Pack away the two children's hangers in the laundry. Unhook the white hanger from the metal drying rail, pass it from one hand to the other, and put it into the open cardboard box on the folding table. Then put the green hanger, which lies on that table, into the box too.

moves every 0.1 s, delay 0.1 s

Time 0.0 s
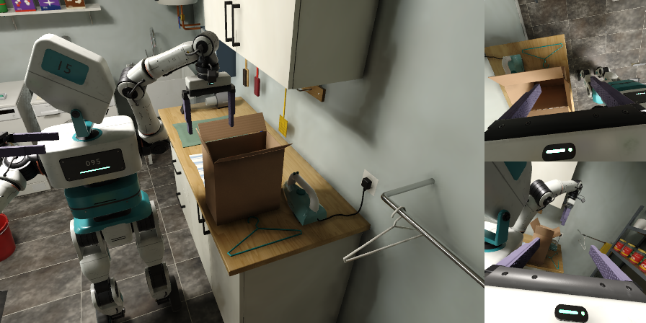C534 R363620452597507523524476406128e290687418 L474628486500600500407500463128e411596506

hold
L503500499500501499500
L509501497501501498491
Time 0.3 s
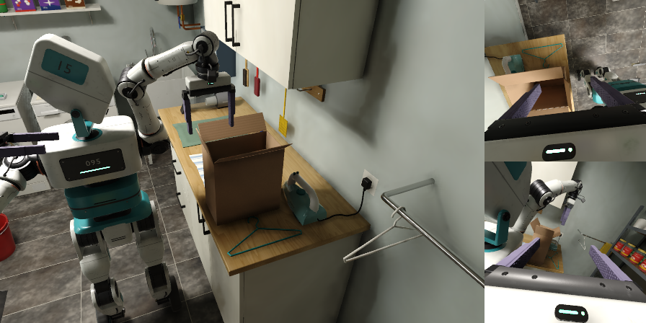C534 R363620452597507523524476406128e290687418 L474627486501600500407501464128e411596506

L519502494502503496500
L530503490503505493490
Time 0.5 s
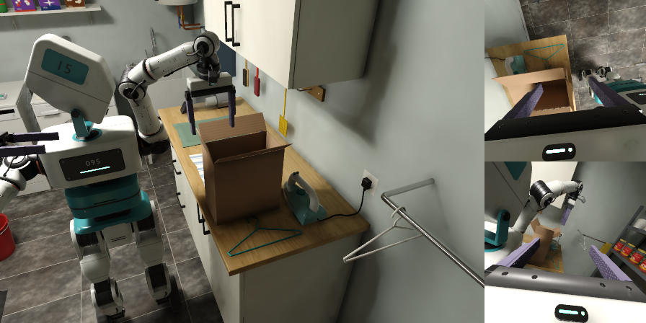C534 R363620452597507523524476406128e290687418 L477628485503600501406503465119e412596505

L539504486503506490500
L546504483504507488490e522506490
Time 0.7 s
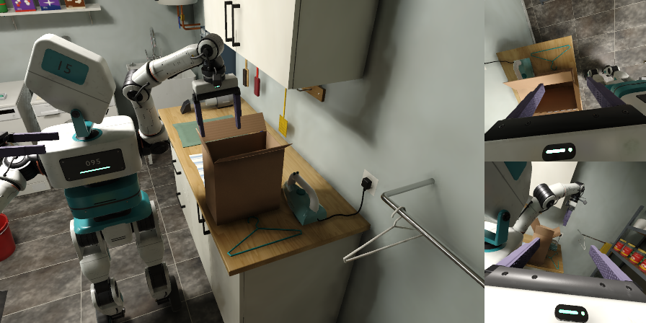C534 R363620452597507523524476406128e290687418 L484628483509600503405509469109e415597503

L550504482505508487500
L552505482505509487490
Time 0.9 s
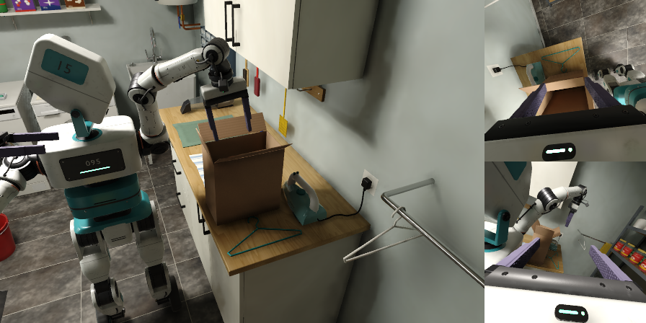C534 R363620452597507523524476406128e290687418 L495629479518598506405519475099e420599501

L552504482504508487500
L552503482504508487493
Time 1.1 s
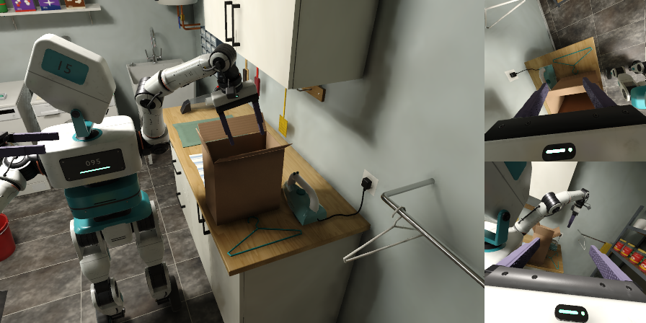C534 R363620452597507523524476406128e290687418 L506630474528596508406529482089e426601497

L551504481504509487500
L551505480504509486492
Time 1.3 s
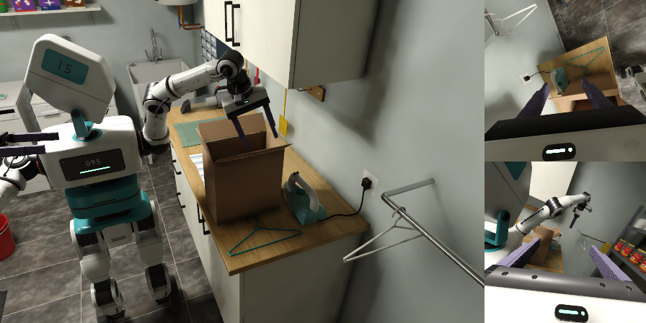C534 R363620452597507523524476406128e290687418 L517631470537592509408538489082e432604495

L550506480504509485500
L548507479505509485493e514513491
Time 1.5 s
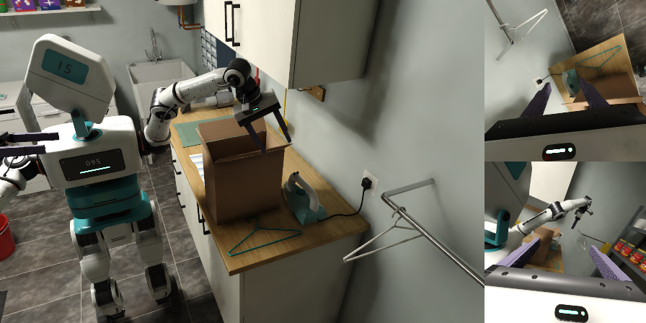C534 R363620452597507523524476406128e290687418 L529632466547588509412548497074e438608492

L545509478505509485500e510513491
L543512478504510485493
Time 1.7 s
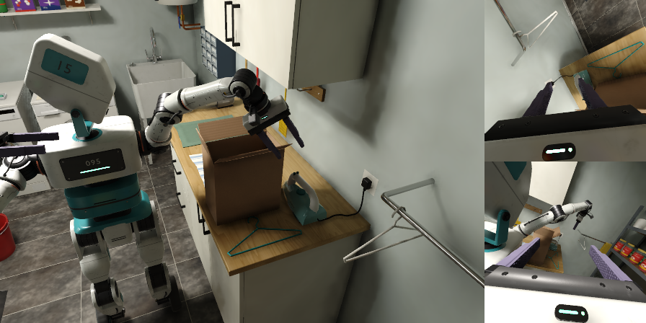C534 R363620452597507523524476406128e290687418 L539634461557581509418557505067e441611490

L538514477504510485500
L534515477504510484493
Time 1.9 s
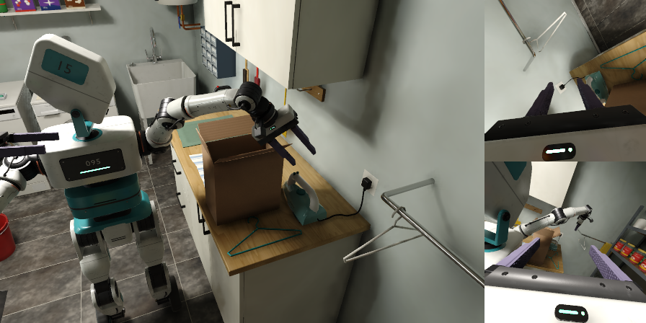C534 R363620452597507523524476406128e290687418 L548637456566574507425565513060e443614488

L530517477504510484500
L527519478503509485493
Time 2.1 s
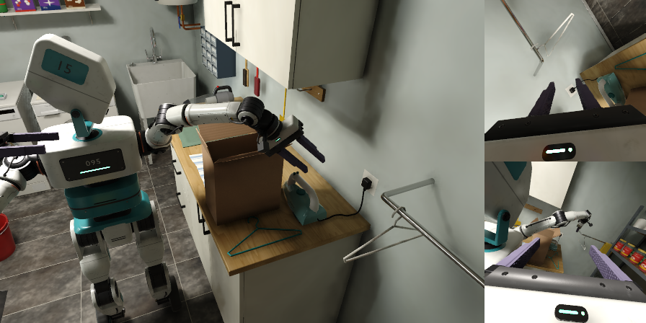C534 R363620452597507523524476406128e290687418 L555641451575566504435573520053e442617484

L523521477503509485500
L519523477503510485493
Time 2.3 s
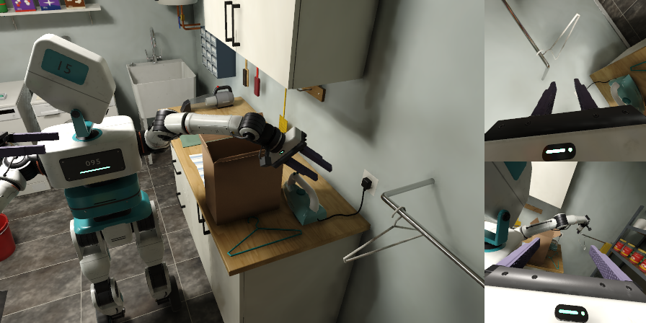C534 R363620452597507523524476406128e290687418 L561645446582557500445579526046e441620481

L516525477503510485500
L512527477503510485495
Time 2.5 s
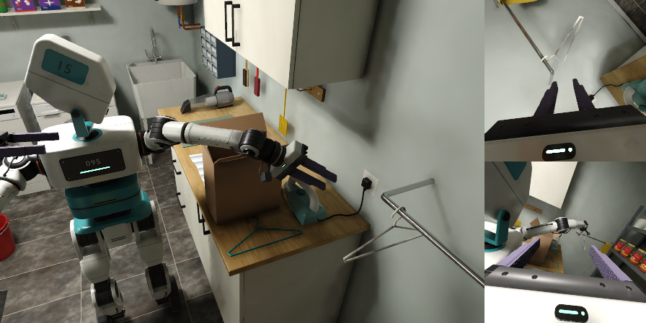C534 R363620452597507523524476406128e290687418 L565651441588547495457584532039e438624477

L509529477503510485500
L507529477503510485497
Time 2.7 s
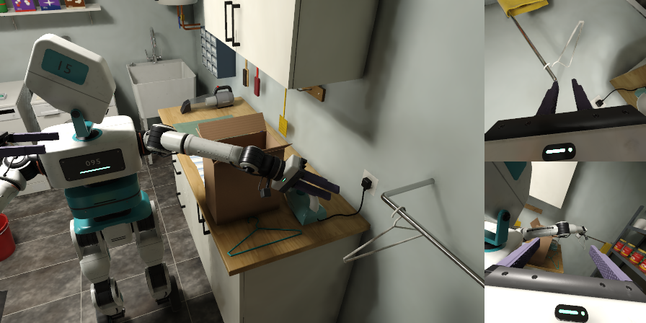C534 R363620452597507523524476406128e290687418 L568657436592537489469588537034e437629473

L506529477503510485500
L506530477503509485496
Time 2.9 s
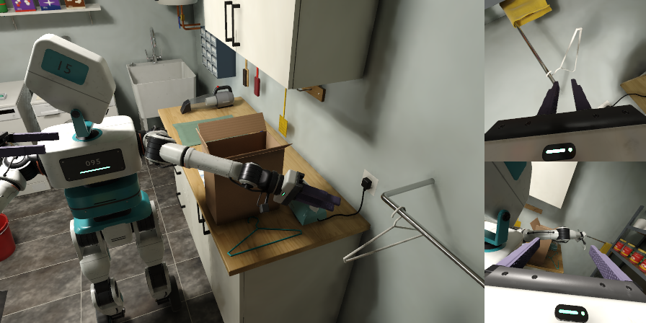C534 R363620452597507523524476406128e290687418 L569664431595527483482589541031e435636469

L505531477503509485500
L505531476503510485500
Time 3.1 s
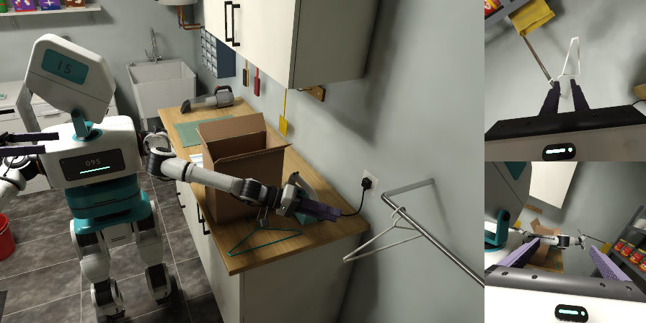C534 R363620452597507523524476406128e290687418 L570671425596517477495590544027e435646465

L504528478502510486500
L503524482502508488497
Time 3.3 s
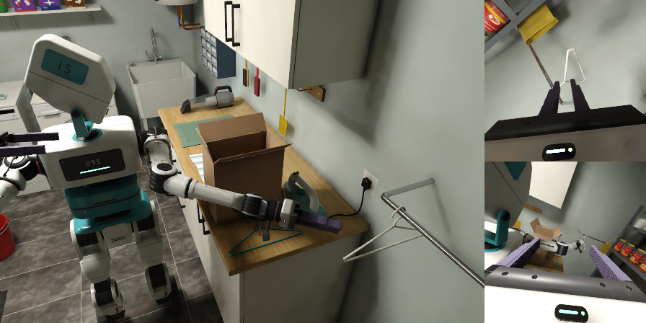C534 R363620452597507523524476406128e290687418 L571677420595507470509588546027e435660462

L501518486502506491500e506557507
L500512490501504494500e506542508
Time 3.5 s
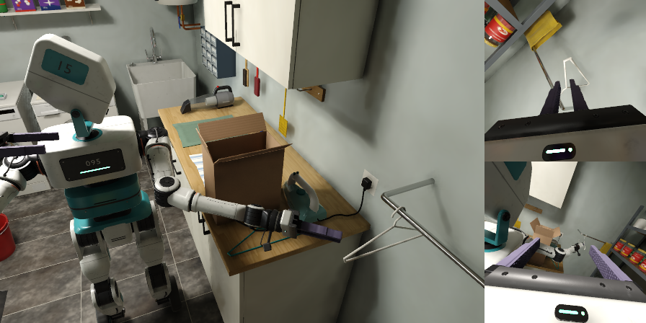C534 R363620452597507523524476406128e290687418 L572682416593499464518587546024e437673462

L500507495500502496500e504522506
Le503507502
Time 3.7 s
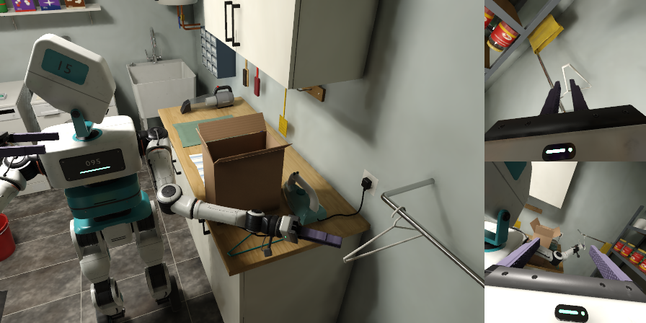C534 R363620452597507523524476406128e289687418 L572685414592496462523586546024e438683464

hold
hold
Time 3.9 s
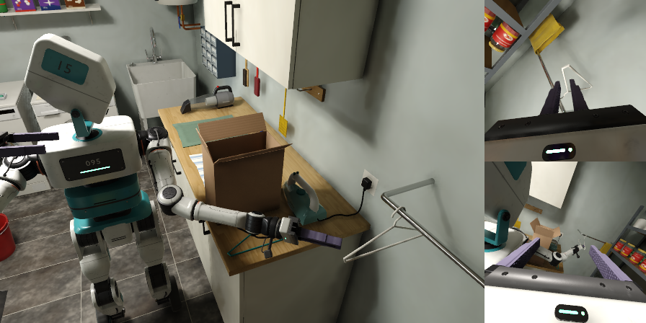C534 R363620452597507523524476406128e290687418 L572685414592495462524586546024e439685465

hold
L500500500
L501500499
L504499497
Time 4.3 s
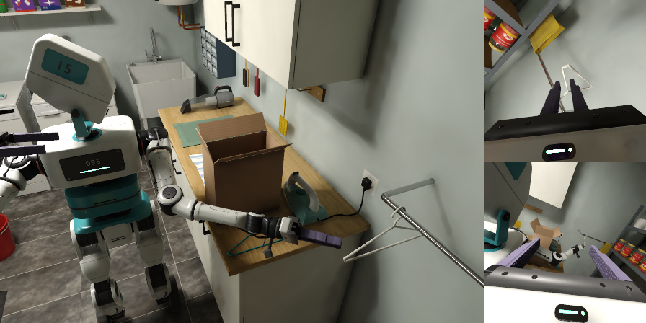C534 R363620452597507523524476406128e290687418 L572685414592495462524586546024e439685465

L508499495
L514499492
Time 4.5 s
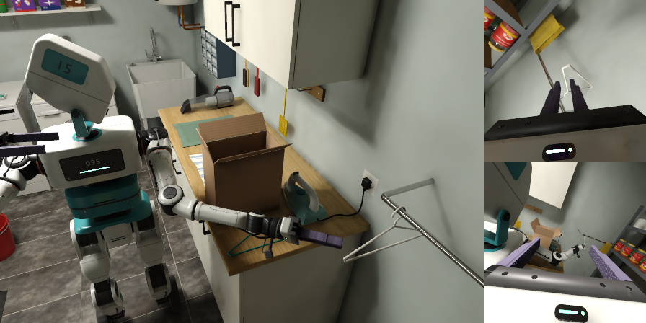C534 R363620452597507523524476406128e290687418 L573684414592495462524586546024e440685465

L519498490
L519499491
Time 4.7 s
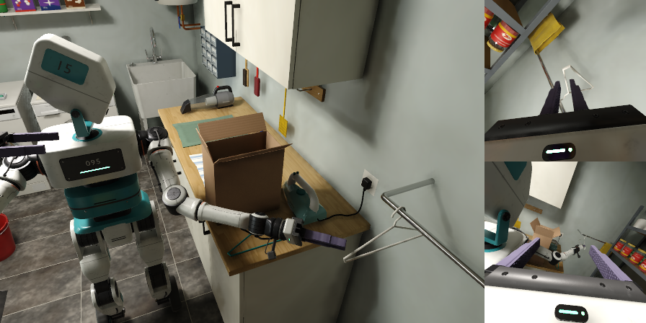C534 R363620452597507523524476406128e290687418 L575684412592495462524586546024e444687468

L517500492
L513499493
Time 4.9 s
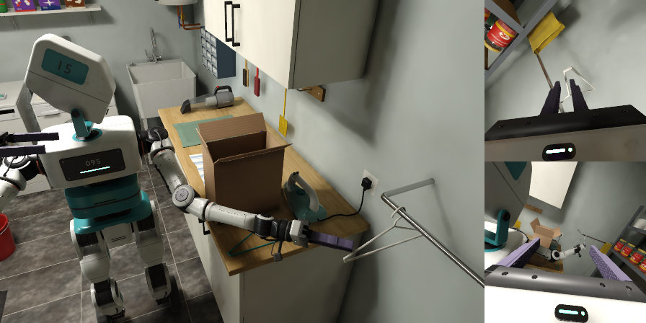C534 R363620452597507523524476406128e290687418 L580684410592495462523586546024e452690473

L509501497
L505500499
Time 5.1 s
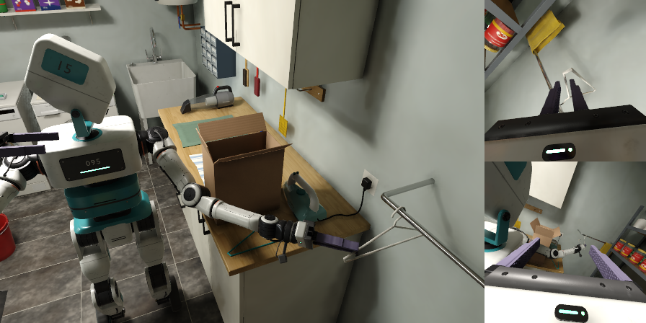C534 R363620452597507523524476406128e290687418 L583684409592495462523586546024e459690477

hold
hold
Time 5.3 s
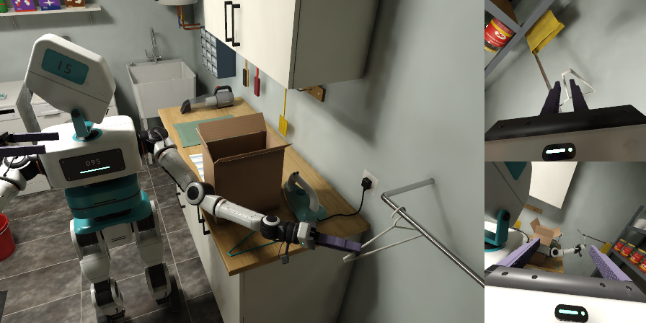C534 R363620452597507523524476406128e290687418 L584684409592495462523586546024e461689479

L500500499500500500476
hold
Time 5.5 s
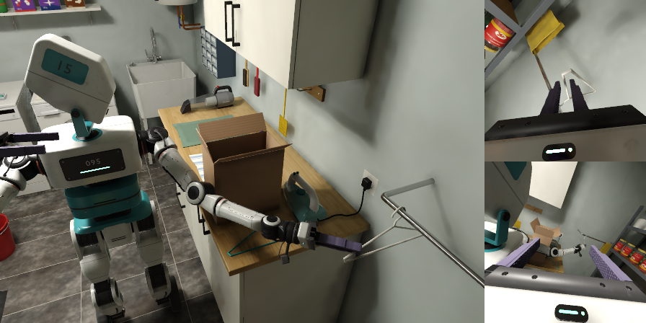C534 R363620452597507523524476406128e290687418 L584684408592495462524586546024e462689479

hold
hold
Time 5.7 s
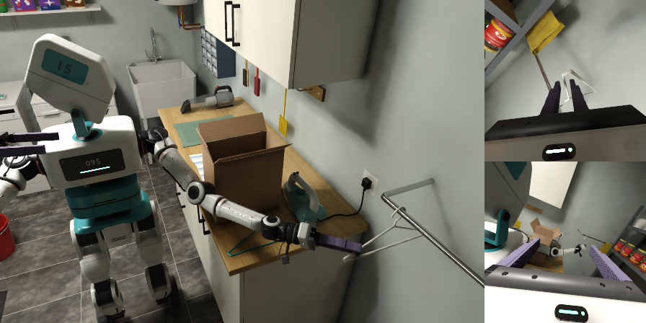C534 R363620452597507523524476406128e290687418 L584684408592495462523586546016e462689479

hold
hold
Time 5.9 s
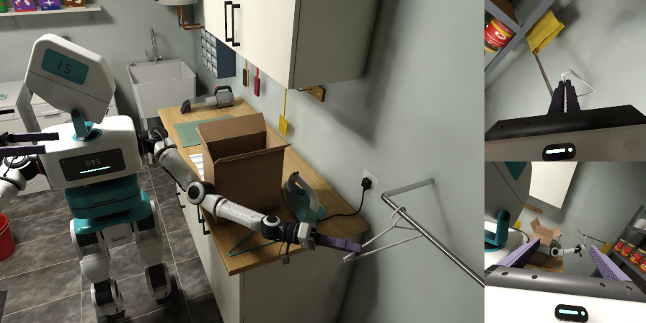C534 R363620452597507523524476406128e290687418 L584684408592495462523586546005e462689479

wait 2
L499495501
L498490503
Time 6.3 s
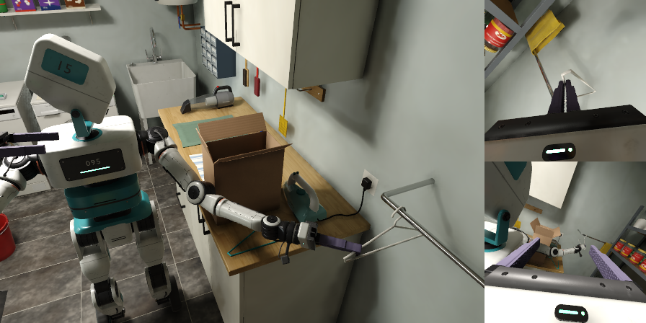C534 R363620452597507523524476406128e290687418 L584684408592495462523586546005e462689479

L498487505500500501500
L499487508500499501500
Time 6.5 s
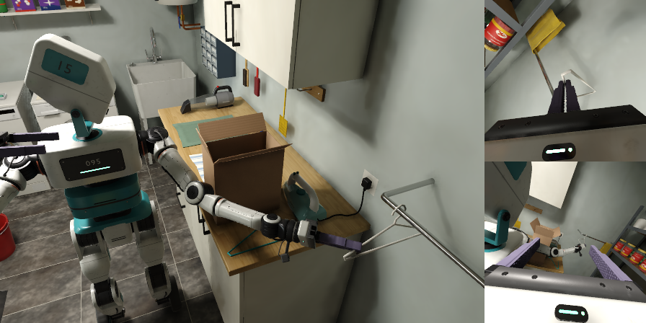C534 R363620452597507523524476406128e290687418 L584682409592495462524586546005e460689477

L501488511499498501500
L503489513499498502500
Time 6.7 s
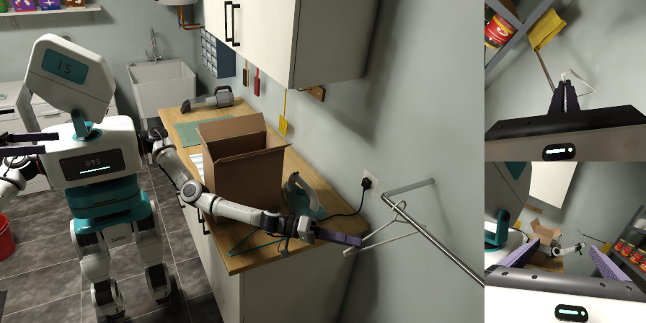C534 R363620452597507523524476406128e290687418 L584679410592496462523586546005e457686474

L505489514
L506489514500499502500
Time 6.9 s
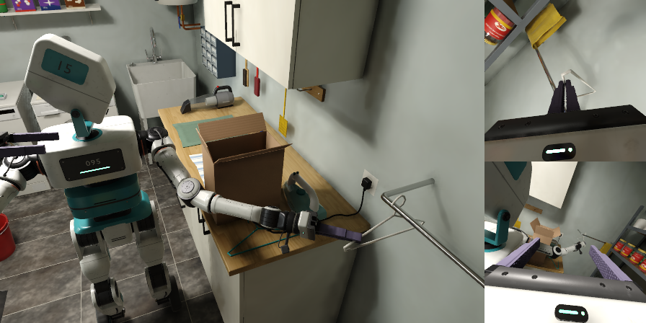C534 R363620452597507523524476406128e290687418 L585677413593497464521587545005e455681471

L511492514499497504500
L515497512498497505500
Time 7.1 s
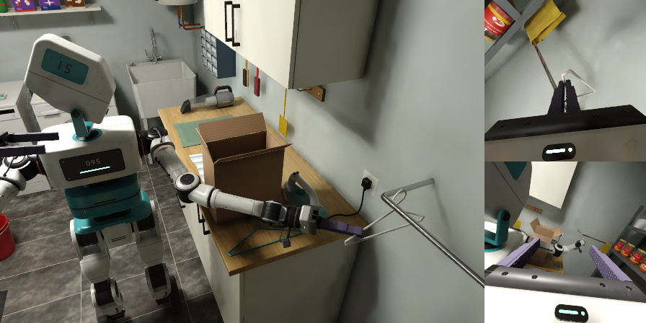C534 R363620452597507523524476406128e290687418 L586674417593498464520587545005e454674470

L512514508498498504500
L504531503
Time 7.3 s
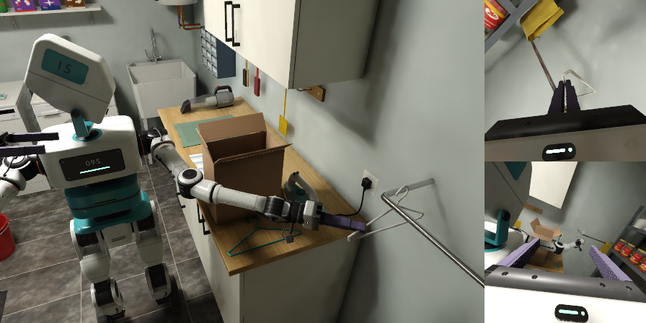C534 R363620452597507523524476406128e290687418 L589673419594501467515588545005e457672471

L498539499
L494538497
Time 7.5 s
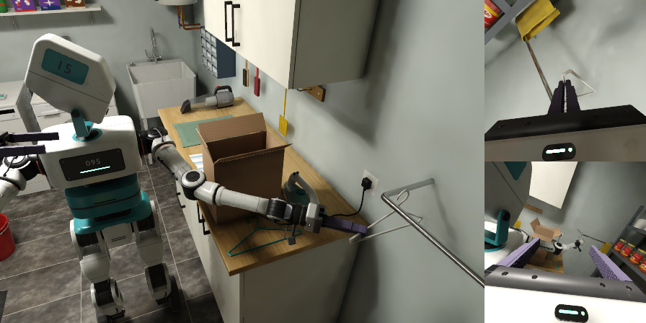C534 R363620452597507523524476406128e290687418 L590680420594503467513589544005e458677473

L480529491500500499500
L467517485
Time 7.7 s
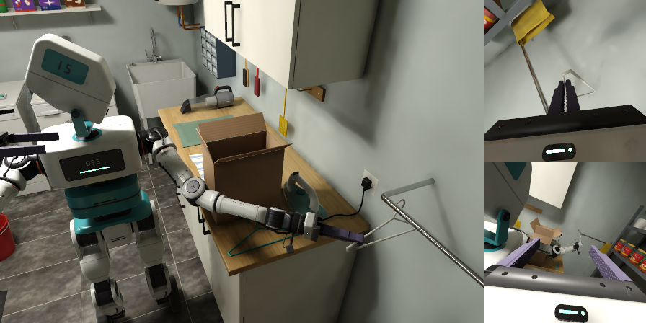C534 R363620452597507523524476406128e290687418 L589688419594502467513589544005e458687476

L463507484501500499500
L469503487501500499500
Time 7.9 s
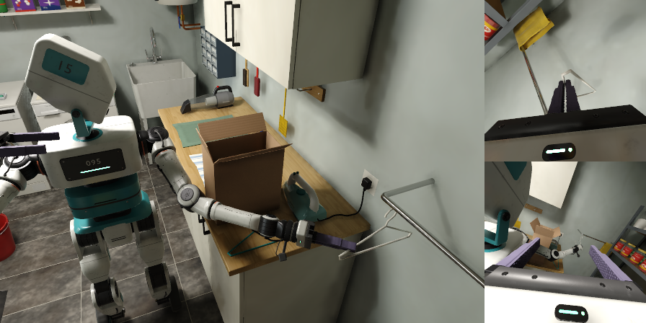C534 R363620452597507523524476406128e290687418 L582692416594502467514589544005e452692473

L479501492
L488500495500501499500
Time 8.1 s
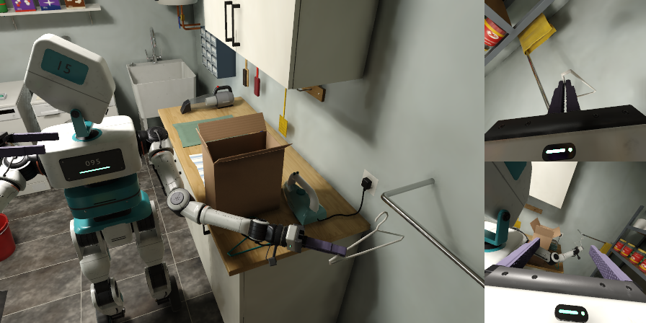C534 R363620452597507523524476406128e290687418 L575693413594501467515588544005e444693469

L494500497
hold
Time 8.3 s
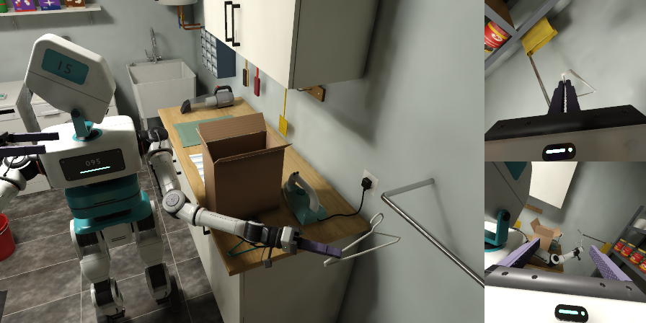C534 R363620452597507523524476406128e290687418 L572693412594501466515588544005e441693468

hold
hold
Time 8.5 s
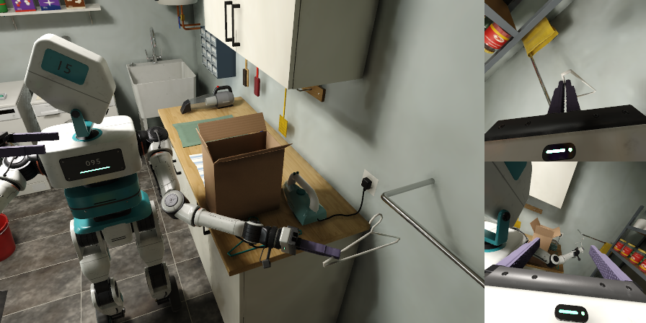C534 R363620452597507523524476406128e290687418 L571693412594500466516588544005e441693468

L497499499500501499500
L493498497500503497500
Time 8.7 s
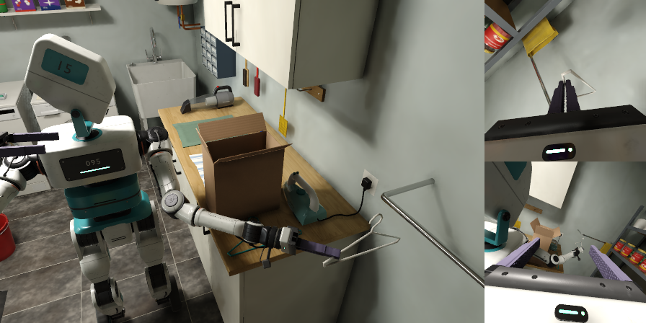C534 R363620452597507523524476406128e290687418 L571693411594500466516588544005e441693468

L486496493500506493500
L481494491501508490500e487519503
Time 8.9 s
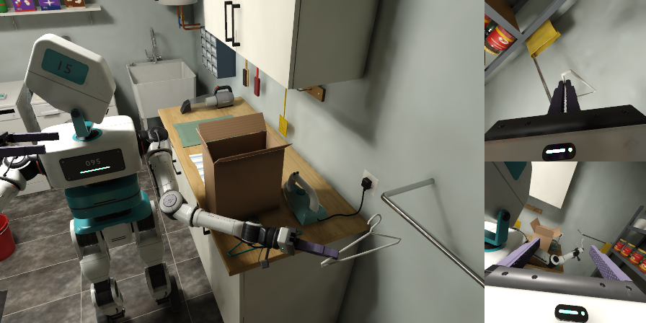C534 R363620452597507523524476406128e290687418 L569693410593497463520588544005e439693468

R500501499499500500500 L475492489500511488500e486526507
R500503498497500500495 L472491488500512487500e488530511
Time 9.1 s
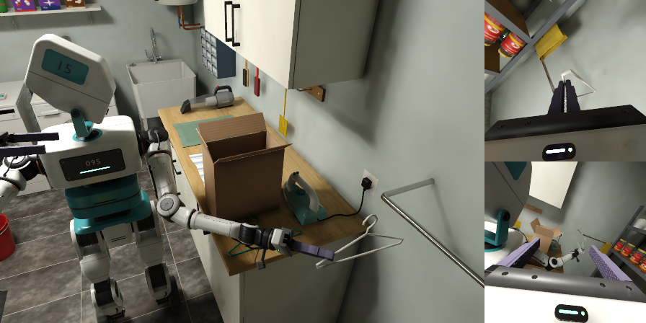C534 R363620452597507523524475406128e290687418 L564691408589490456530585542005e436697468

R499505497494499501500 L469491486500513486500e491531515
R499508494491499501489 L469491487500513486500e494527515
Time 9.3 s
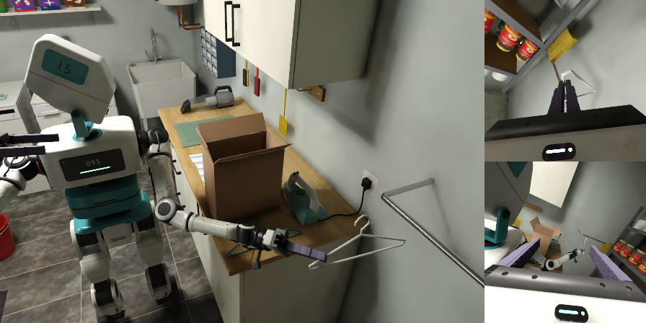C534 R363621452597508523524473407128e290688418 L558690405583482448542582539005e433703470

R499511492488499501500 L469491488500513486500
R499512491486499501483 L469491487500513485500
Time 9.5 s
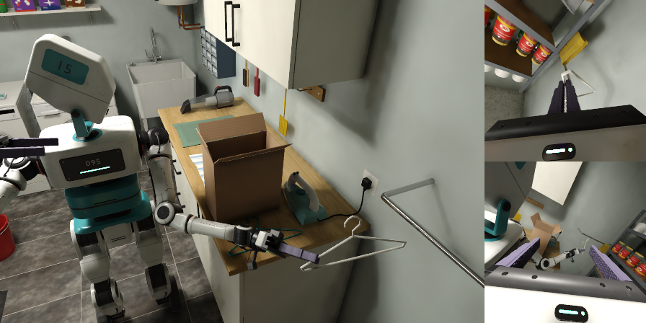C534 R363622450597511523525466410123e290688418 L551688402575473440554577534005e432709473

R499513491485499501500 L469491487500513485500
R499514490485498502494 L468493488500513486500
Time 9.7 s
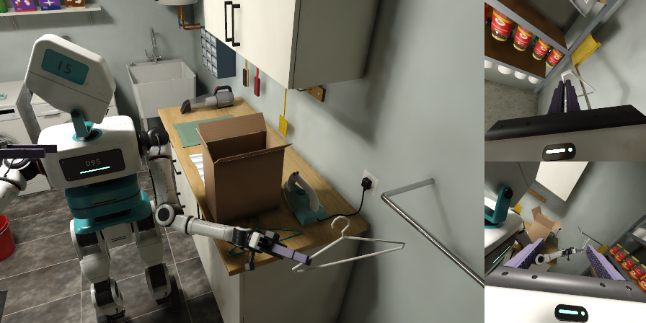C534 R362625448596514523527456414111e290689418 L544686399565465433566570528005e432713476

R498514490485498502500 L467493488500513486500
R498514490485499501495 L467493489500513485500
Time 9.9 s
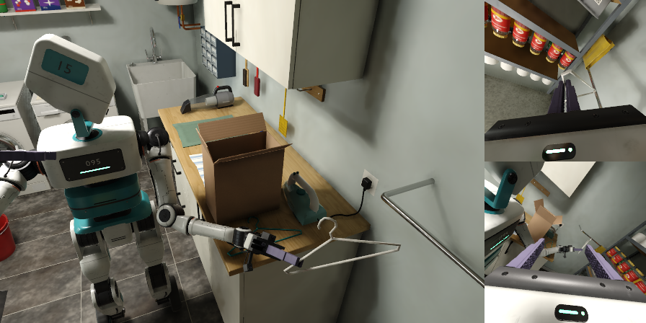C534 R362628446596518522529446421105e290690419 L536684397554459427575562521005e432716478

R499514490485499501500 L467494490500512485500
R499514490485498502496 L466494490499511485500
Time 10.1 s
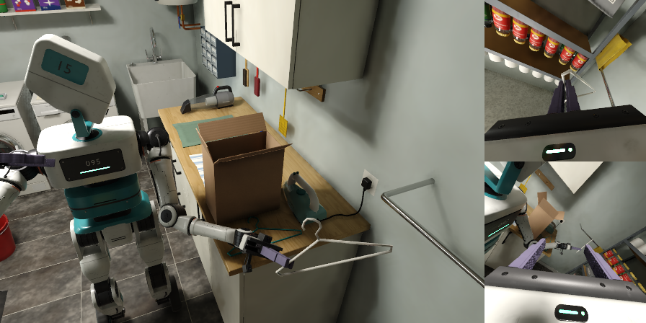C534 R362631444596521521530438428100e290691419 L529683395542453422584553513005e433718480

R498514489485497502500 L466496491499511485500
R498514489485497502495e495502502 L465497492498510484500
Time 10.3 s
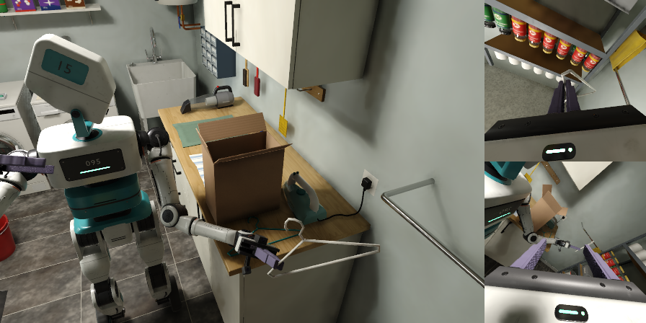C534 R361635441595525520532430436096e290692419 L521682393530448420590543506005e434718481

R498513490485496502500e488500502 L464497493498510483500
R497513491485495503495e484498502 L464497494498509483500
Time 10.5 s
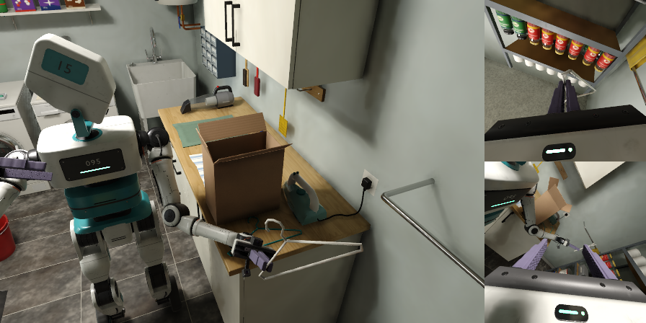C534 R361638439594529520535424446091e289693420 L513681391517444419595531498005e436719482

R496512491486494503500e489496501 L464498494497508483500
R496512491487493503495e491497501 L464498495496508483500
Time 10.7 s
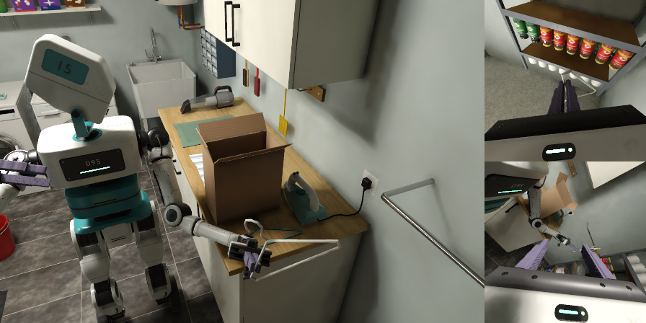C534 R360640437592533520539419456086e286692420 L505681390504441419598519491005e438719483

R496512491487492503500e486495502 L464500497496507483500
R496512492487492504495e486491501 L463501498496506483500
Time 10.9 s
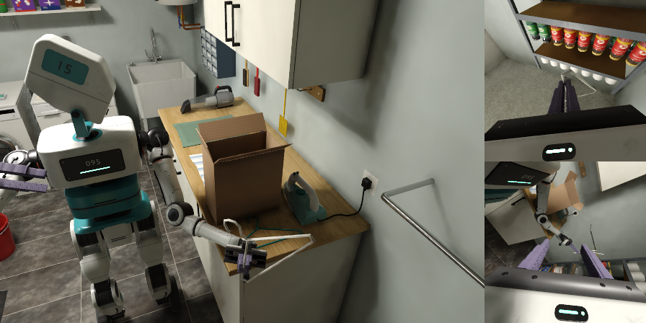C534 R359643435590537522543416467081e284692420 L497680389491439421599505485005e439718483

R495510493488491504500e488489500 L463502498495506483500
R495510493489490504495e488488500 L465503499495506483500
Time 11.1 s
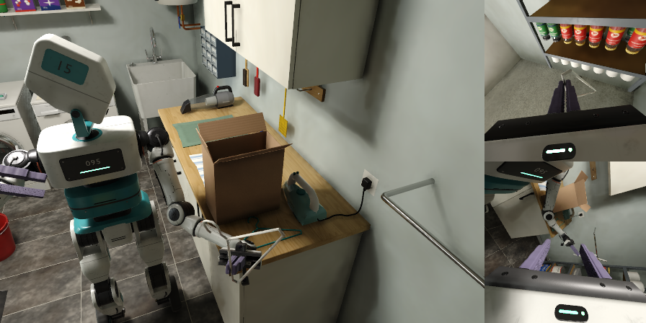C534 R358646433587542524547415478076e281690421 L489681389480438424598492481005e440717483

R495510492490490505500e489487500 L465503500494505482500
R494509493490490505497e492485499 L464504501494504482500
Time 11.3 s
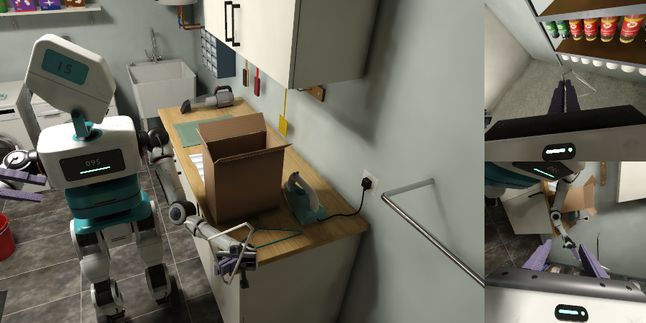C534 R357648432584547527552415489071e278688421 L481681389469438428595478478005e442716483

R494509494491489506500e495484498 L464505501493503483500
R494509494491489506497e496483498 L465505502493503483500
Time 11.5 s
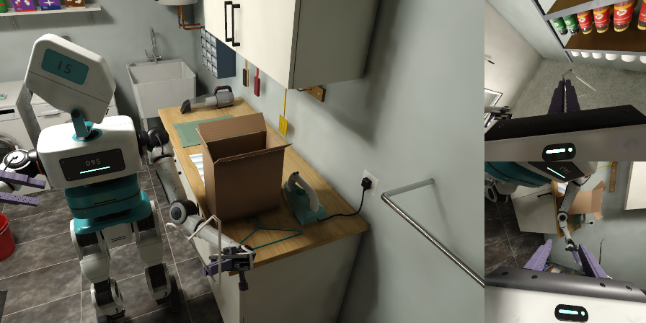C534 R356650430579553530556417500068e276685421 L473682389458439432590464477005e443715482

R494508494491489506500e497483498 L465505502493503483500
R493508495492489506497e498483498 L465506502492503483500
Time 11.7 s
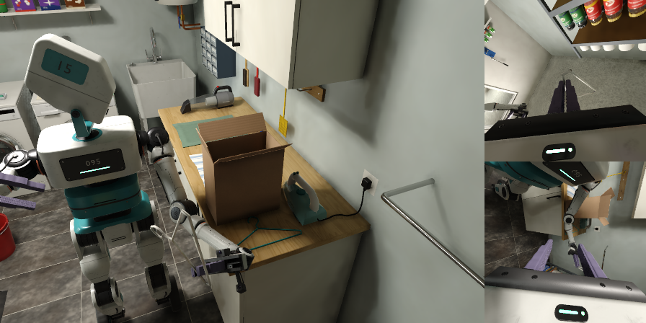C534 R355652429574559533559420510065e275681420 L465683389449441437584451478005e443714482

R493508494492489506500e499482498 L465506502492503483500
R494508493491489506500e501484498 L466506503493503483500
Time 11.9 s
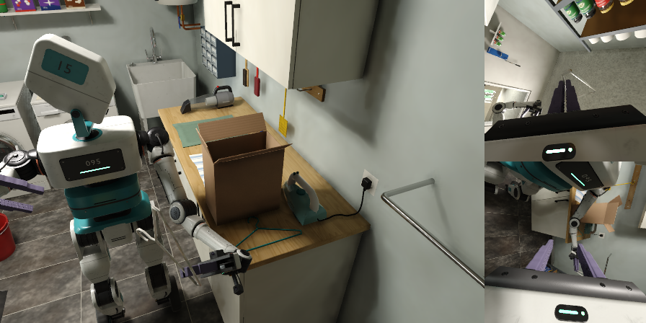C534 R353654428568564536562424520062e275677420 L457685390441445442577439479005e443713481

R494508494491488506500e502482498 L466507503493503483500
R493508494492488506495e500482499 L466508503492503483500
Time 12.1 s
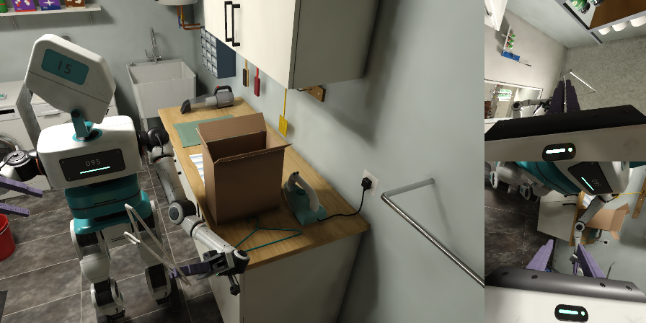C534 R352656426561570537563429531062e275673419 L450686391432450446568429482005e443713480

R493508493492489506500e500484499 L466507502492503483500
R493508493491489506497e498480501 L466507502492503483500
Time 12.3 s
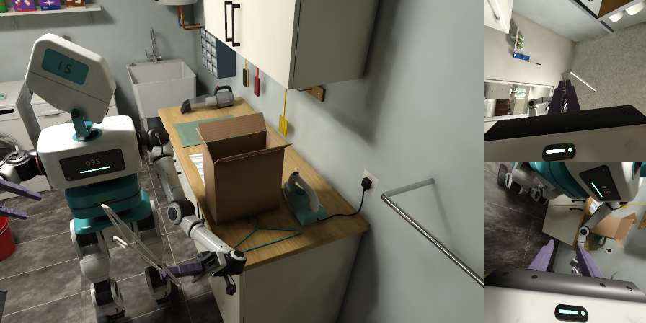C534 R350657425554575538562434541057e275669419 L442688391425456451557419485005e442713480

R494508493491489506500e492475504 L466508502492503483500
R493508493491489506500e490473506 L467509502493503483500
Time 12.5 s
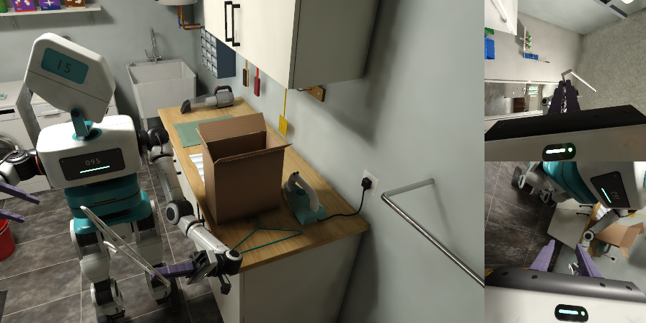C534 R349659423547580538561440551054e275665419 L434689392419463455545412490005e440712479

R493508492492489506500e493474506 L467508502493503483500
R493507492492488506495e496474506 L467507502492503484500
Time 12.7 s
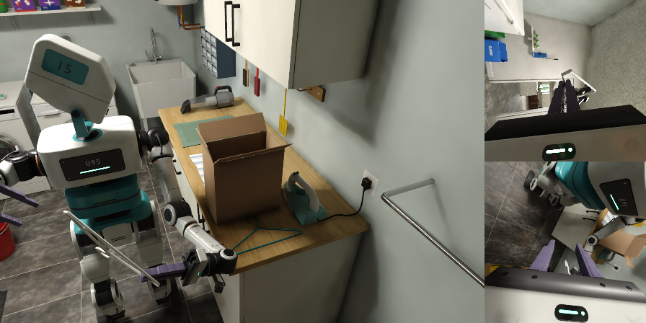C534 R347661422540584536559446560054e273659420 L427692392413472459533406494005e439713479

R493507492491488506500e498475506 L468508502492503484500
R493508492491489506497e497477507 L468508502492503483500
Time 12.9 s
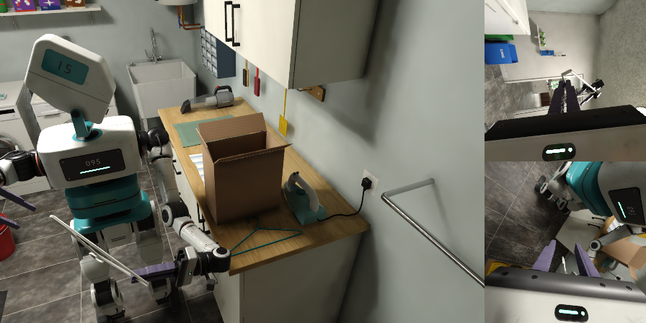C534 R345663420532588534555453569049e272653422 L420693393409481462521402499005e436714478

R493508492492489505500e499479506 L468508502492503483500
R493506492492490505500e500482506 L470509502493503484500
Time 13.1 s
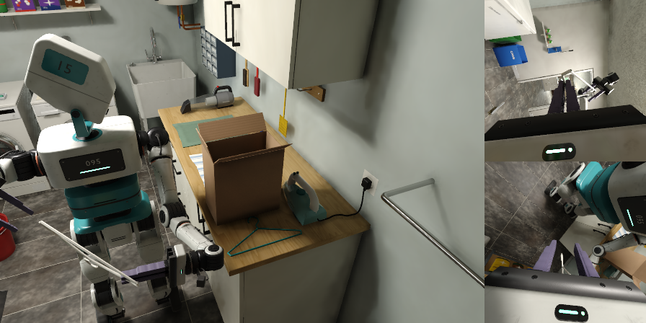C534 R344664418525592531551460576046e272648423 L412695393407491465508400506005e434715478

R495505493493491505500e503485504 L473508502494502486500
R496504495495493504500e502489503 L478506501495502488500e496503502
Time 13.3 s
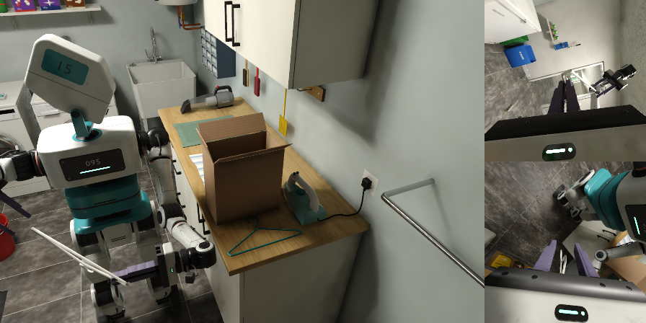C534 R342666416520594527546466582046e272644424 L406697394406501467495401511005e432715478

R498503497496495502500e501493502 L484504500496502492500
R499503498497497502497 L490503500497501495500
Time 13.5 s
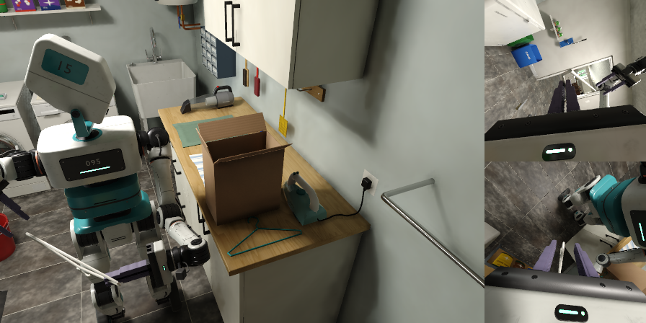C534 R342666415516595525543470585046e273641425 L401698394405508469487402515005e430716478

R499501499498498501497 L495501501
R500500499499499500497 L498500501
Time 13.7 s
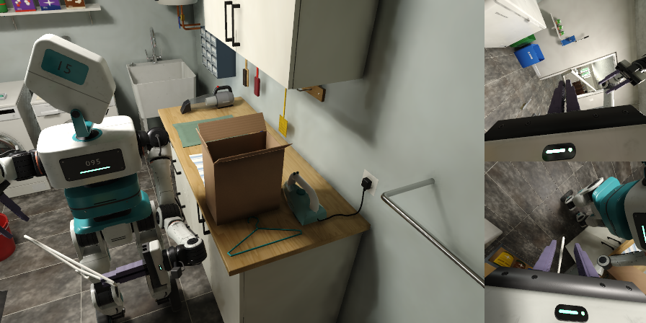C534 R341667415514596524542472587046e273641425 L399699394406510469484403517005e430716478

R500500500 L500500500500500500500
hold
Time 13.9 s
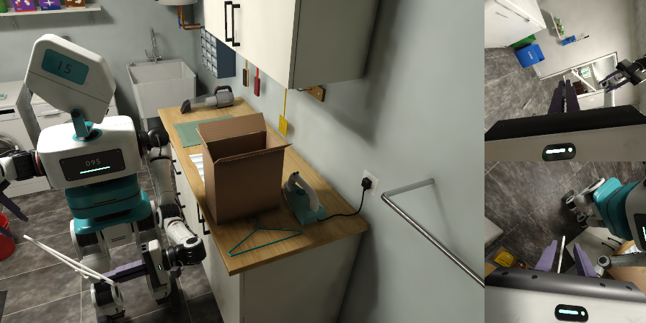C534 R341667415514596523541473587043e273641425 L399699394406510469484403517005e430717478

hold
hold
R499504500
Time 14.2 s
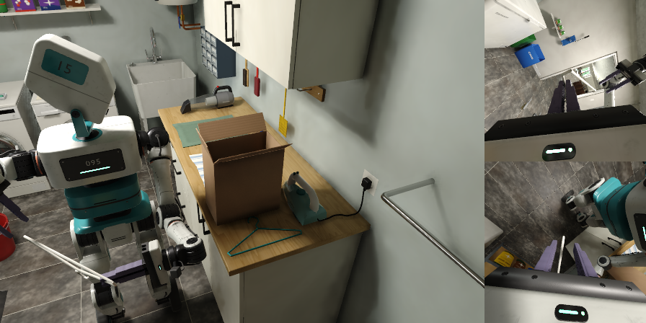C534 R341667415514596523541473587043e273641425 L399699394406510469484403517005e430717478

R499510501500500500495
R499518503
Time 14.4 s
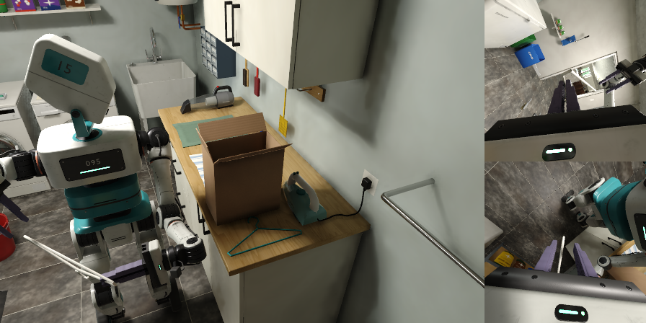C534 R341668415514596523541473587043e272641425 L399699394406510469484403517005e430717478

R499524504501500500490e489509502
R500524505
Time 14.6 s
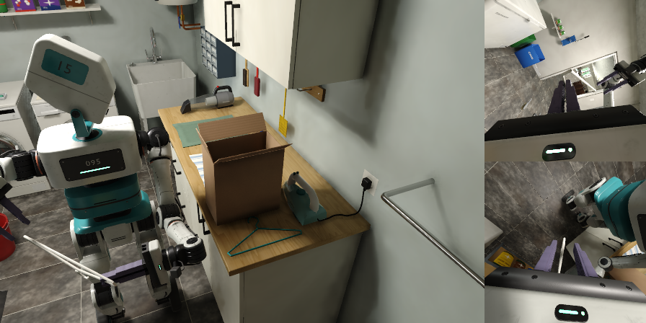C534 R341671416514596523541473587038e271643425 L399699394406510469484403517005e430717478

R502521505500500500497
R503516504
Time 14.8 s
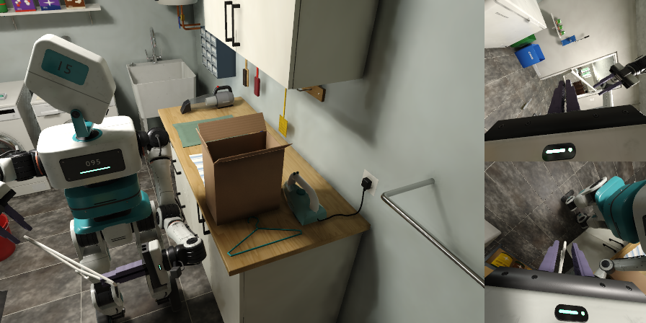C534 R341677417514596524541472587033e269645426 L399699394406510469484403517005e430717478

R501511503
R500505501
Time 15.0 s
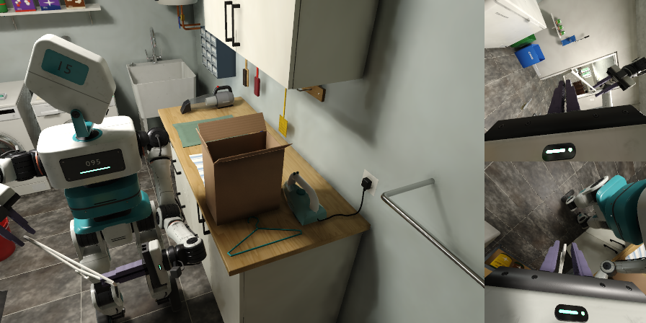C534 R342681418514596524541473587030e268647425 L399699394406510469484403517005e430717478

R500502500
hold
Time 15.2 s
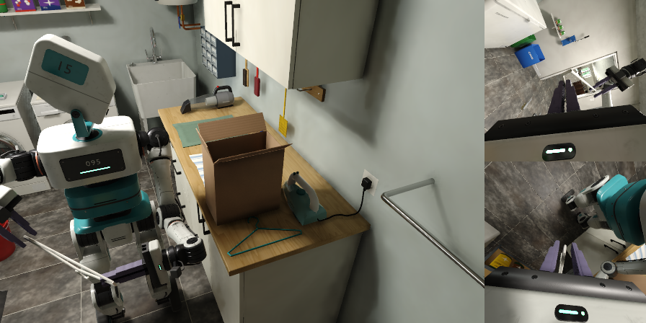C534 R342682418514596524541473587030e267647425 L399699394406510469484403517005e430717478

R500500500500500500470
hold
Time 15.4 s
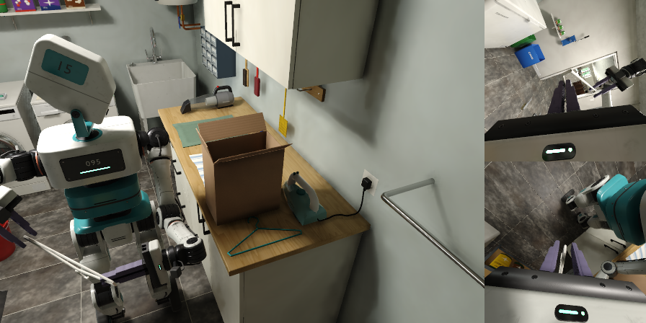C534 R342682418514596524541473587030e267647425 L399699394406510469484403517005e430717478

hold
hold
hold
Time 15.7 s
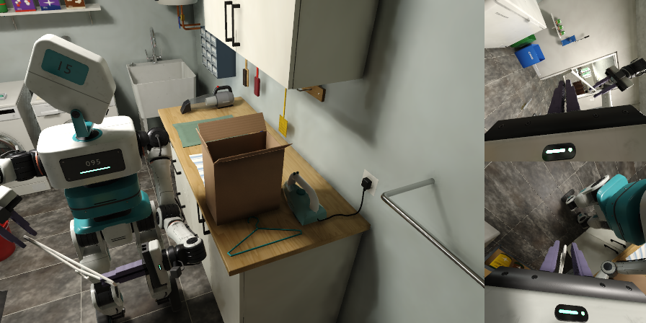C534 R342682418514596524541473587025e267647425 L399699394406510469484403517005e430717478

hold
hold
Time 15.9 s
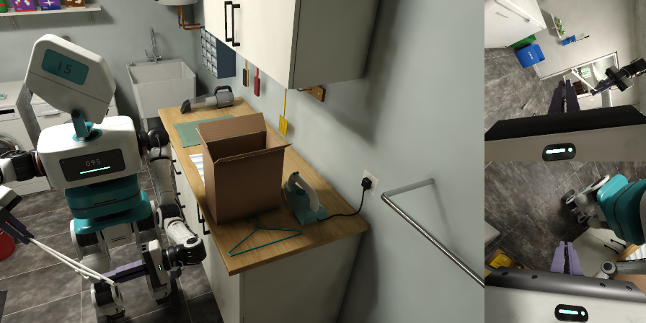C534 R342682418514596524541473587006e267647425 L399699394406510469484403517005e430717478

hold
hold
hold
L500500500500500500518
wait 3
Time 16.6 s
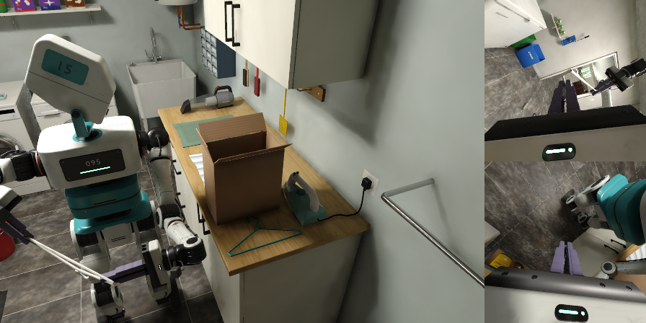C534 R342682418514596524541473587006e267647425 L399699394406510469484403517005e430717478

hold
hold
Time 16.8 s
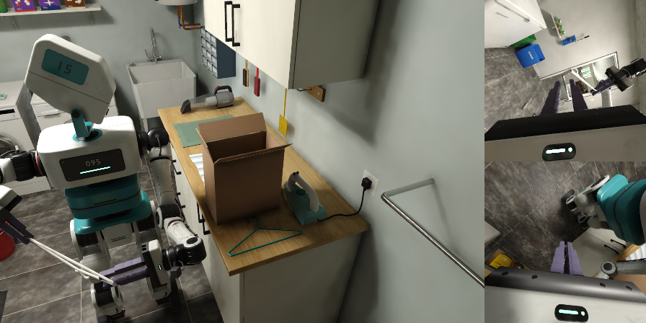C534 R342682418514596524541473587006e267647425 L399699394406510469484403517023e430717478

L503500501
L508499503
L518498507
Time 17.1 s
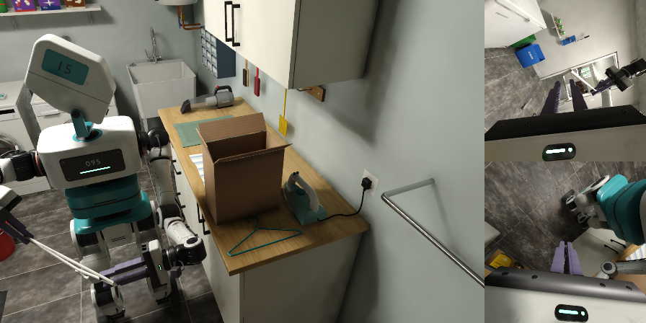C534 R342682418514596524541473587006e267647425 L400699394406510469484403517023e430717478

L530497511e526498509
L535500514498497497500e533504519
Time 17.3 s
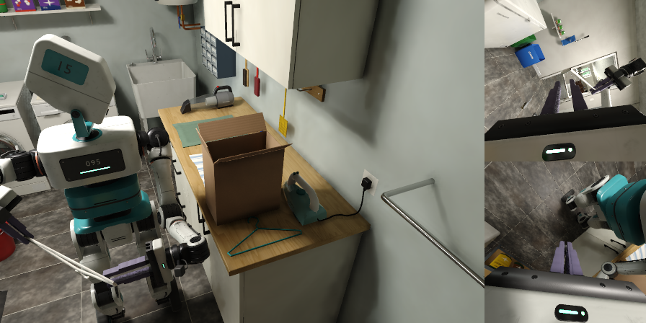C534 R342682418514596524541473587006e268647425 L403698396406510469484403517023e432717479

L531507516496491492500e523516527
R502498502501501500500 L523512517495488489500
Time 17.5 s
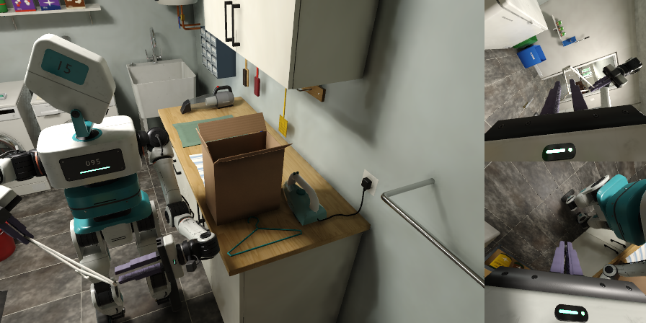C534 R342682418514596524541473587006e267647425 L411698399406512467482403518023e440717482

R504495504502501500500 L517513516495487488500
R509491507504501499500 L515514515495486488500
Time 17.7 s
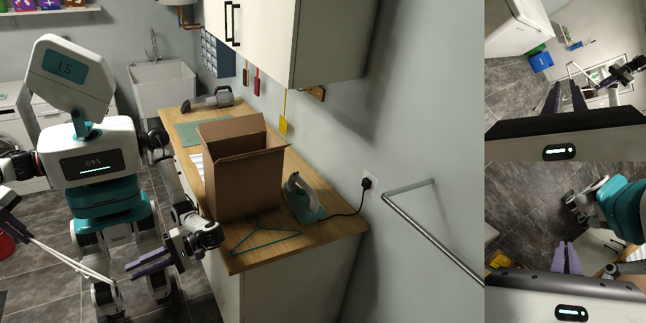C534 R342682418514596524542472586006e268647425 L417701402411518457472406519023e442722489

R515485512507502499500 L515514515495486489500
R521479517510504499500 L516513515495487489500
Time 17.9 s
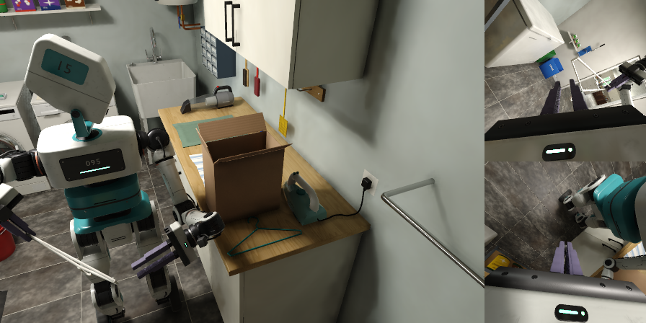C534 R344680420515595527542469585006e269646425 L420704406419524447461410519023e442728496

R526473521512505498500 L517513515495487488500
R529470524514505498500e523489496 L517513515495486488500
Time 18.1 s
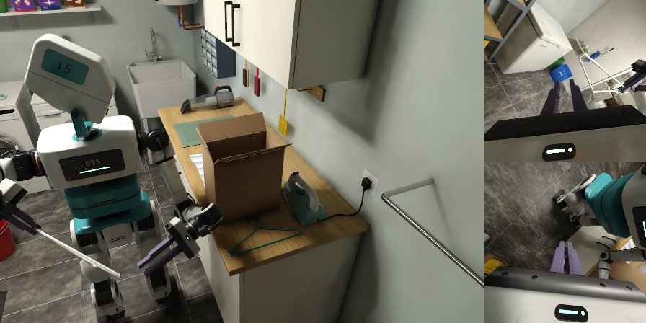C534 R348676423516593534544463582006e273645423 L424707409427528438451414518023e441732503

R531469525515505498500e524488497 L518512515496485488500
R531468524515505498500 L519512515498485489500
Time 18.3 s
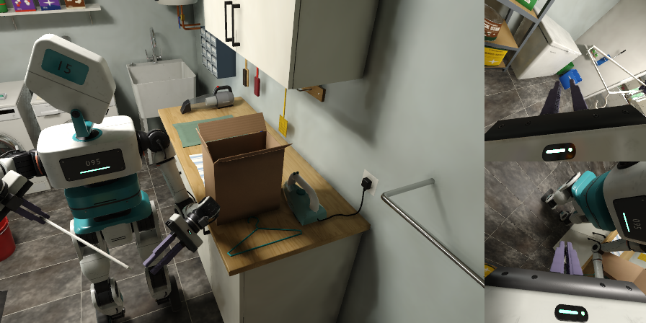C534 R355669428519589543547454575006e279642422 L428710412437532429442420515023e440736510

R531468524515506498500 L520511515499485490500
R531468524515506498500 L521511515500484490500e489509525
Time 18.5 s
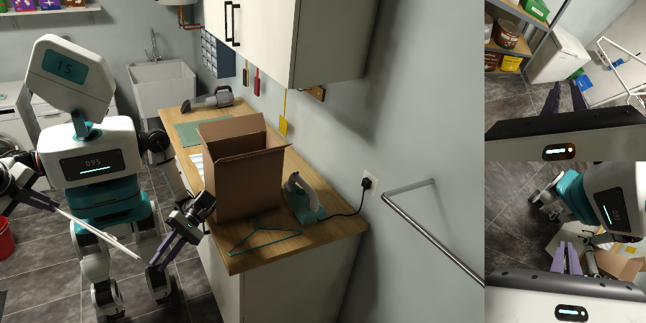C534 R362662434521583552549445568006e284640422 L432712416449536422433426509023e439739517

R531468525515505498500 L522510515501484490500e488507522
R530468524515505498500 L524509515503484492500
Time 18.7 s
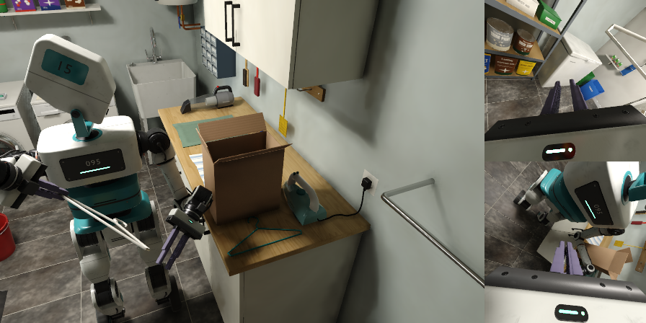C534 R369655439525576560551437559006e290639421 L437715419463539416427431501023e436741523

R530468524515505498500 L525509514504483493500
R530468524516505498500e518495501 L525508514505483493500
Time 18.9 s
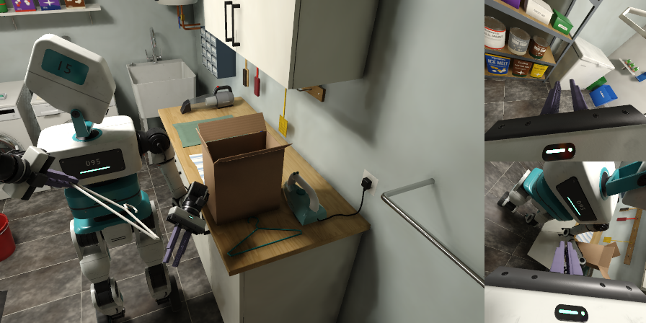C534 R376647445528569567552431549006e294637421 L442717423476543413423436490023e434742528

R530468525516505499500 L524507513505483494500
R530468525515505499500 L525506513506482495500
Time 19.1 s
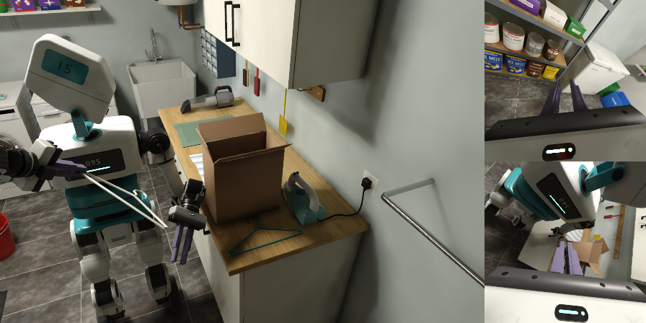C534 R382640450531560574553425539006e299636421 L448718426490547412422441478023e433743530

R530468525515505499500 L525506513507482496500
R529468525516505499500 L525505513508483497503
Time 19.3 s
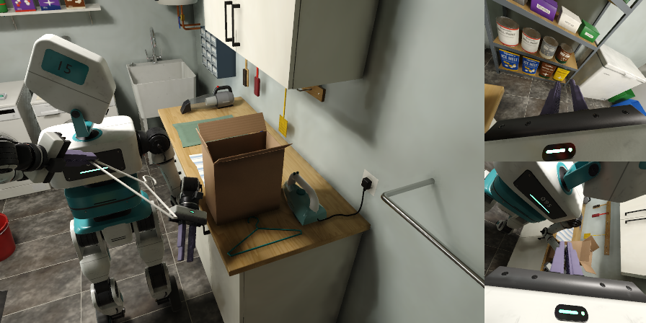C534 R389633456534551579554421528006e303635421 L453720429504551414424445464023e431743531

R529468525516504500500e517497503 L525505513508483497500
R529467525516504500500 L525505513508482496500
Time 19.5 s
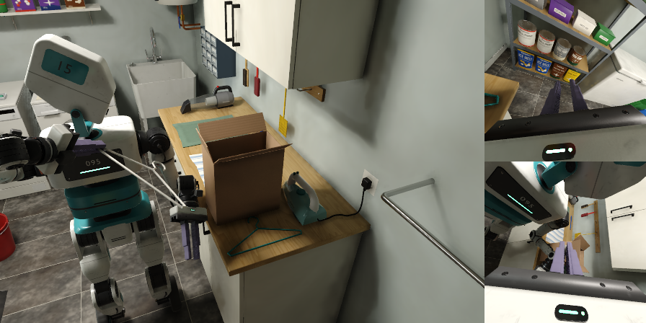C534 R396626461537541583555418516006e307635422 L459721431516555418428450452023e432743530

R529467526516504500500 L525505514508482497500
R528468526516504500500 L525504514507483497500
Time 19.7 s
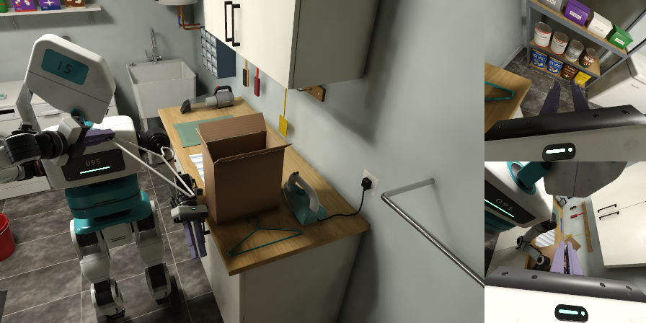C534 R402619467539531586555417505006e312634423 L464722434529559425435455439026e432743528

R528469526516504500500 L524505515507483497500
R528468526516503500500 L524504515508482496500
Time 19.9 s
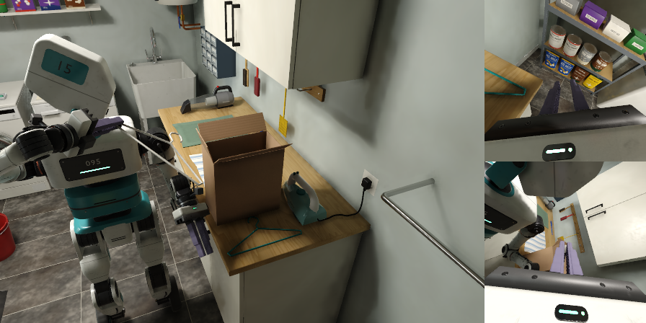C534 R409612472542521588556417493006e316634423 L470723437540562433442460429026e433742525

R528468525516503501500e518498506 L524504515508482496500
R529471526516504501500e517498506 L524504515508483497500
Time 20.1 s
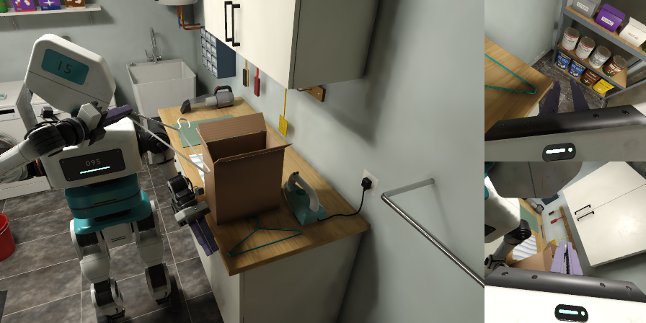C534 R415604478544510589555419482006e320635424 L475724441550565443452466419026e434741523

R530476528516504502500e518501506 L523503516508483497500
R530483529516503504500e520504507 L523503516507482497500e499497484
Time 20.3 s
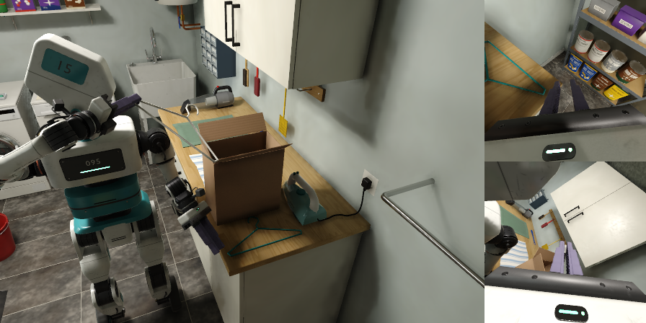C534 R421598484546500589556422471006e324634426 L481725444559567454462472412026e435740520

R531490531515503505500e522506507 L523504516507482497500e488498480
R531496531515503506500e523508507 L522504516508483497500e483498478
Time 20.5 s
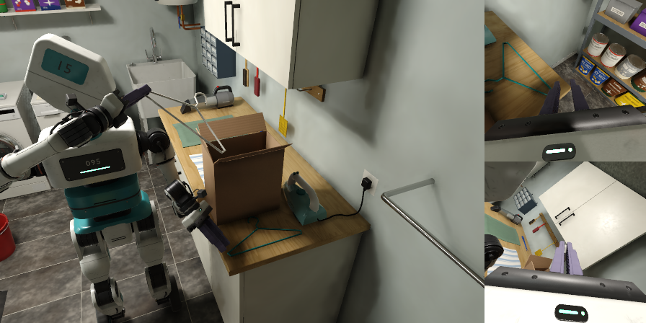C534 R428594491548491587557428461006e329634428 L486726448566567466474478406026e435739516

R531502532514502507500e524509508 L522503517508483496500e482497478
R529505529512502507500e523509509 L521502517507482496500e483496479
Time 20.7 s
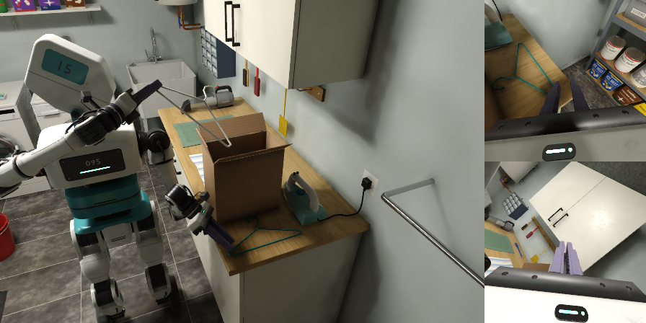C534 R435593498550483585560436452006e334636429 L491727451571567479487484402026e432739511

R524505525510501506500e520509508 L521502517507482497500e484494478
R517504517508501505500e515507507 L519502515507484497500e486493480
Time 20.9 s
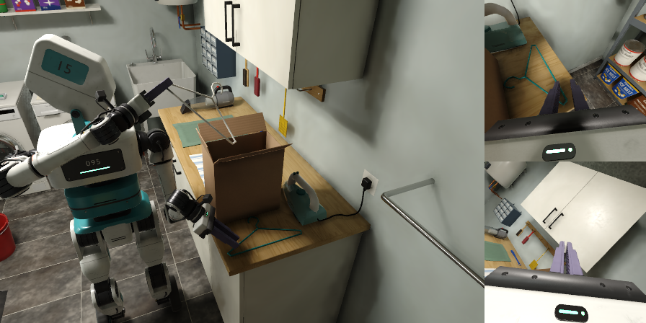C534 R442594505552478582562444445006e340638431 L496727455575566493500490401026e428738507

R511503511505501503500 L516502512506486497500e490493483
R505502506 L512501510505489497500e493494487
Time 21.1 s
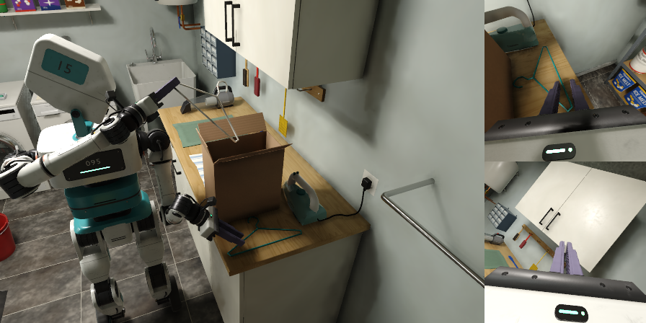C534 R446595509554475580564450442006e343640433 L500728458576565506512495401026e425736502

R502500502501500500500 L509500508504493498500e495496491
L505500504502496499500e497498494
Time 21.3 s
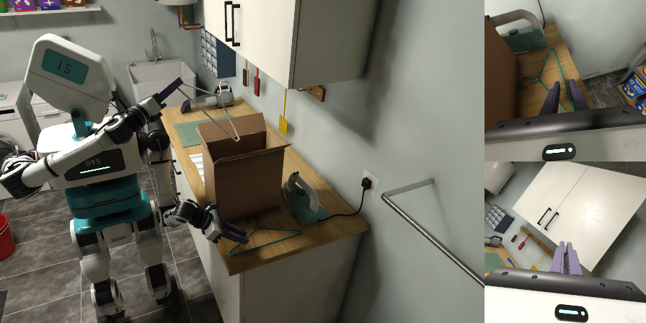C534 R448595510554474580564452440006e345640434 L503728460576563516521499402026e423735499

L502500501
L500500500
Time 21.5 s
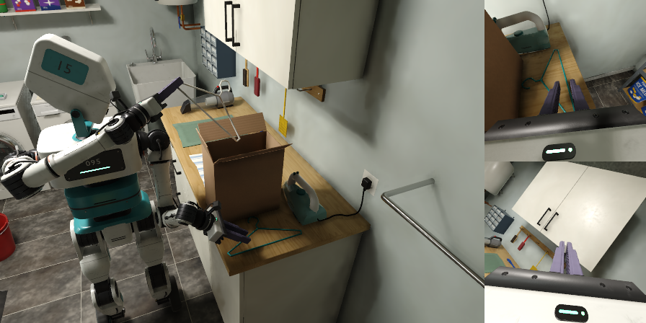C534 R448595510554473580564452440006e345641434 L504728462576562519525500403026e422734497

hold
hold
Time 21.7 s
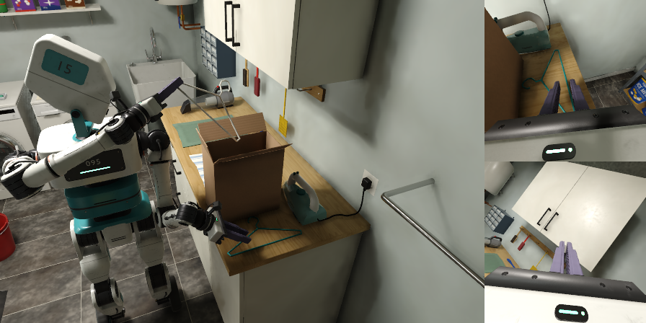C534 R448595510554473580564452440006e345641434 L505728462576562520525500403026e422734497

hold
Re501504499
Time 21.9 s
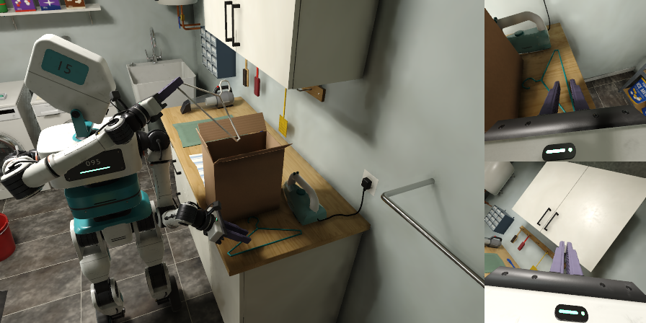C534 R448595510554473580564452440006e345640434 L505728462576562519525500403026e422734497

Re503508499
R501502500500500501500
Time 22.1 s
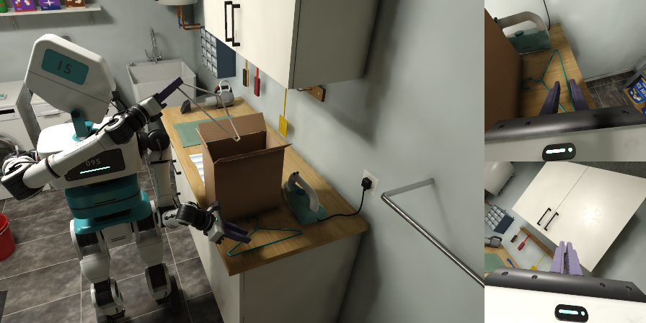C534 R448595510554473580564452440006e345641434 L504728462576562519525500403026e422734497

R504507499500501502500
R508514498501503505500
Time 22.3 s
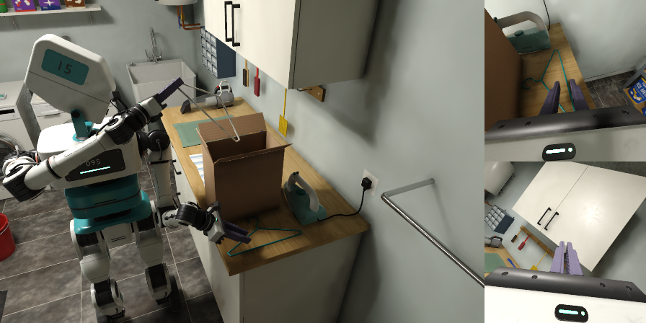C534 R448596510555474580565453440006e346642434 L505728462576562519525500403026e422734497

R515525497501505508500
R521535496501507511500
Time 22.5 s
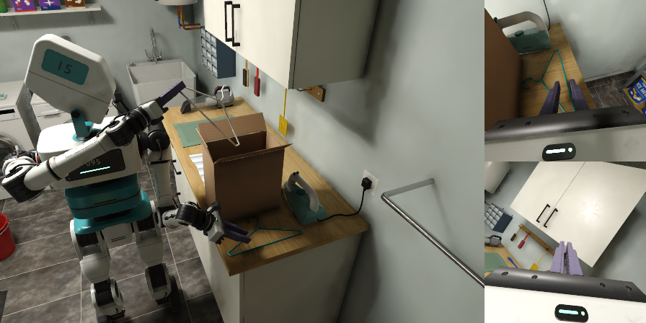C534 R450600510558476578565456438006e345643433 L504728462576562519525500403026e422734497

R525542496501508514500
R527546495501509515500
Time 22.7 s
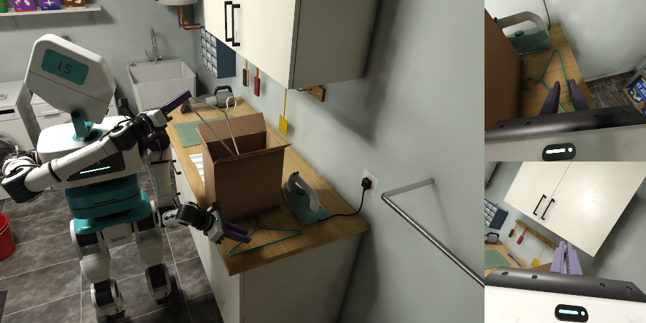C534 R456608509564481574565463434006e345643433 L505728462576562519525500403026e422734497

R527548495501509516500
R527547495501509516500
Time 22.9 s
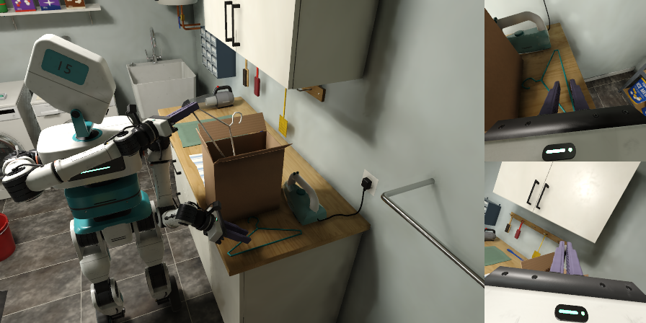C534 R462619507571488569564471429006e345643433 L504728462576562519525500403026e422734497

R526545495501509515500
R523541495501508513500
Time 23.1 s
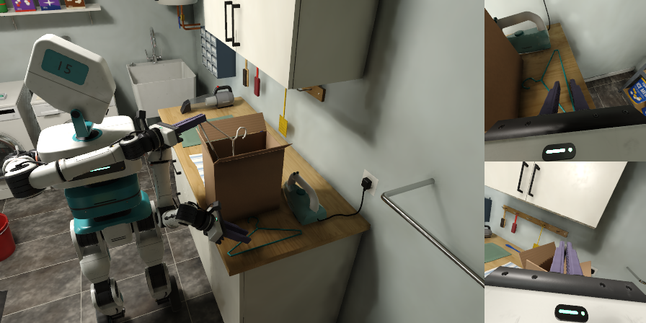C534 R468629506576496564563480425006e346641435 L505728462576562519525500403026e422734497

R517532496500506510500
R513523497500505508500
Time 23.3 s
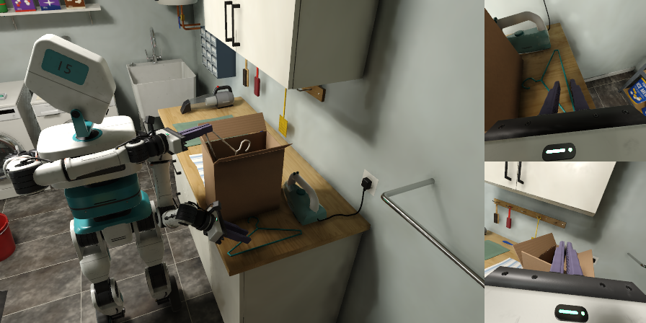C534 R472638505580503560560486421006e348640437 L505728462576562519525500403026e422734497

R509516498500504506500
R505510499500502503512
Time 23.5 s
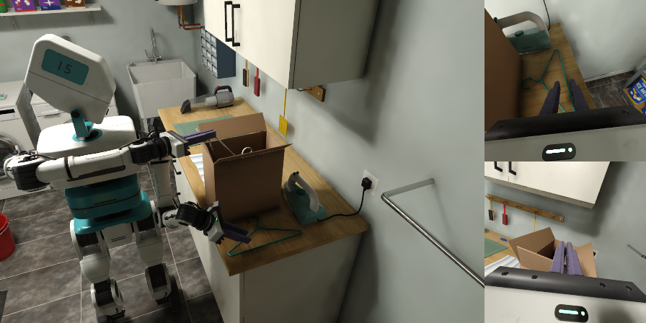C534 R475642505581507558558490419006e349638439 L504728462576562519525500403026e422734497

R502505499
hold
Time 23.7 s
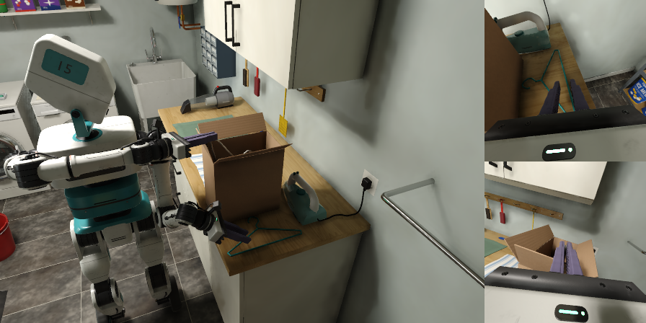C534 R476644504582508557557491418006e350638439 L505728462576562519525500403026e422734497

hold
hold
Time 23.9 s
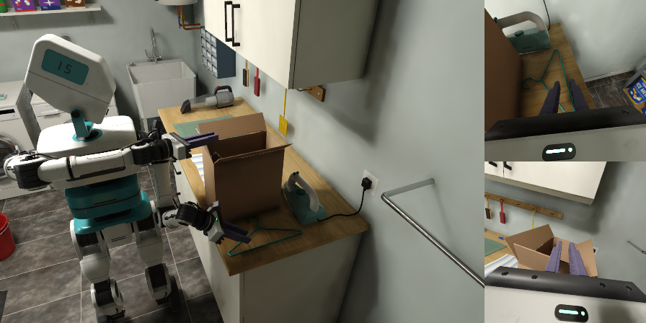C534 R476644504582508557557491418018e350638439 L505728462576562519525500403026e422734497

hold
hold
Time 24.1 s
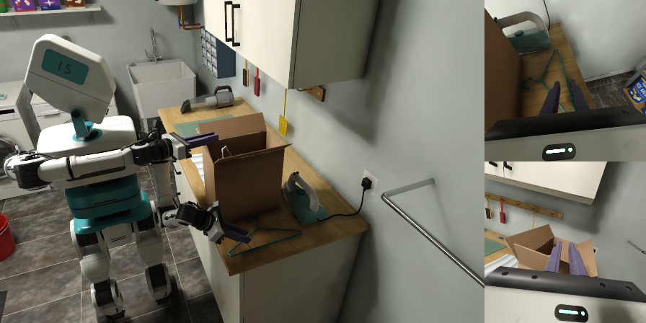C534 R476644504582508557557491419018e350638439 L505728462576562519525500403026e422734497

hold
hold
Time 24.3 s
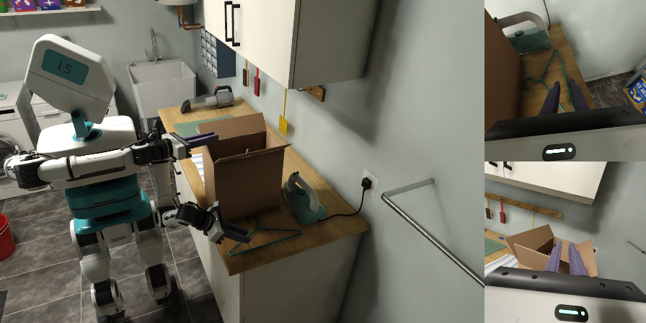C534 R476644504582508557557491419018e350638439 L504728462576562519525500403026e422734497

hold
hold
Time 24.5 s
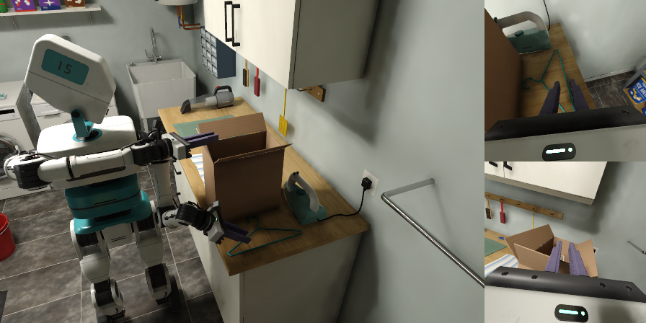C534 R476644504582508557557491419018e350638439 L504728462576562519525500403026e422734497

hold
R495498497 L500503499500499501500e497498496
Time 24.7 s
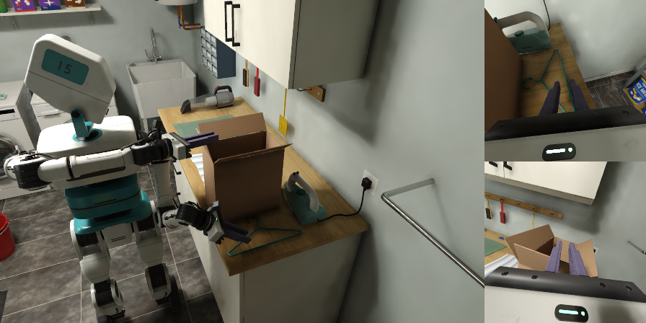C534 R476644504582508557557491419018e350638439 L504728462576562519525500403026e422734497

R488495492 L500506499499497503500e493495492
R478490483500500501500 L500511497498496505500e491492487
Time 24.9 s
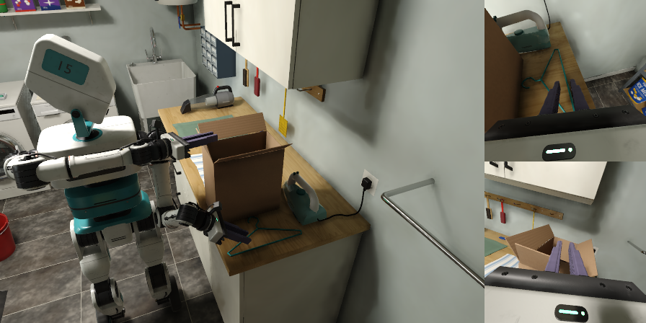C534 R474644504582508557557491419018e349638439 L505729461575563520526500403026e422734497

R468488477 L500515496498495507500e494491486
R461491473498500502500 L499518495497494508500e500492488
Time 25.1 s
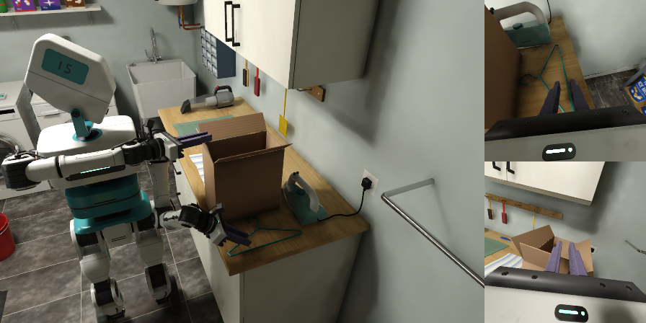C534 R468641499582509556557491418018e345635436 L505732461571567522529500404026e420732494

R458495471495500504500 L499520496497494508500e502494491
R456501471493500507500 L500519498498496505500
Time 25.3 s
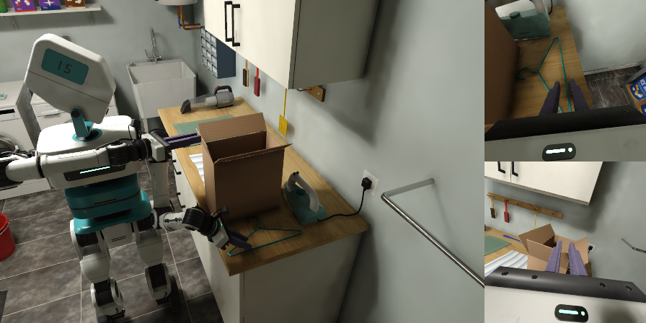C534 R459640493582512556557490418018e335632432 L505736460566571524534500406026e420731491

R455505471491501509500 L500516499
R455507470491501509500 L500512500
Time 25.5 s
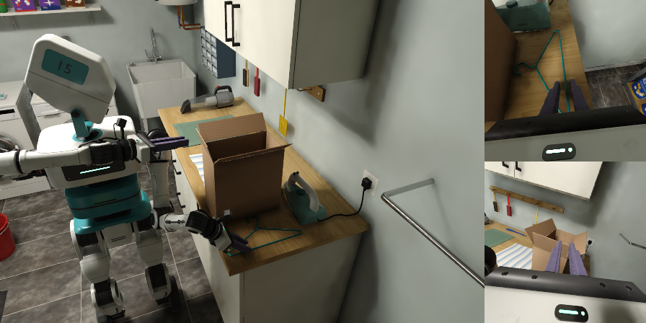C534 R449640487581519555557489419018e324626431 L505740459563574525536500407026e420730490

R455508470491500509500e454475511 L500509501500500500473
R455508469490500509500e456477514 L500506500
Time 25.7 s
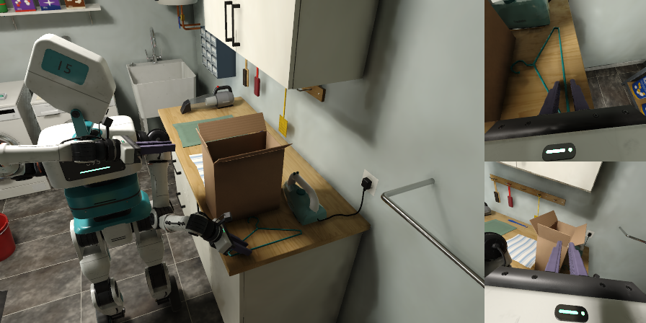C534 R439642480581528552557487419018e313620432 L505742459563573525536500407026e419731491

R455508469490500509500e458482515 L500504500
R455509469491500510500e461486516
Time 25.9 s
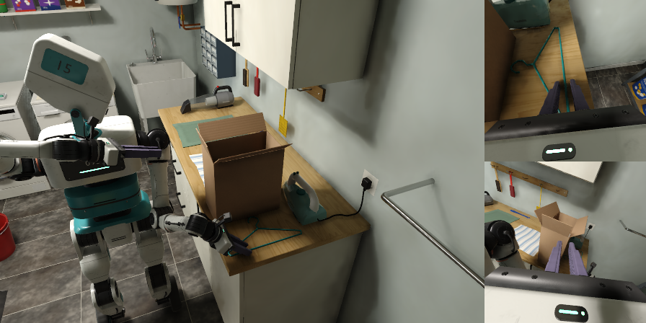C534 R429643474579537550558485420018e304615435 L504742460563573525537500407021e419731492

R455508468491500510500
R455508468490501510500
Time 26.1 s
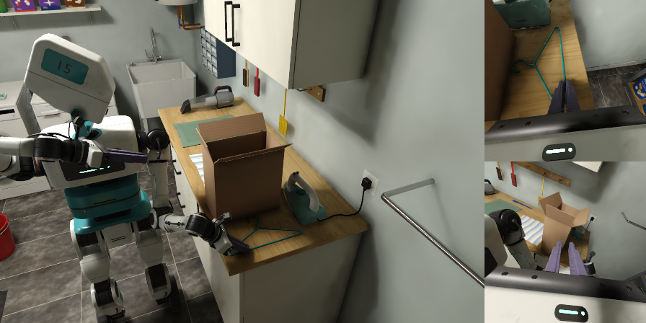C534 R419645467576545547559484421018e295612438 L504742460563573525537500407005e419731492

R456508468490501509500
R459507470491500509500e474496513
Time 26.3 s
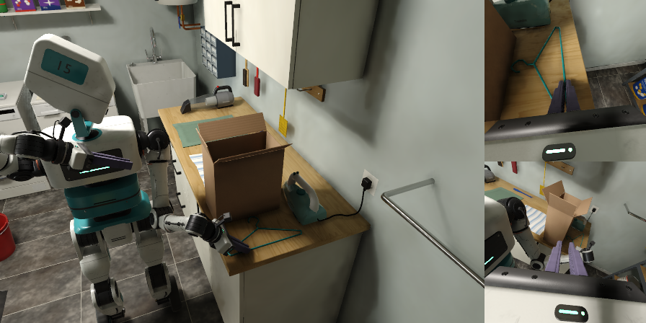C534 R408646460573553543559482421018e287611441 L504742460563573525537500407005e419731491

R463507472492500508500e479497512
R473505480494500506500e484502505
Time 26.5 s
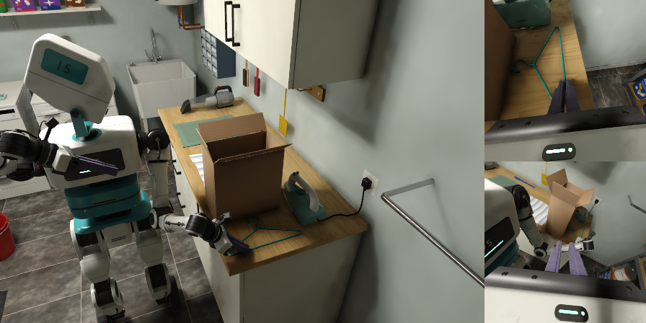C534 R399648454570560539560481422018e280610444 L504742459563573525537500407005e419731491

R483503487496500505500e491506499
R493502492e497504498
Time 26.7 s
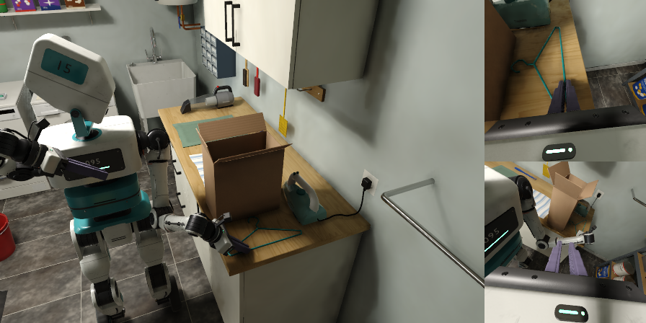C534 R394649451568564537561480423018e276611445 L504742459563573525537500407005e419731491

Re499501499
hold
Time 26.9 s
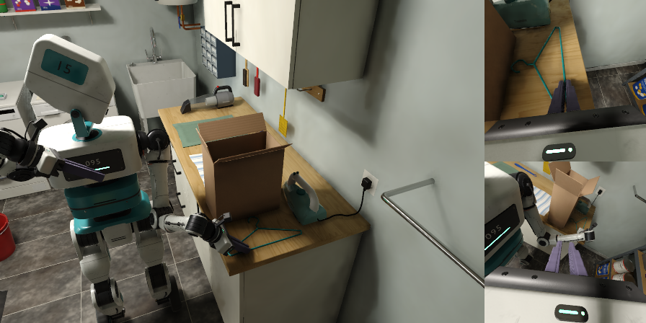C534 R392649449567565536561480423018e275612445 L504742459563573525537500407005e419731491

hold
hold
hold
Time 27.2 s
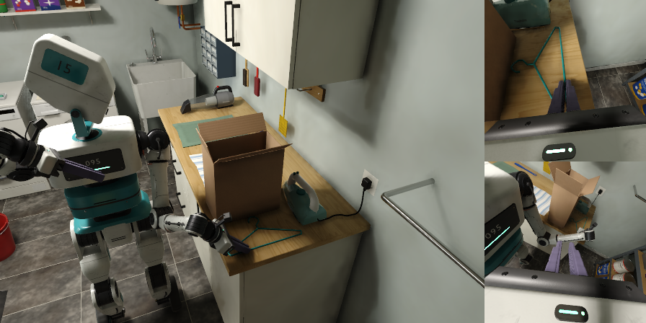C534 R392649449567565536561480423018e275612444 L504742459563573525537500407005e419731491

R502500500
hold
R502500499
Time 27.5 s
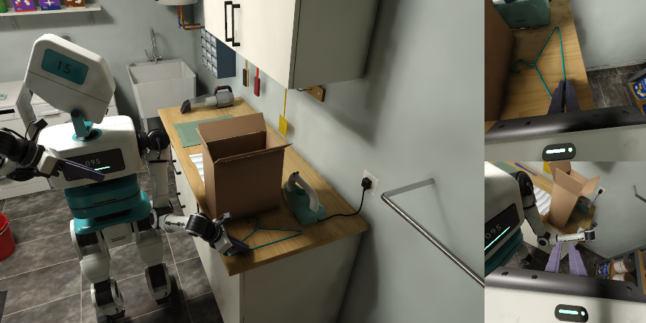C534 R393649450567565536561480423018e276612444 L504742459563573525537500407005e419731491

hold
hold
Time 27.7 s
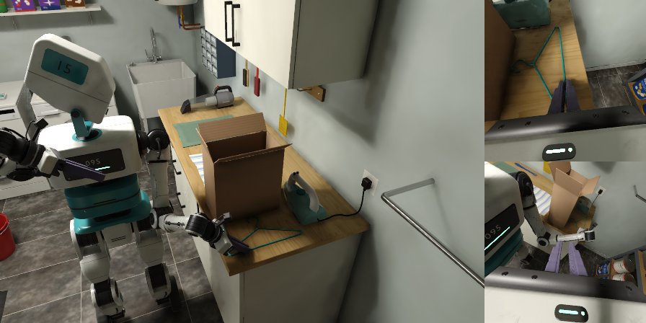C534 R393649449567565536561480423018e276612444 L504742459563573525537500407005e419731491

hold
L501498498
L501491497
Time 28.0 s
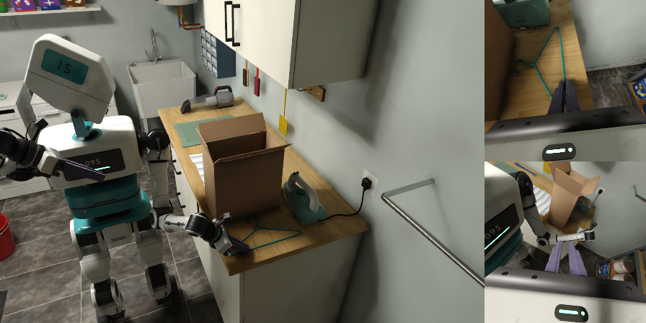C534 R393649449567565536561480423018e276612444 L504742459563573525537500407005e419731491

L503477495501501500500
L507464492502503500500
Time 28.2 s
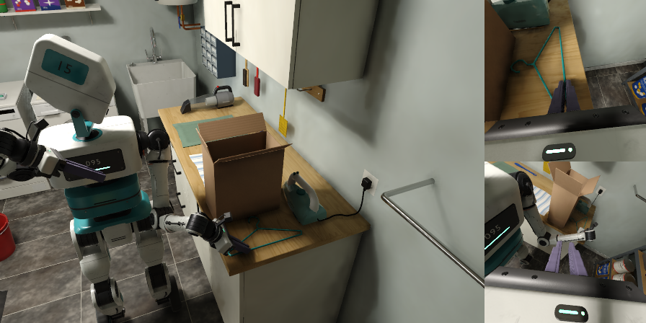C534 R393649449566565536561480423018e276612444 L505741459563574525536500407005e420730490

L515459488505507501500e517478478
L523457484508512501500e518472475
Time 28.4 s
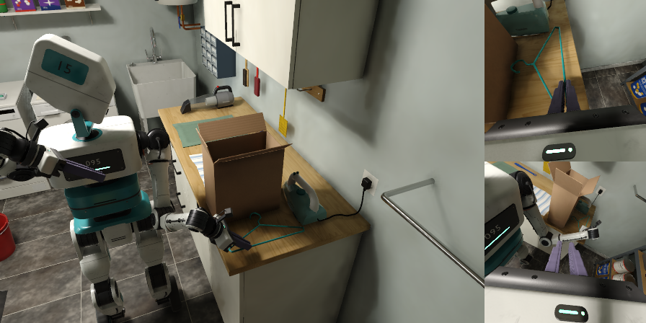C534 R393649449567565536561480423018e276612444 L506733457563573524535501406005e422727487

L527455484509514501500e517468474
L525453486509514502500e517466475
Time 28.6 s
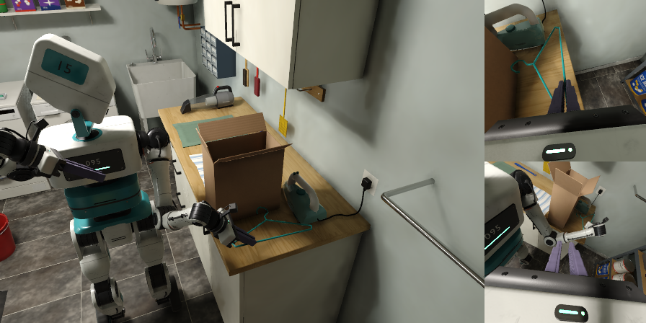C534 R393649449567565536561480423018e276612444 L511724453565573523526508404005e426721481

L520451491509512502500e514464477
L514449496509510502500e510462479
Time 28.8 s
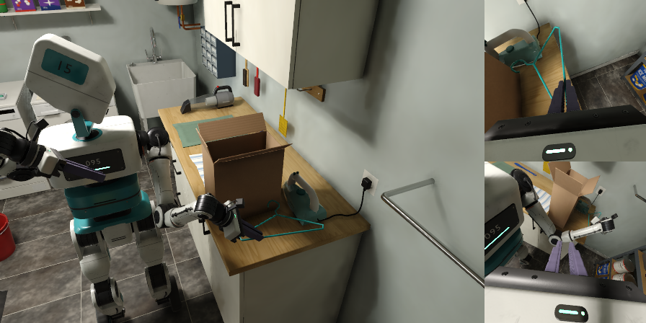C534 R393649449567565536561480423018e276612444 L517713450566572521516515402005e430713475

L509447501508508502500e505459479
L504446505508506502500e502457481
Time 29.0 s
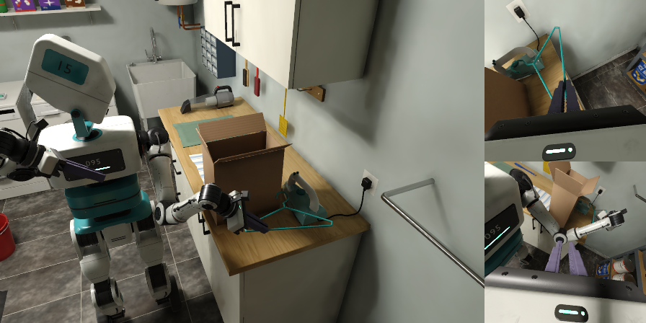C534 R393649449567565536561480423018e276612444 L520702449566572521507522403005e433704470

L501446507508505502500e503457485
L500447510507504503500e505455488
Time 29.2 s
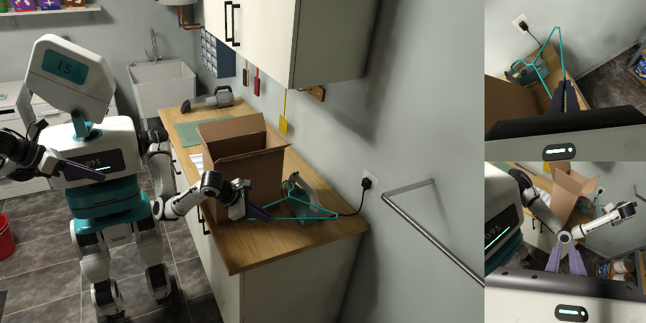C534 R393649449567565536561480423018e276612444 L521690450565572522502528404005e433694466

L498449514507503504500e502456491
L495450517507503504500e500455493
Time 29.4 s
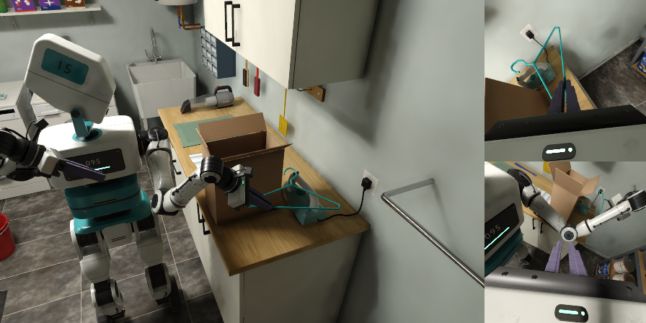C534 R393649449567565536561480423018e276612444 L521678452564573524498533406005e434684463

Re500500500 L492452522506502504500e496455495
L489454527506500505500e495455498
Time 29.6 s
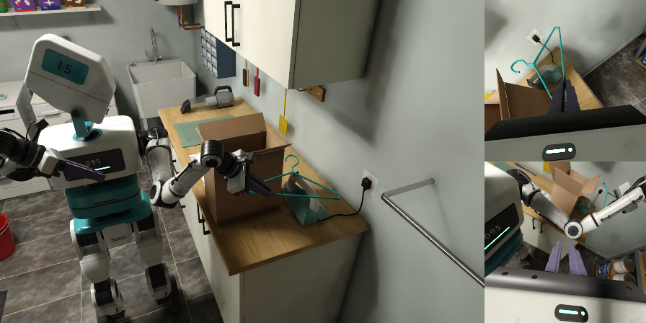C534 R393649449567565536561480423018e276612444 L520667456562573527495538408005e434674462

L485457531506499506500e495458501
L482461533505498506500e496463503
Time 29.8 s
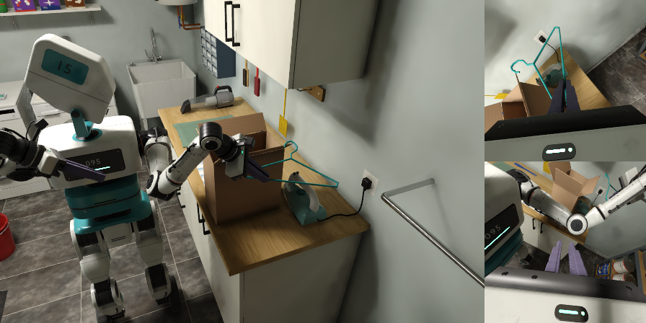C534 R393649449567565536561480423018e276612444 L518656462560575530493542409005e433664461

L481464536505497506500e496466505
L480465538505496506500e494465506
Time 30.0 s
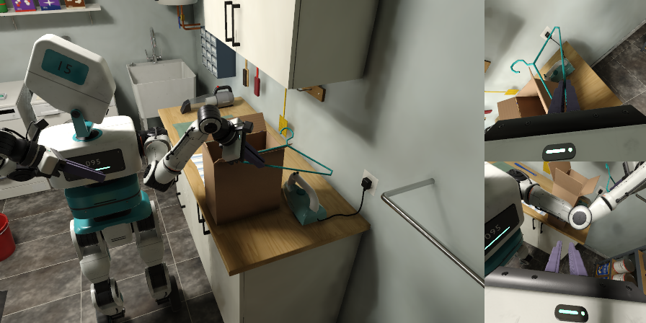C534 R393649449567565536561480423018e276612444 L514648469556576533492545411005e432655462

L479466538505496506500e495466508
L478467538505496506500e495467509
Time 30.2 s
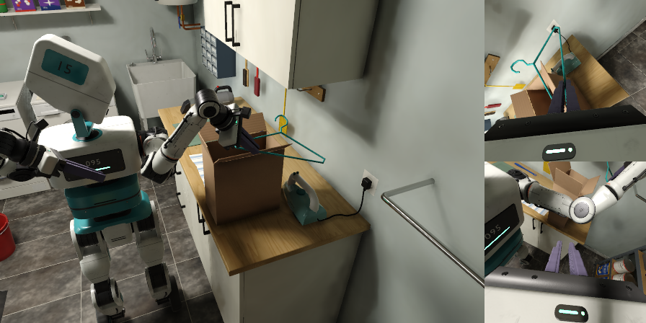C534 R393649449567565536561480423018e276612444 L510640478551577538492548412005e431647463

L478469540504497507500e496468512
L478472542504499509500e501471513
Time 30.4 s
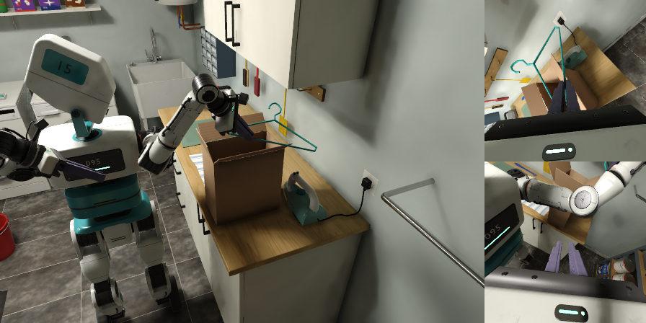C534 R393649449567565536561480423018e276612444 L505632487546578542492550414005e430640465

L478478545504501512500e504475514
L478484547504503514500e501475514
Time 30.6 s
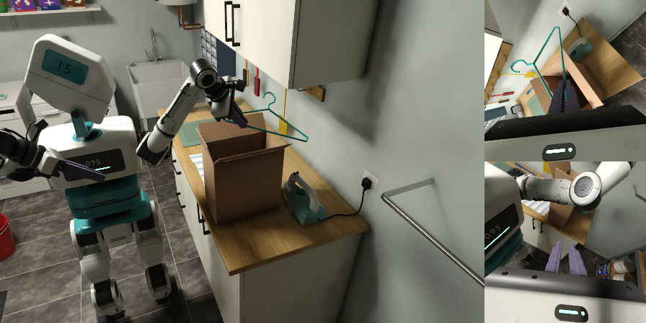C534 R393649449567565536561480423018e276612444 L500626496540580544489552415005e430633468

L479492548503505516500e500477514
L480497546503506516500
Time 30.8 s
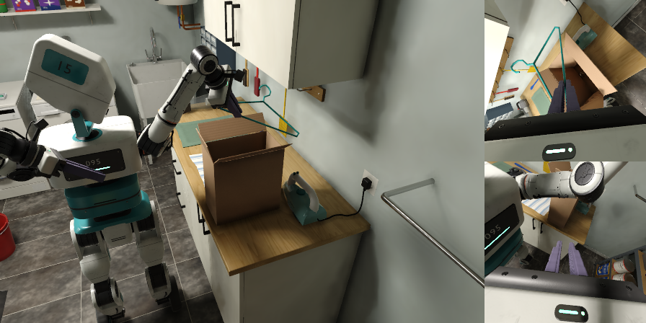C534 R393649449567565536561480423018e276612444 L495622506532583545482553417005e430628471

L483500540502506515500
L486501533502506513500
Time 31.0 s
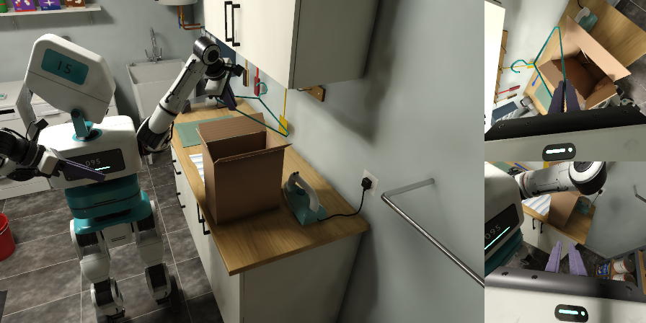C534 R393649449567565536561480423018e276612444 L491621517524586545471551419005e430623474

L490501523502504509500
L494500514501502505500
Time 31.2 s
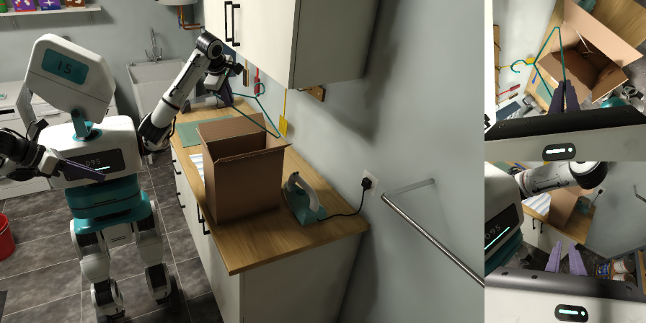C534 R393649449567565536561480423018e276612444 L487622525517587545462548421005e431621477

L497500506
hold
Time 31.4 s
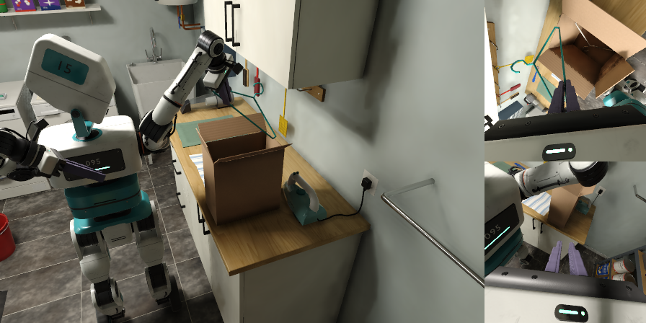C534 R393649449567565536561480423018e276612444 L486622528514588546459547422005e432620477

hold
L500504499500501501500
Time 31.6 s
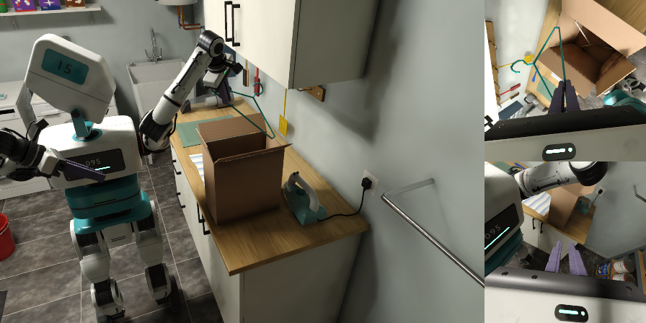C534 R393649449567565536561480423018e276612444 L486622528514588546458547422005e432620477

L500510499500503504500
L499519499500505507500
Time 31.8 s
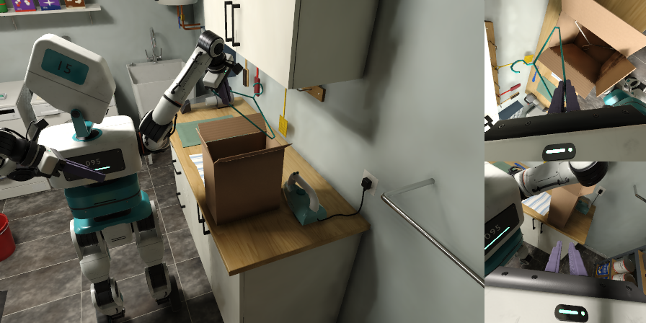C534 R393649449567565536561480423018e276612444 L486623528514588546458547423005e432620477

L499527499500507510500
L498535499499509513500e496510492
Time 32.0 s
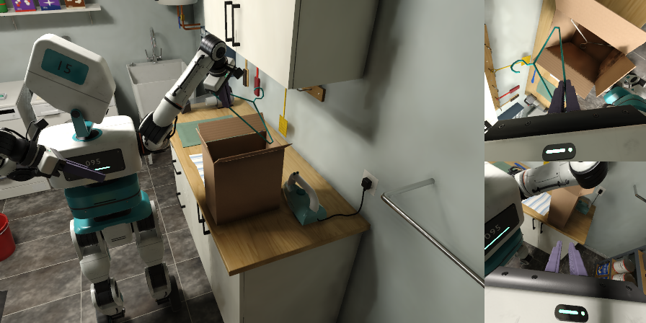C534 R393649449567565536561480423018e276612444 L486627528511589545452545424005e432622476

L498540499499510514500
L498541499499511515500
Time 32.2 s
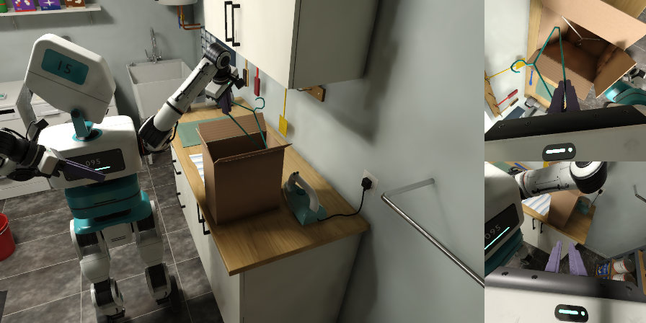C534 R393649449567565536561480423018e276612444 L485634528505590544443539428005e431624474

L498541498499511515500
L499542498499511514500
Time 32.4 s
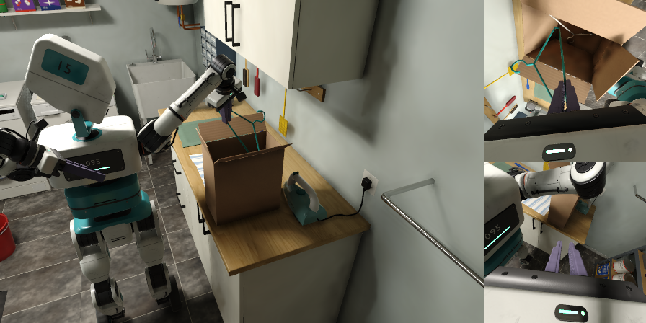C534 R393649449567565536561480423018e276612444 L485643528498590544433531433005e431627472

L500544498498512514500
L502546499497513513500e501511494
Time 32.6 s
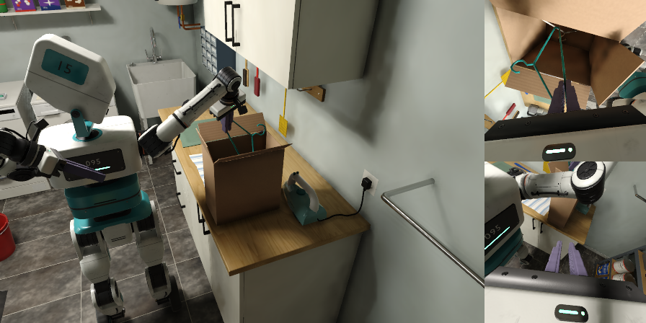C534 R393649449567565536561480423018e276612444 L484653527492590543425523439005e432631470

L505548499495512511500e501509496
L506546499495512509500
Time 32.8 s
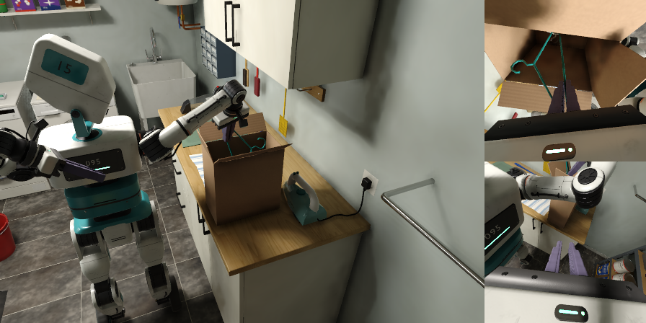C534 R393649449567565536561480423018e276612444 L485663527486589543417513446005e432633469

L506541499495511507500
L504531499496508505500
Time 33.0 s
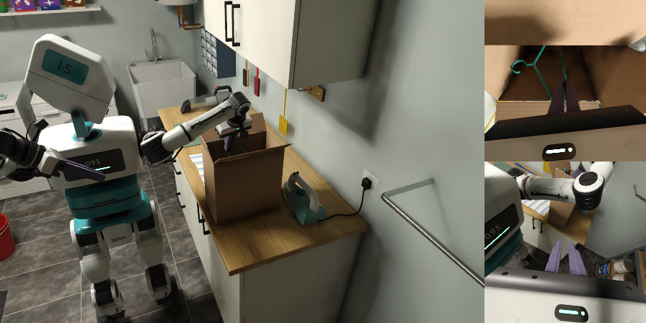C534 R393649449567565536561480423018e276612444 L486674527483590541412504454005e433636468

L503522499497506504500
L502515499498504503500
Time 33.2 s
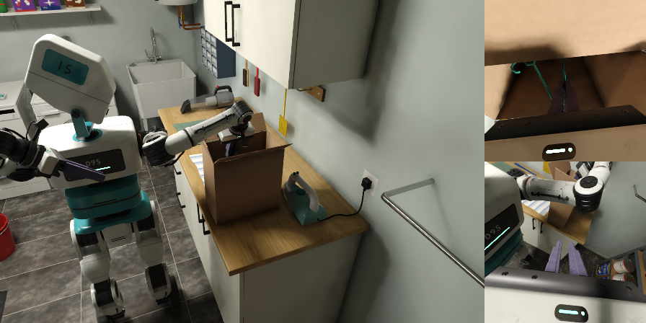C534 R393649449567565536561480423018e276612444 L487681527482590539409499460005e434638468

L502511500498503502520
L501506500
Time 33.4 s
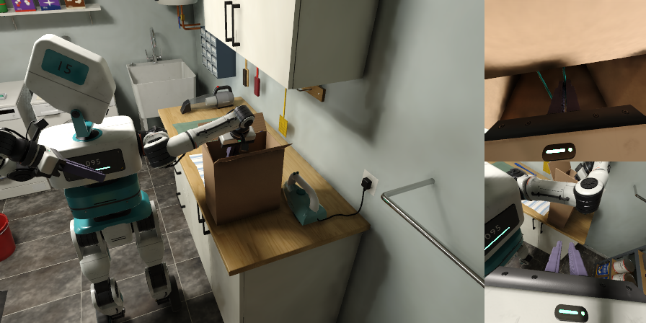C534 R393649449567565536561480423018e276612444 L487685527481590538407496463005e435638467

hold
hold
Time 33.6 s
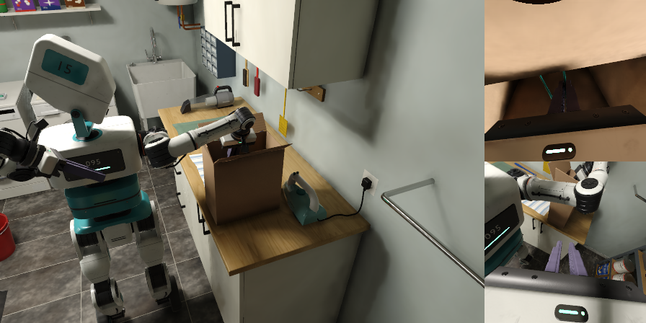C534 R393649449567565536561480423018e276612444 L488686527480591537407495464005e435639467

hold
hold
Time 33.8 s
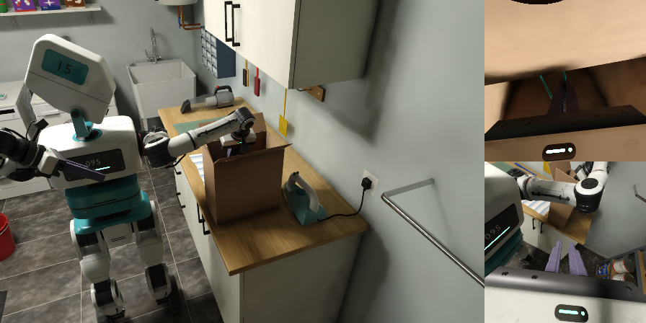C534 R393649449567565536561480423018e276612444 L488686527481591537407495464005e435639467

hold
hold
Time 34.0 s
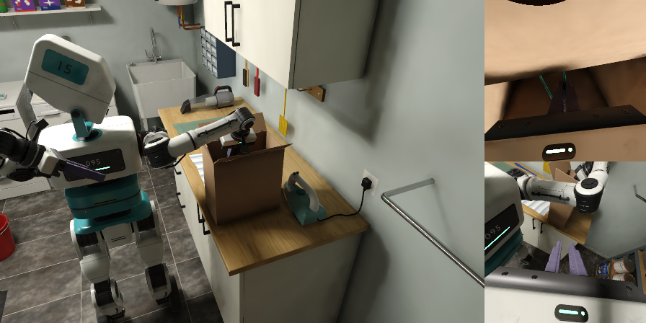C534 R393649449567565536561480423018e276612444 L488687527481591537407495464008e435639467

hold
hold
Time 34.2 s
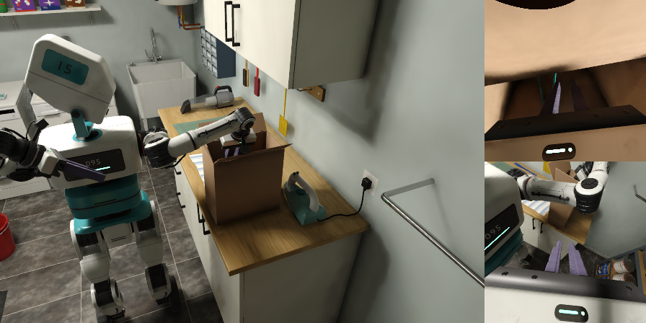C534 R393649449567565536561480423018e276612444 L488687527481591537407495464025e435639467

hold
hold
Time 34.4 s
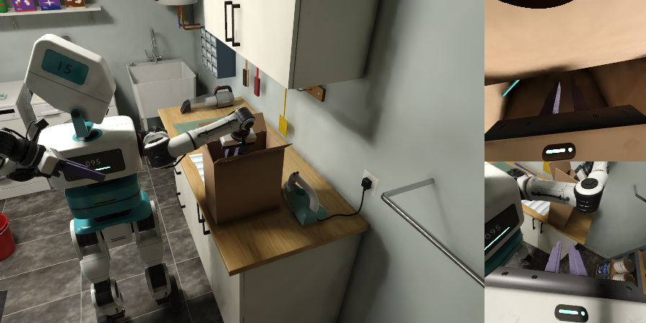C534 R393649449567565536561480423018e276612444 L488687527481591537407495464025e435639467

hold
hold
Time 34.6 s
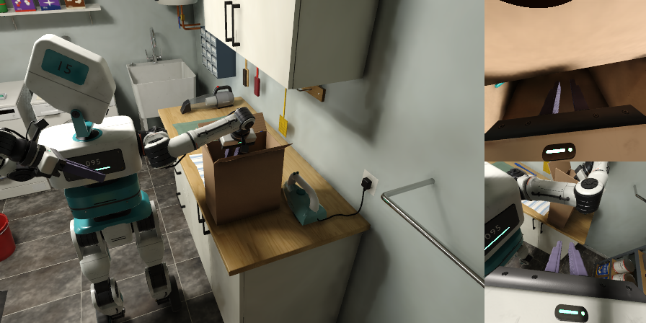C534 R393649449567565536561480423018e276612444 L488687527481591537407495464025e435639467

hold
L500495499
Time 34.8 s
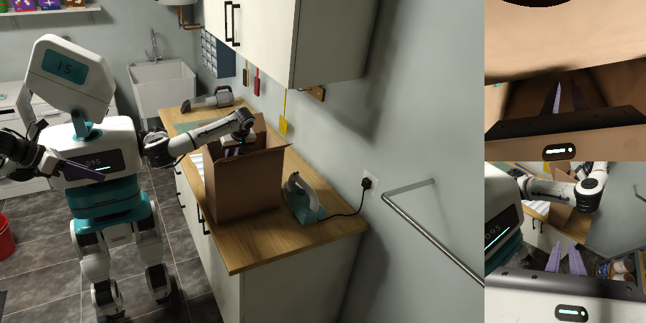C534 R393649449567565536561480423018e276612444 L488687527481591537407495464025e435639467

L501487499
L502475498500500499500
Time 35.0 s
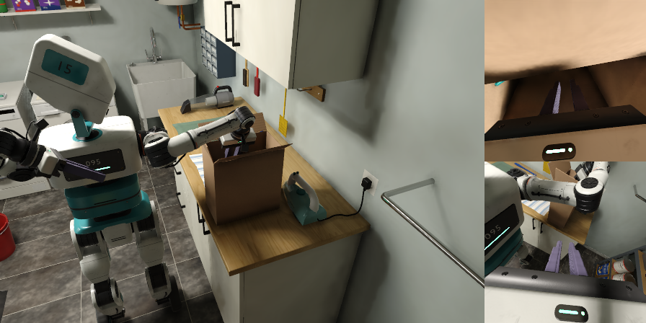C534 R393649449567565536561480423018e276612444 L488685526480591537407495464025e435638468

L502465496501500498504
L500456498501499497500e496479509
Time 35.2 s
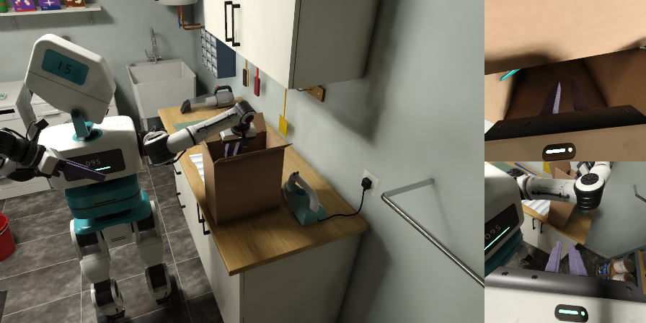C534 R393649449567565536561480423018e276612444 L488678526482591538407496464025e435636468

L497451502500498496510
L490453512497495493500
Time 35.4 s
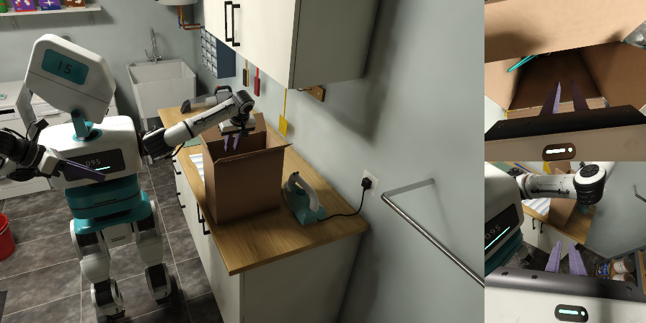C534 R393649449567565536561480423018e276612444 L488668525484591538407499463025e434632470

L484458521496492491519
L481461527495491490500
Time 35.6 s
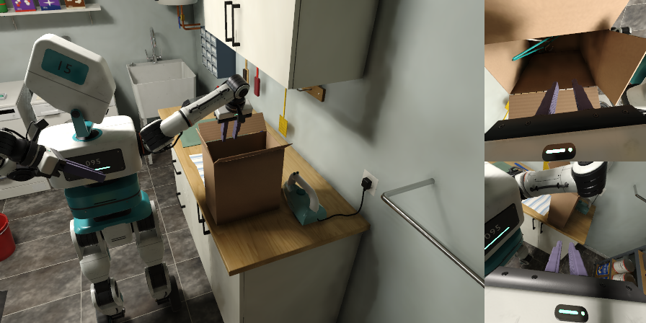C534 R393649449567565536561480423018e276612444 L485658529488593535409503459044e433626473

L480463529495490489508
L479465530495490489500
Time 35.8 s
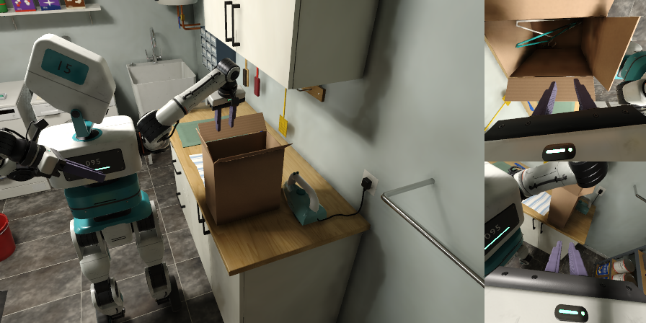C534 R393649449567565536561480423018e276612444 L481649535493595530413509452052e431620477

L479465531495490489509e487474522
L479464531495490489500
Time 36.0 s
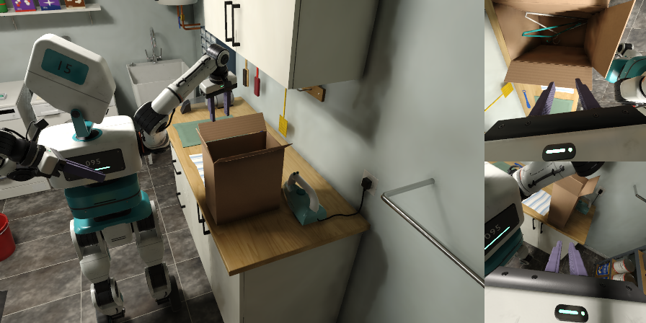C534 R393649449567565536561480423018e276612444 L477641542500597525418514445061e428615481

L480464530495490489506
L482469526496491490500
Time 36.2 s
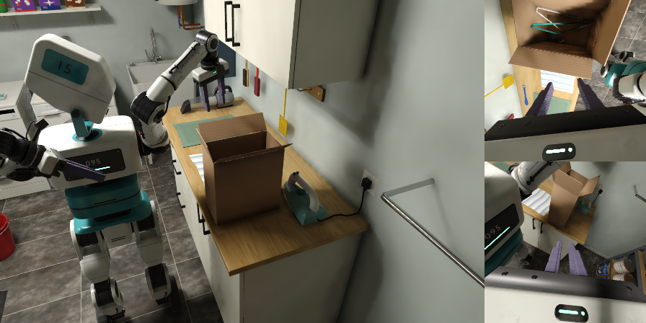C534 R393649449567565536561480423018e276612444 L472633549506597521424519438067e425609486

L485474522496492492500
L490481516497494495500
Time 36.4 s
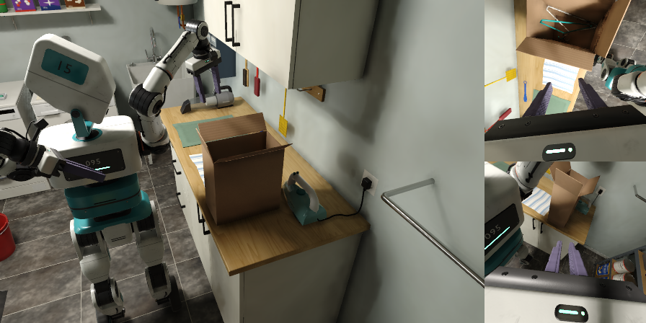C534 R393649449567565536561480423018e276612444 L468627554513597518430522432067e423605491

L494489510499497497500
L498495504
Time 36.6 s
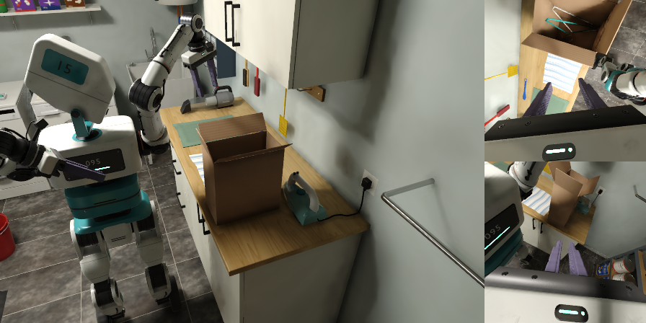C534 R393649449567565536561480423018e276612444 L466623558515597517433522429067e422602496

L500498500500500500503
L500500500500500500500
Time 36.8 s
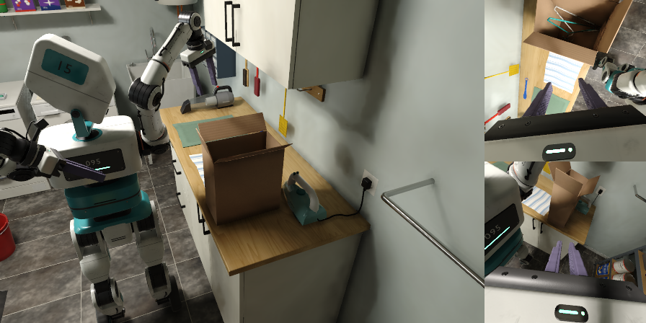C534 R393649449567565536561480423018e276612444 L466622558516597517433523429067e422601496

hold
hold
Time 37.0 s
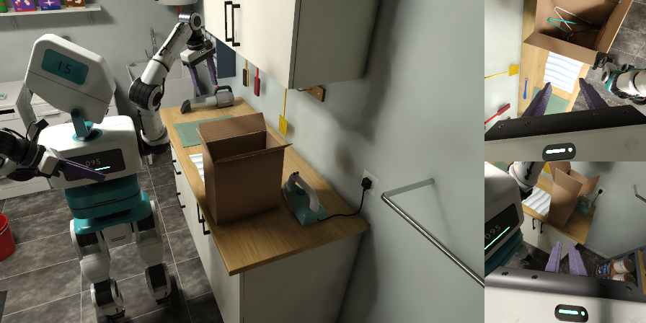C534 R393649449567565536561480423018e276612444 L466622558516597517434523429070e422601497

hold
hold
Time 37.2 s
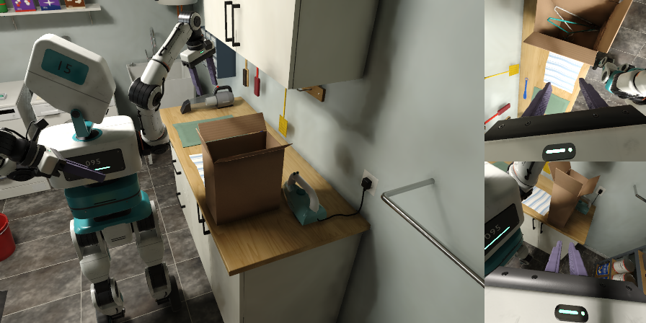C534 R393649449567565536561480423018e276612444 L466622558516597517434523429070e422601496

hold
hold
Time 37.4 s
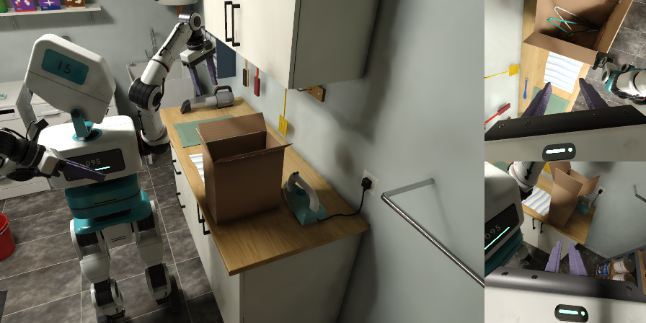C534 R393649449567565536561480423018e276612444 L466622558516597517433523429070e422601496

hold
hold
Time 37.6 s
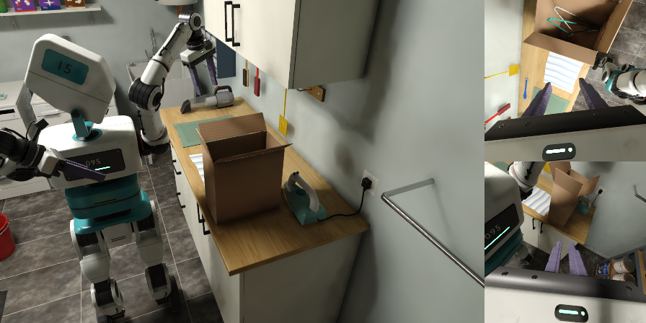C534 R393649449567565536561480423018e276612444 L466622558516597517433523429070e422601496

hold
hold
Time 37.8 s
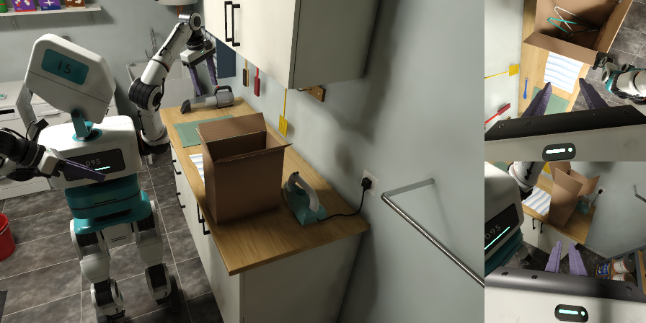C534 R393649449567565536561480423018e276612444 L466622558516597517433523429070e422601496

done
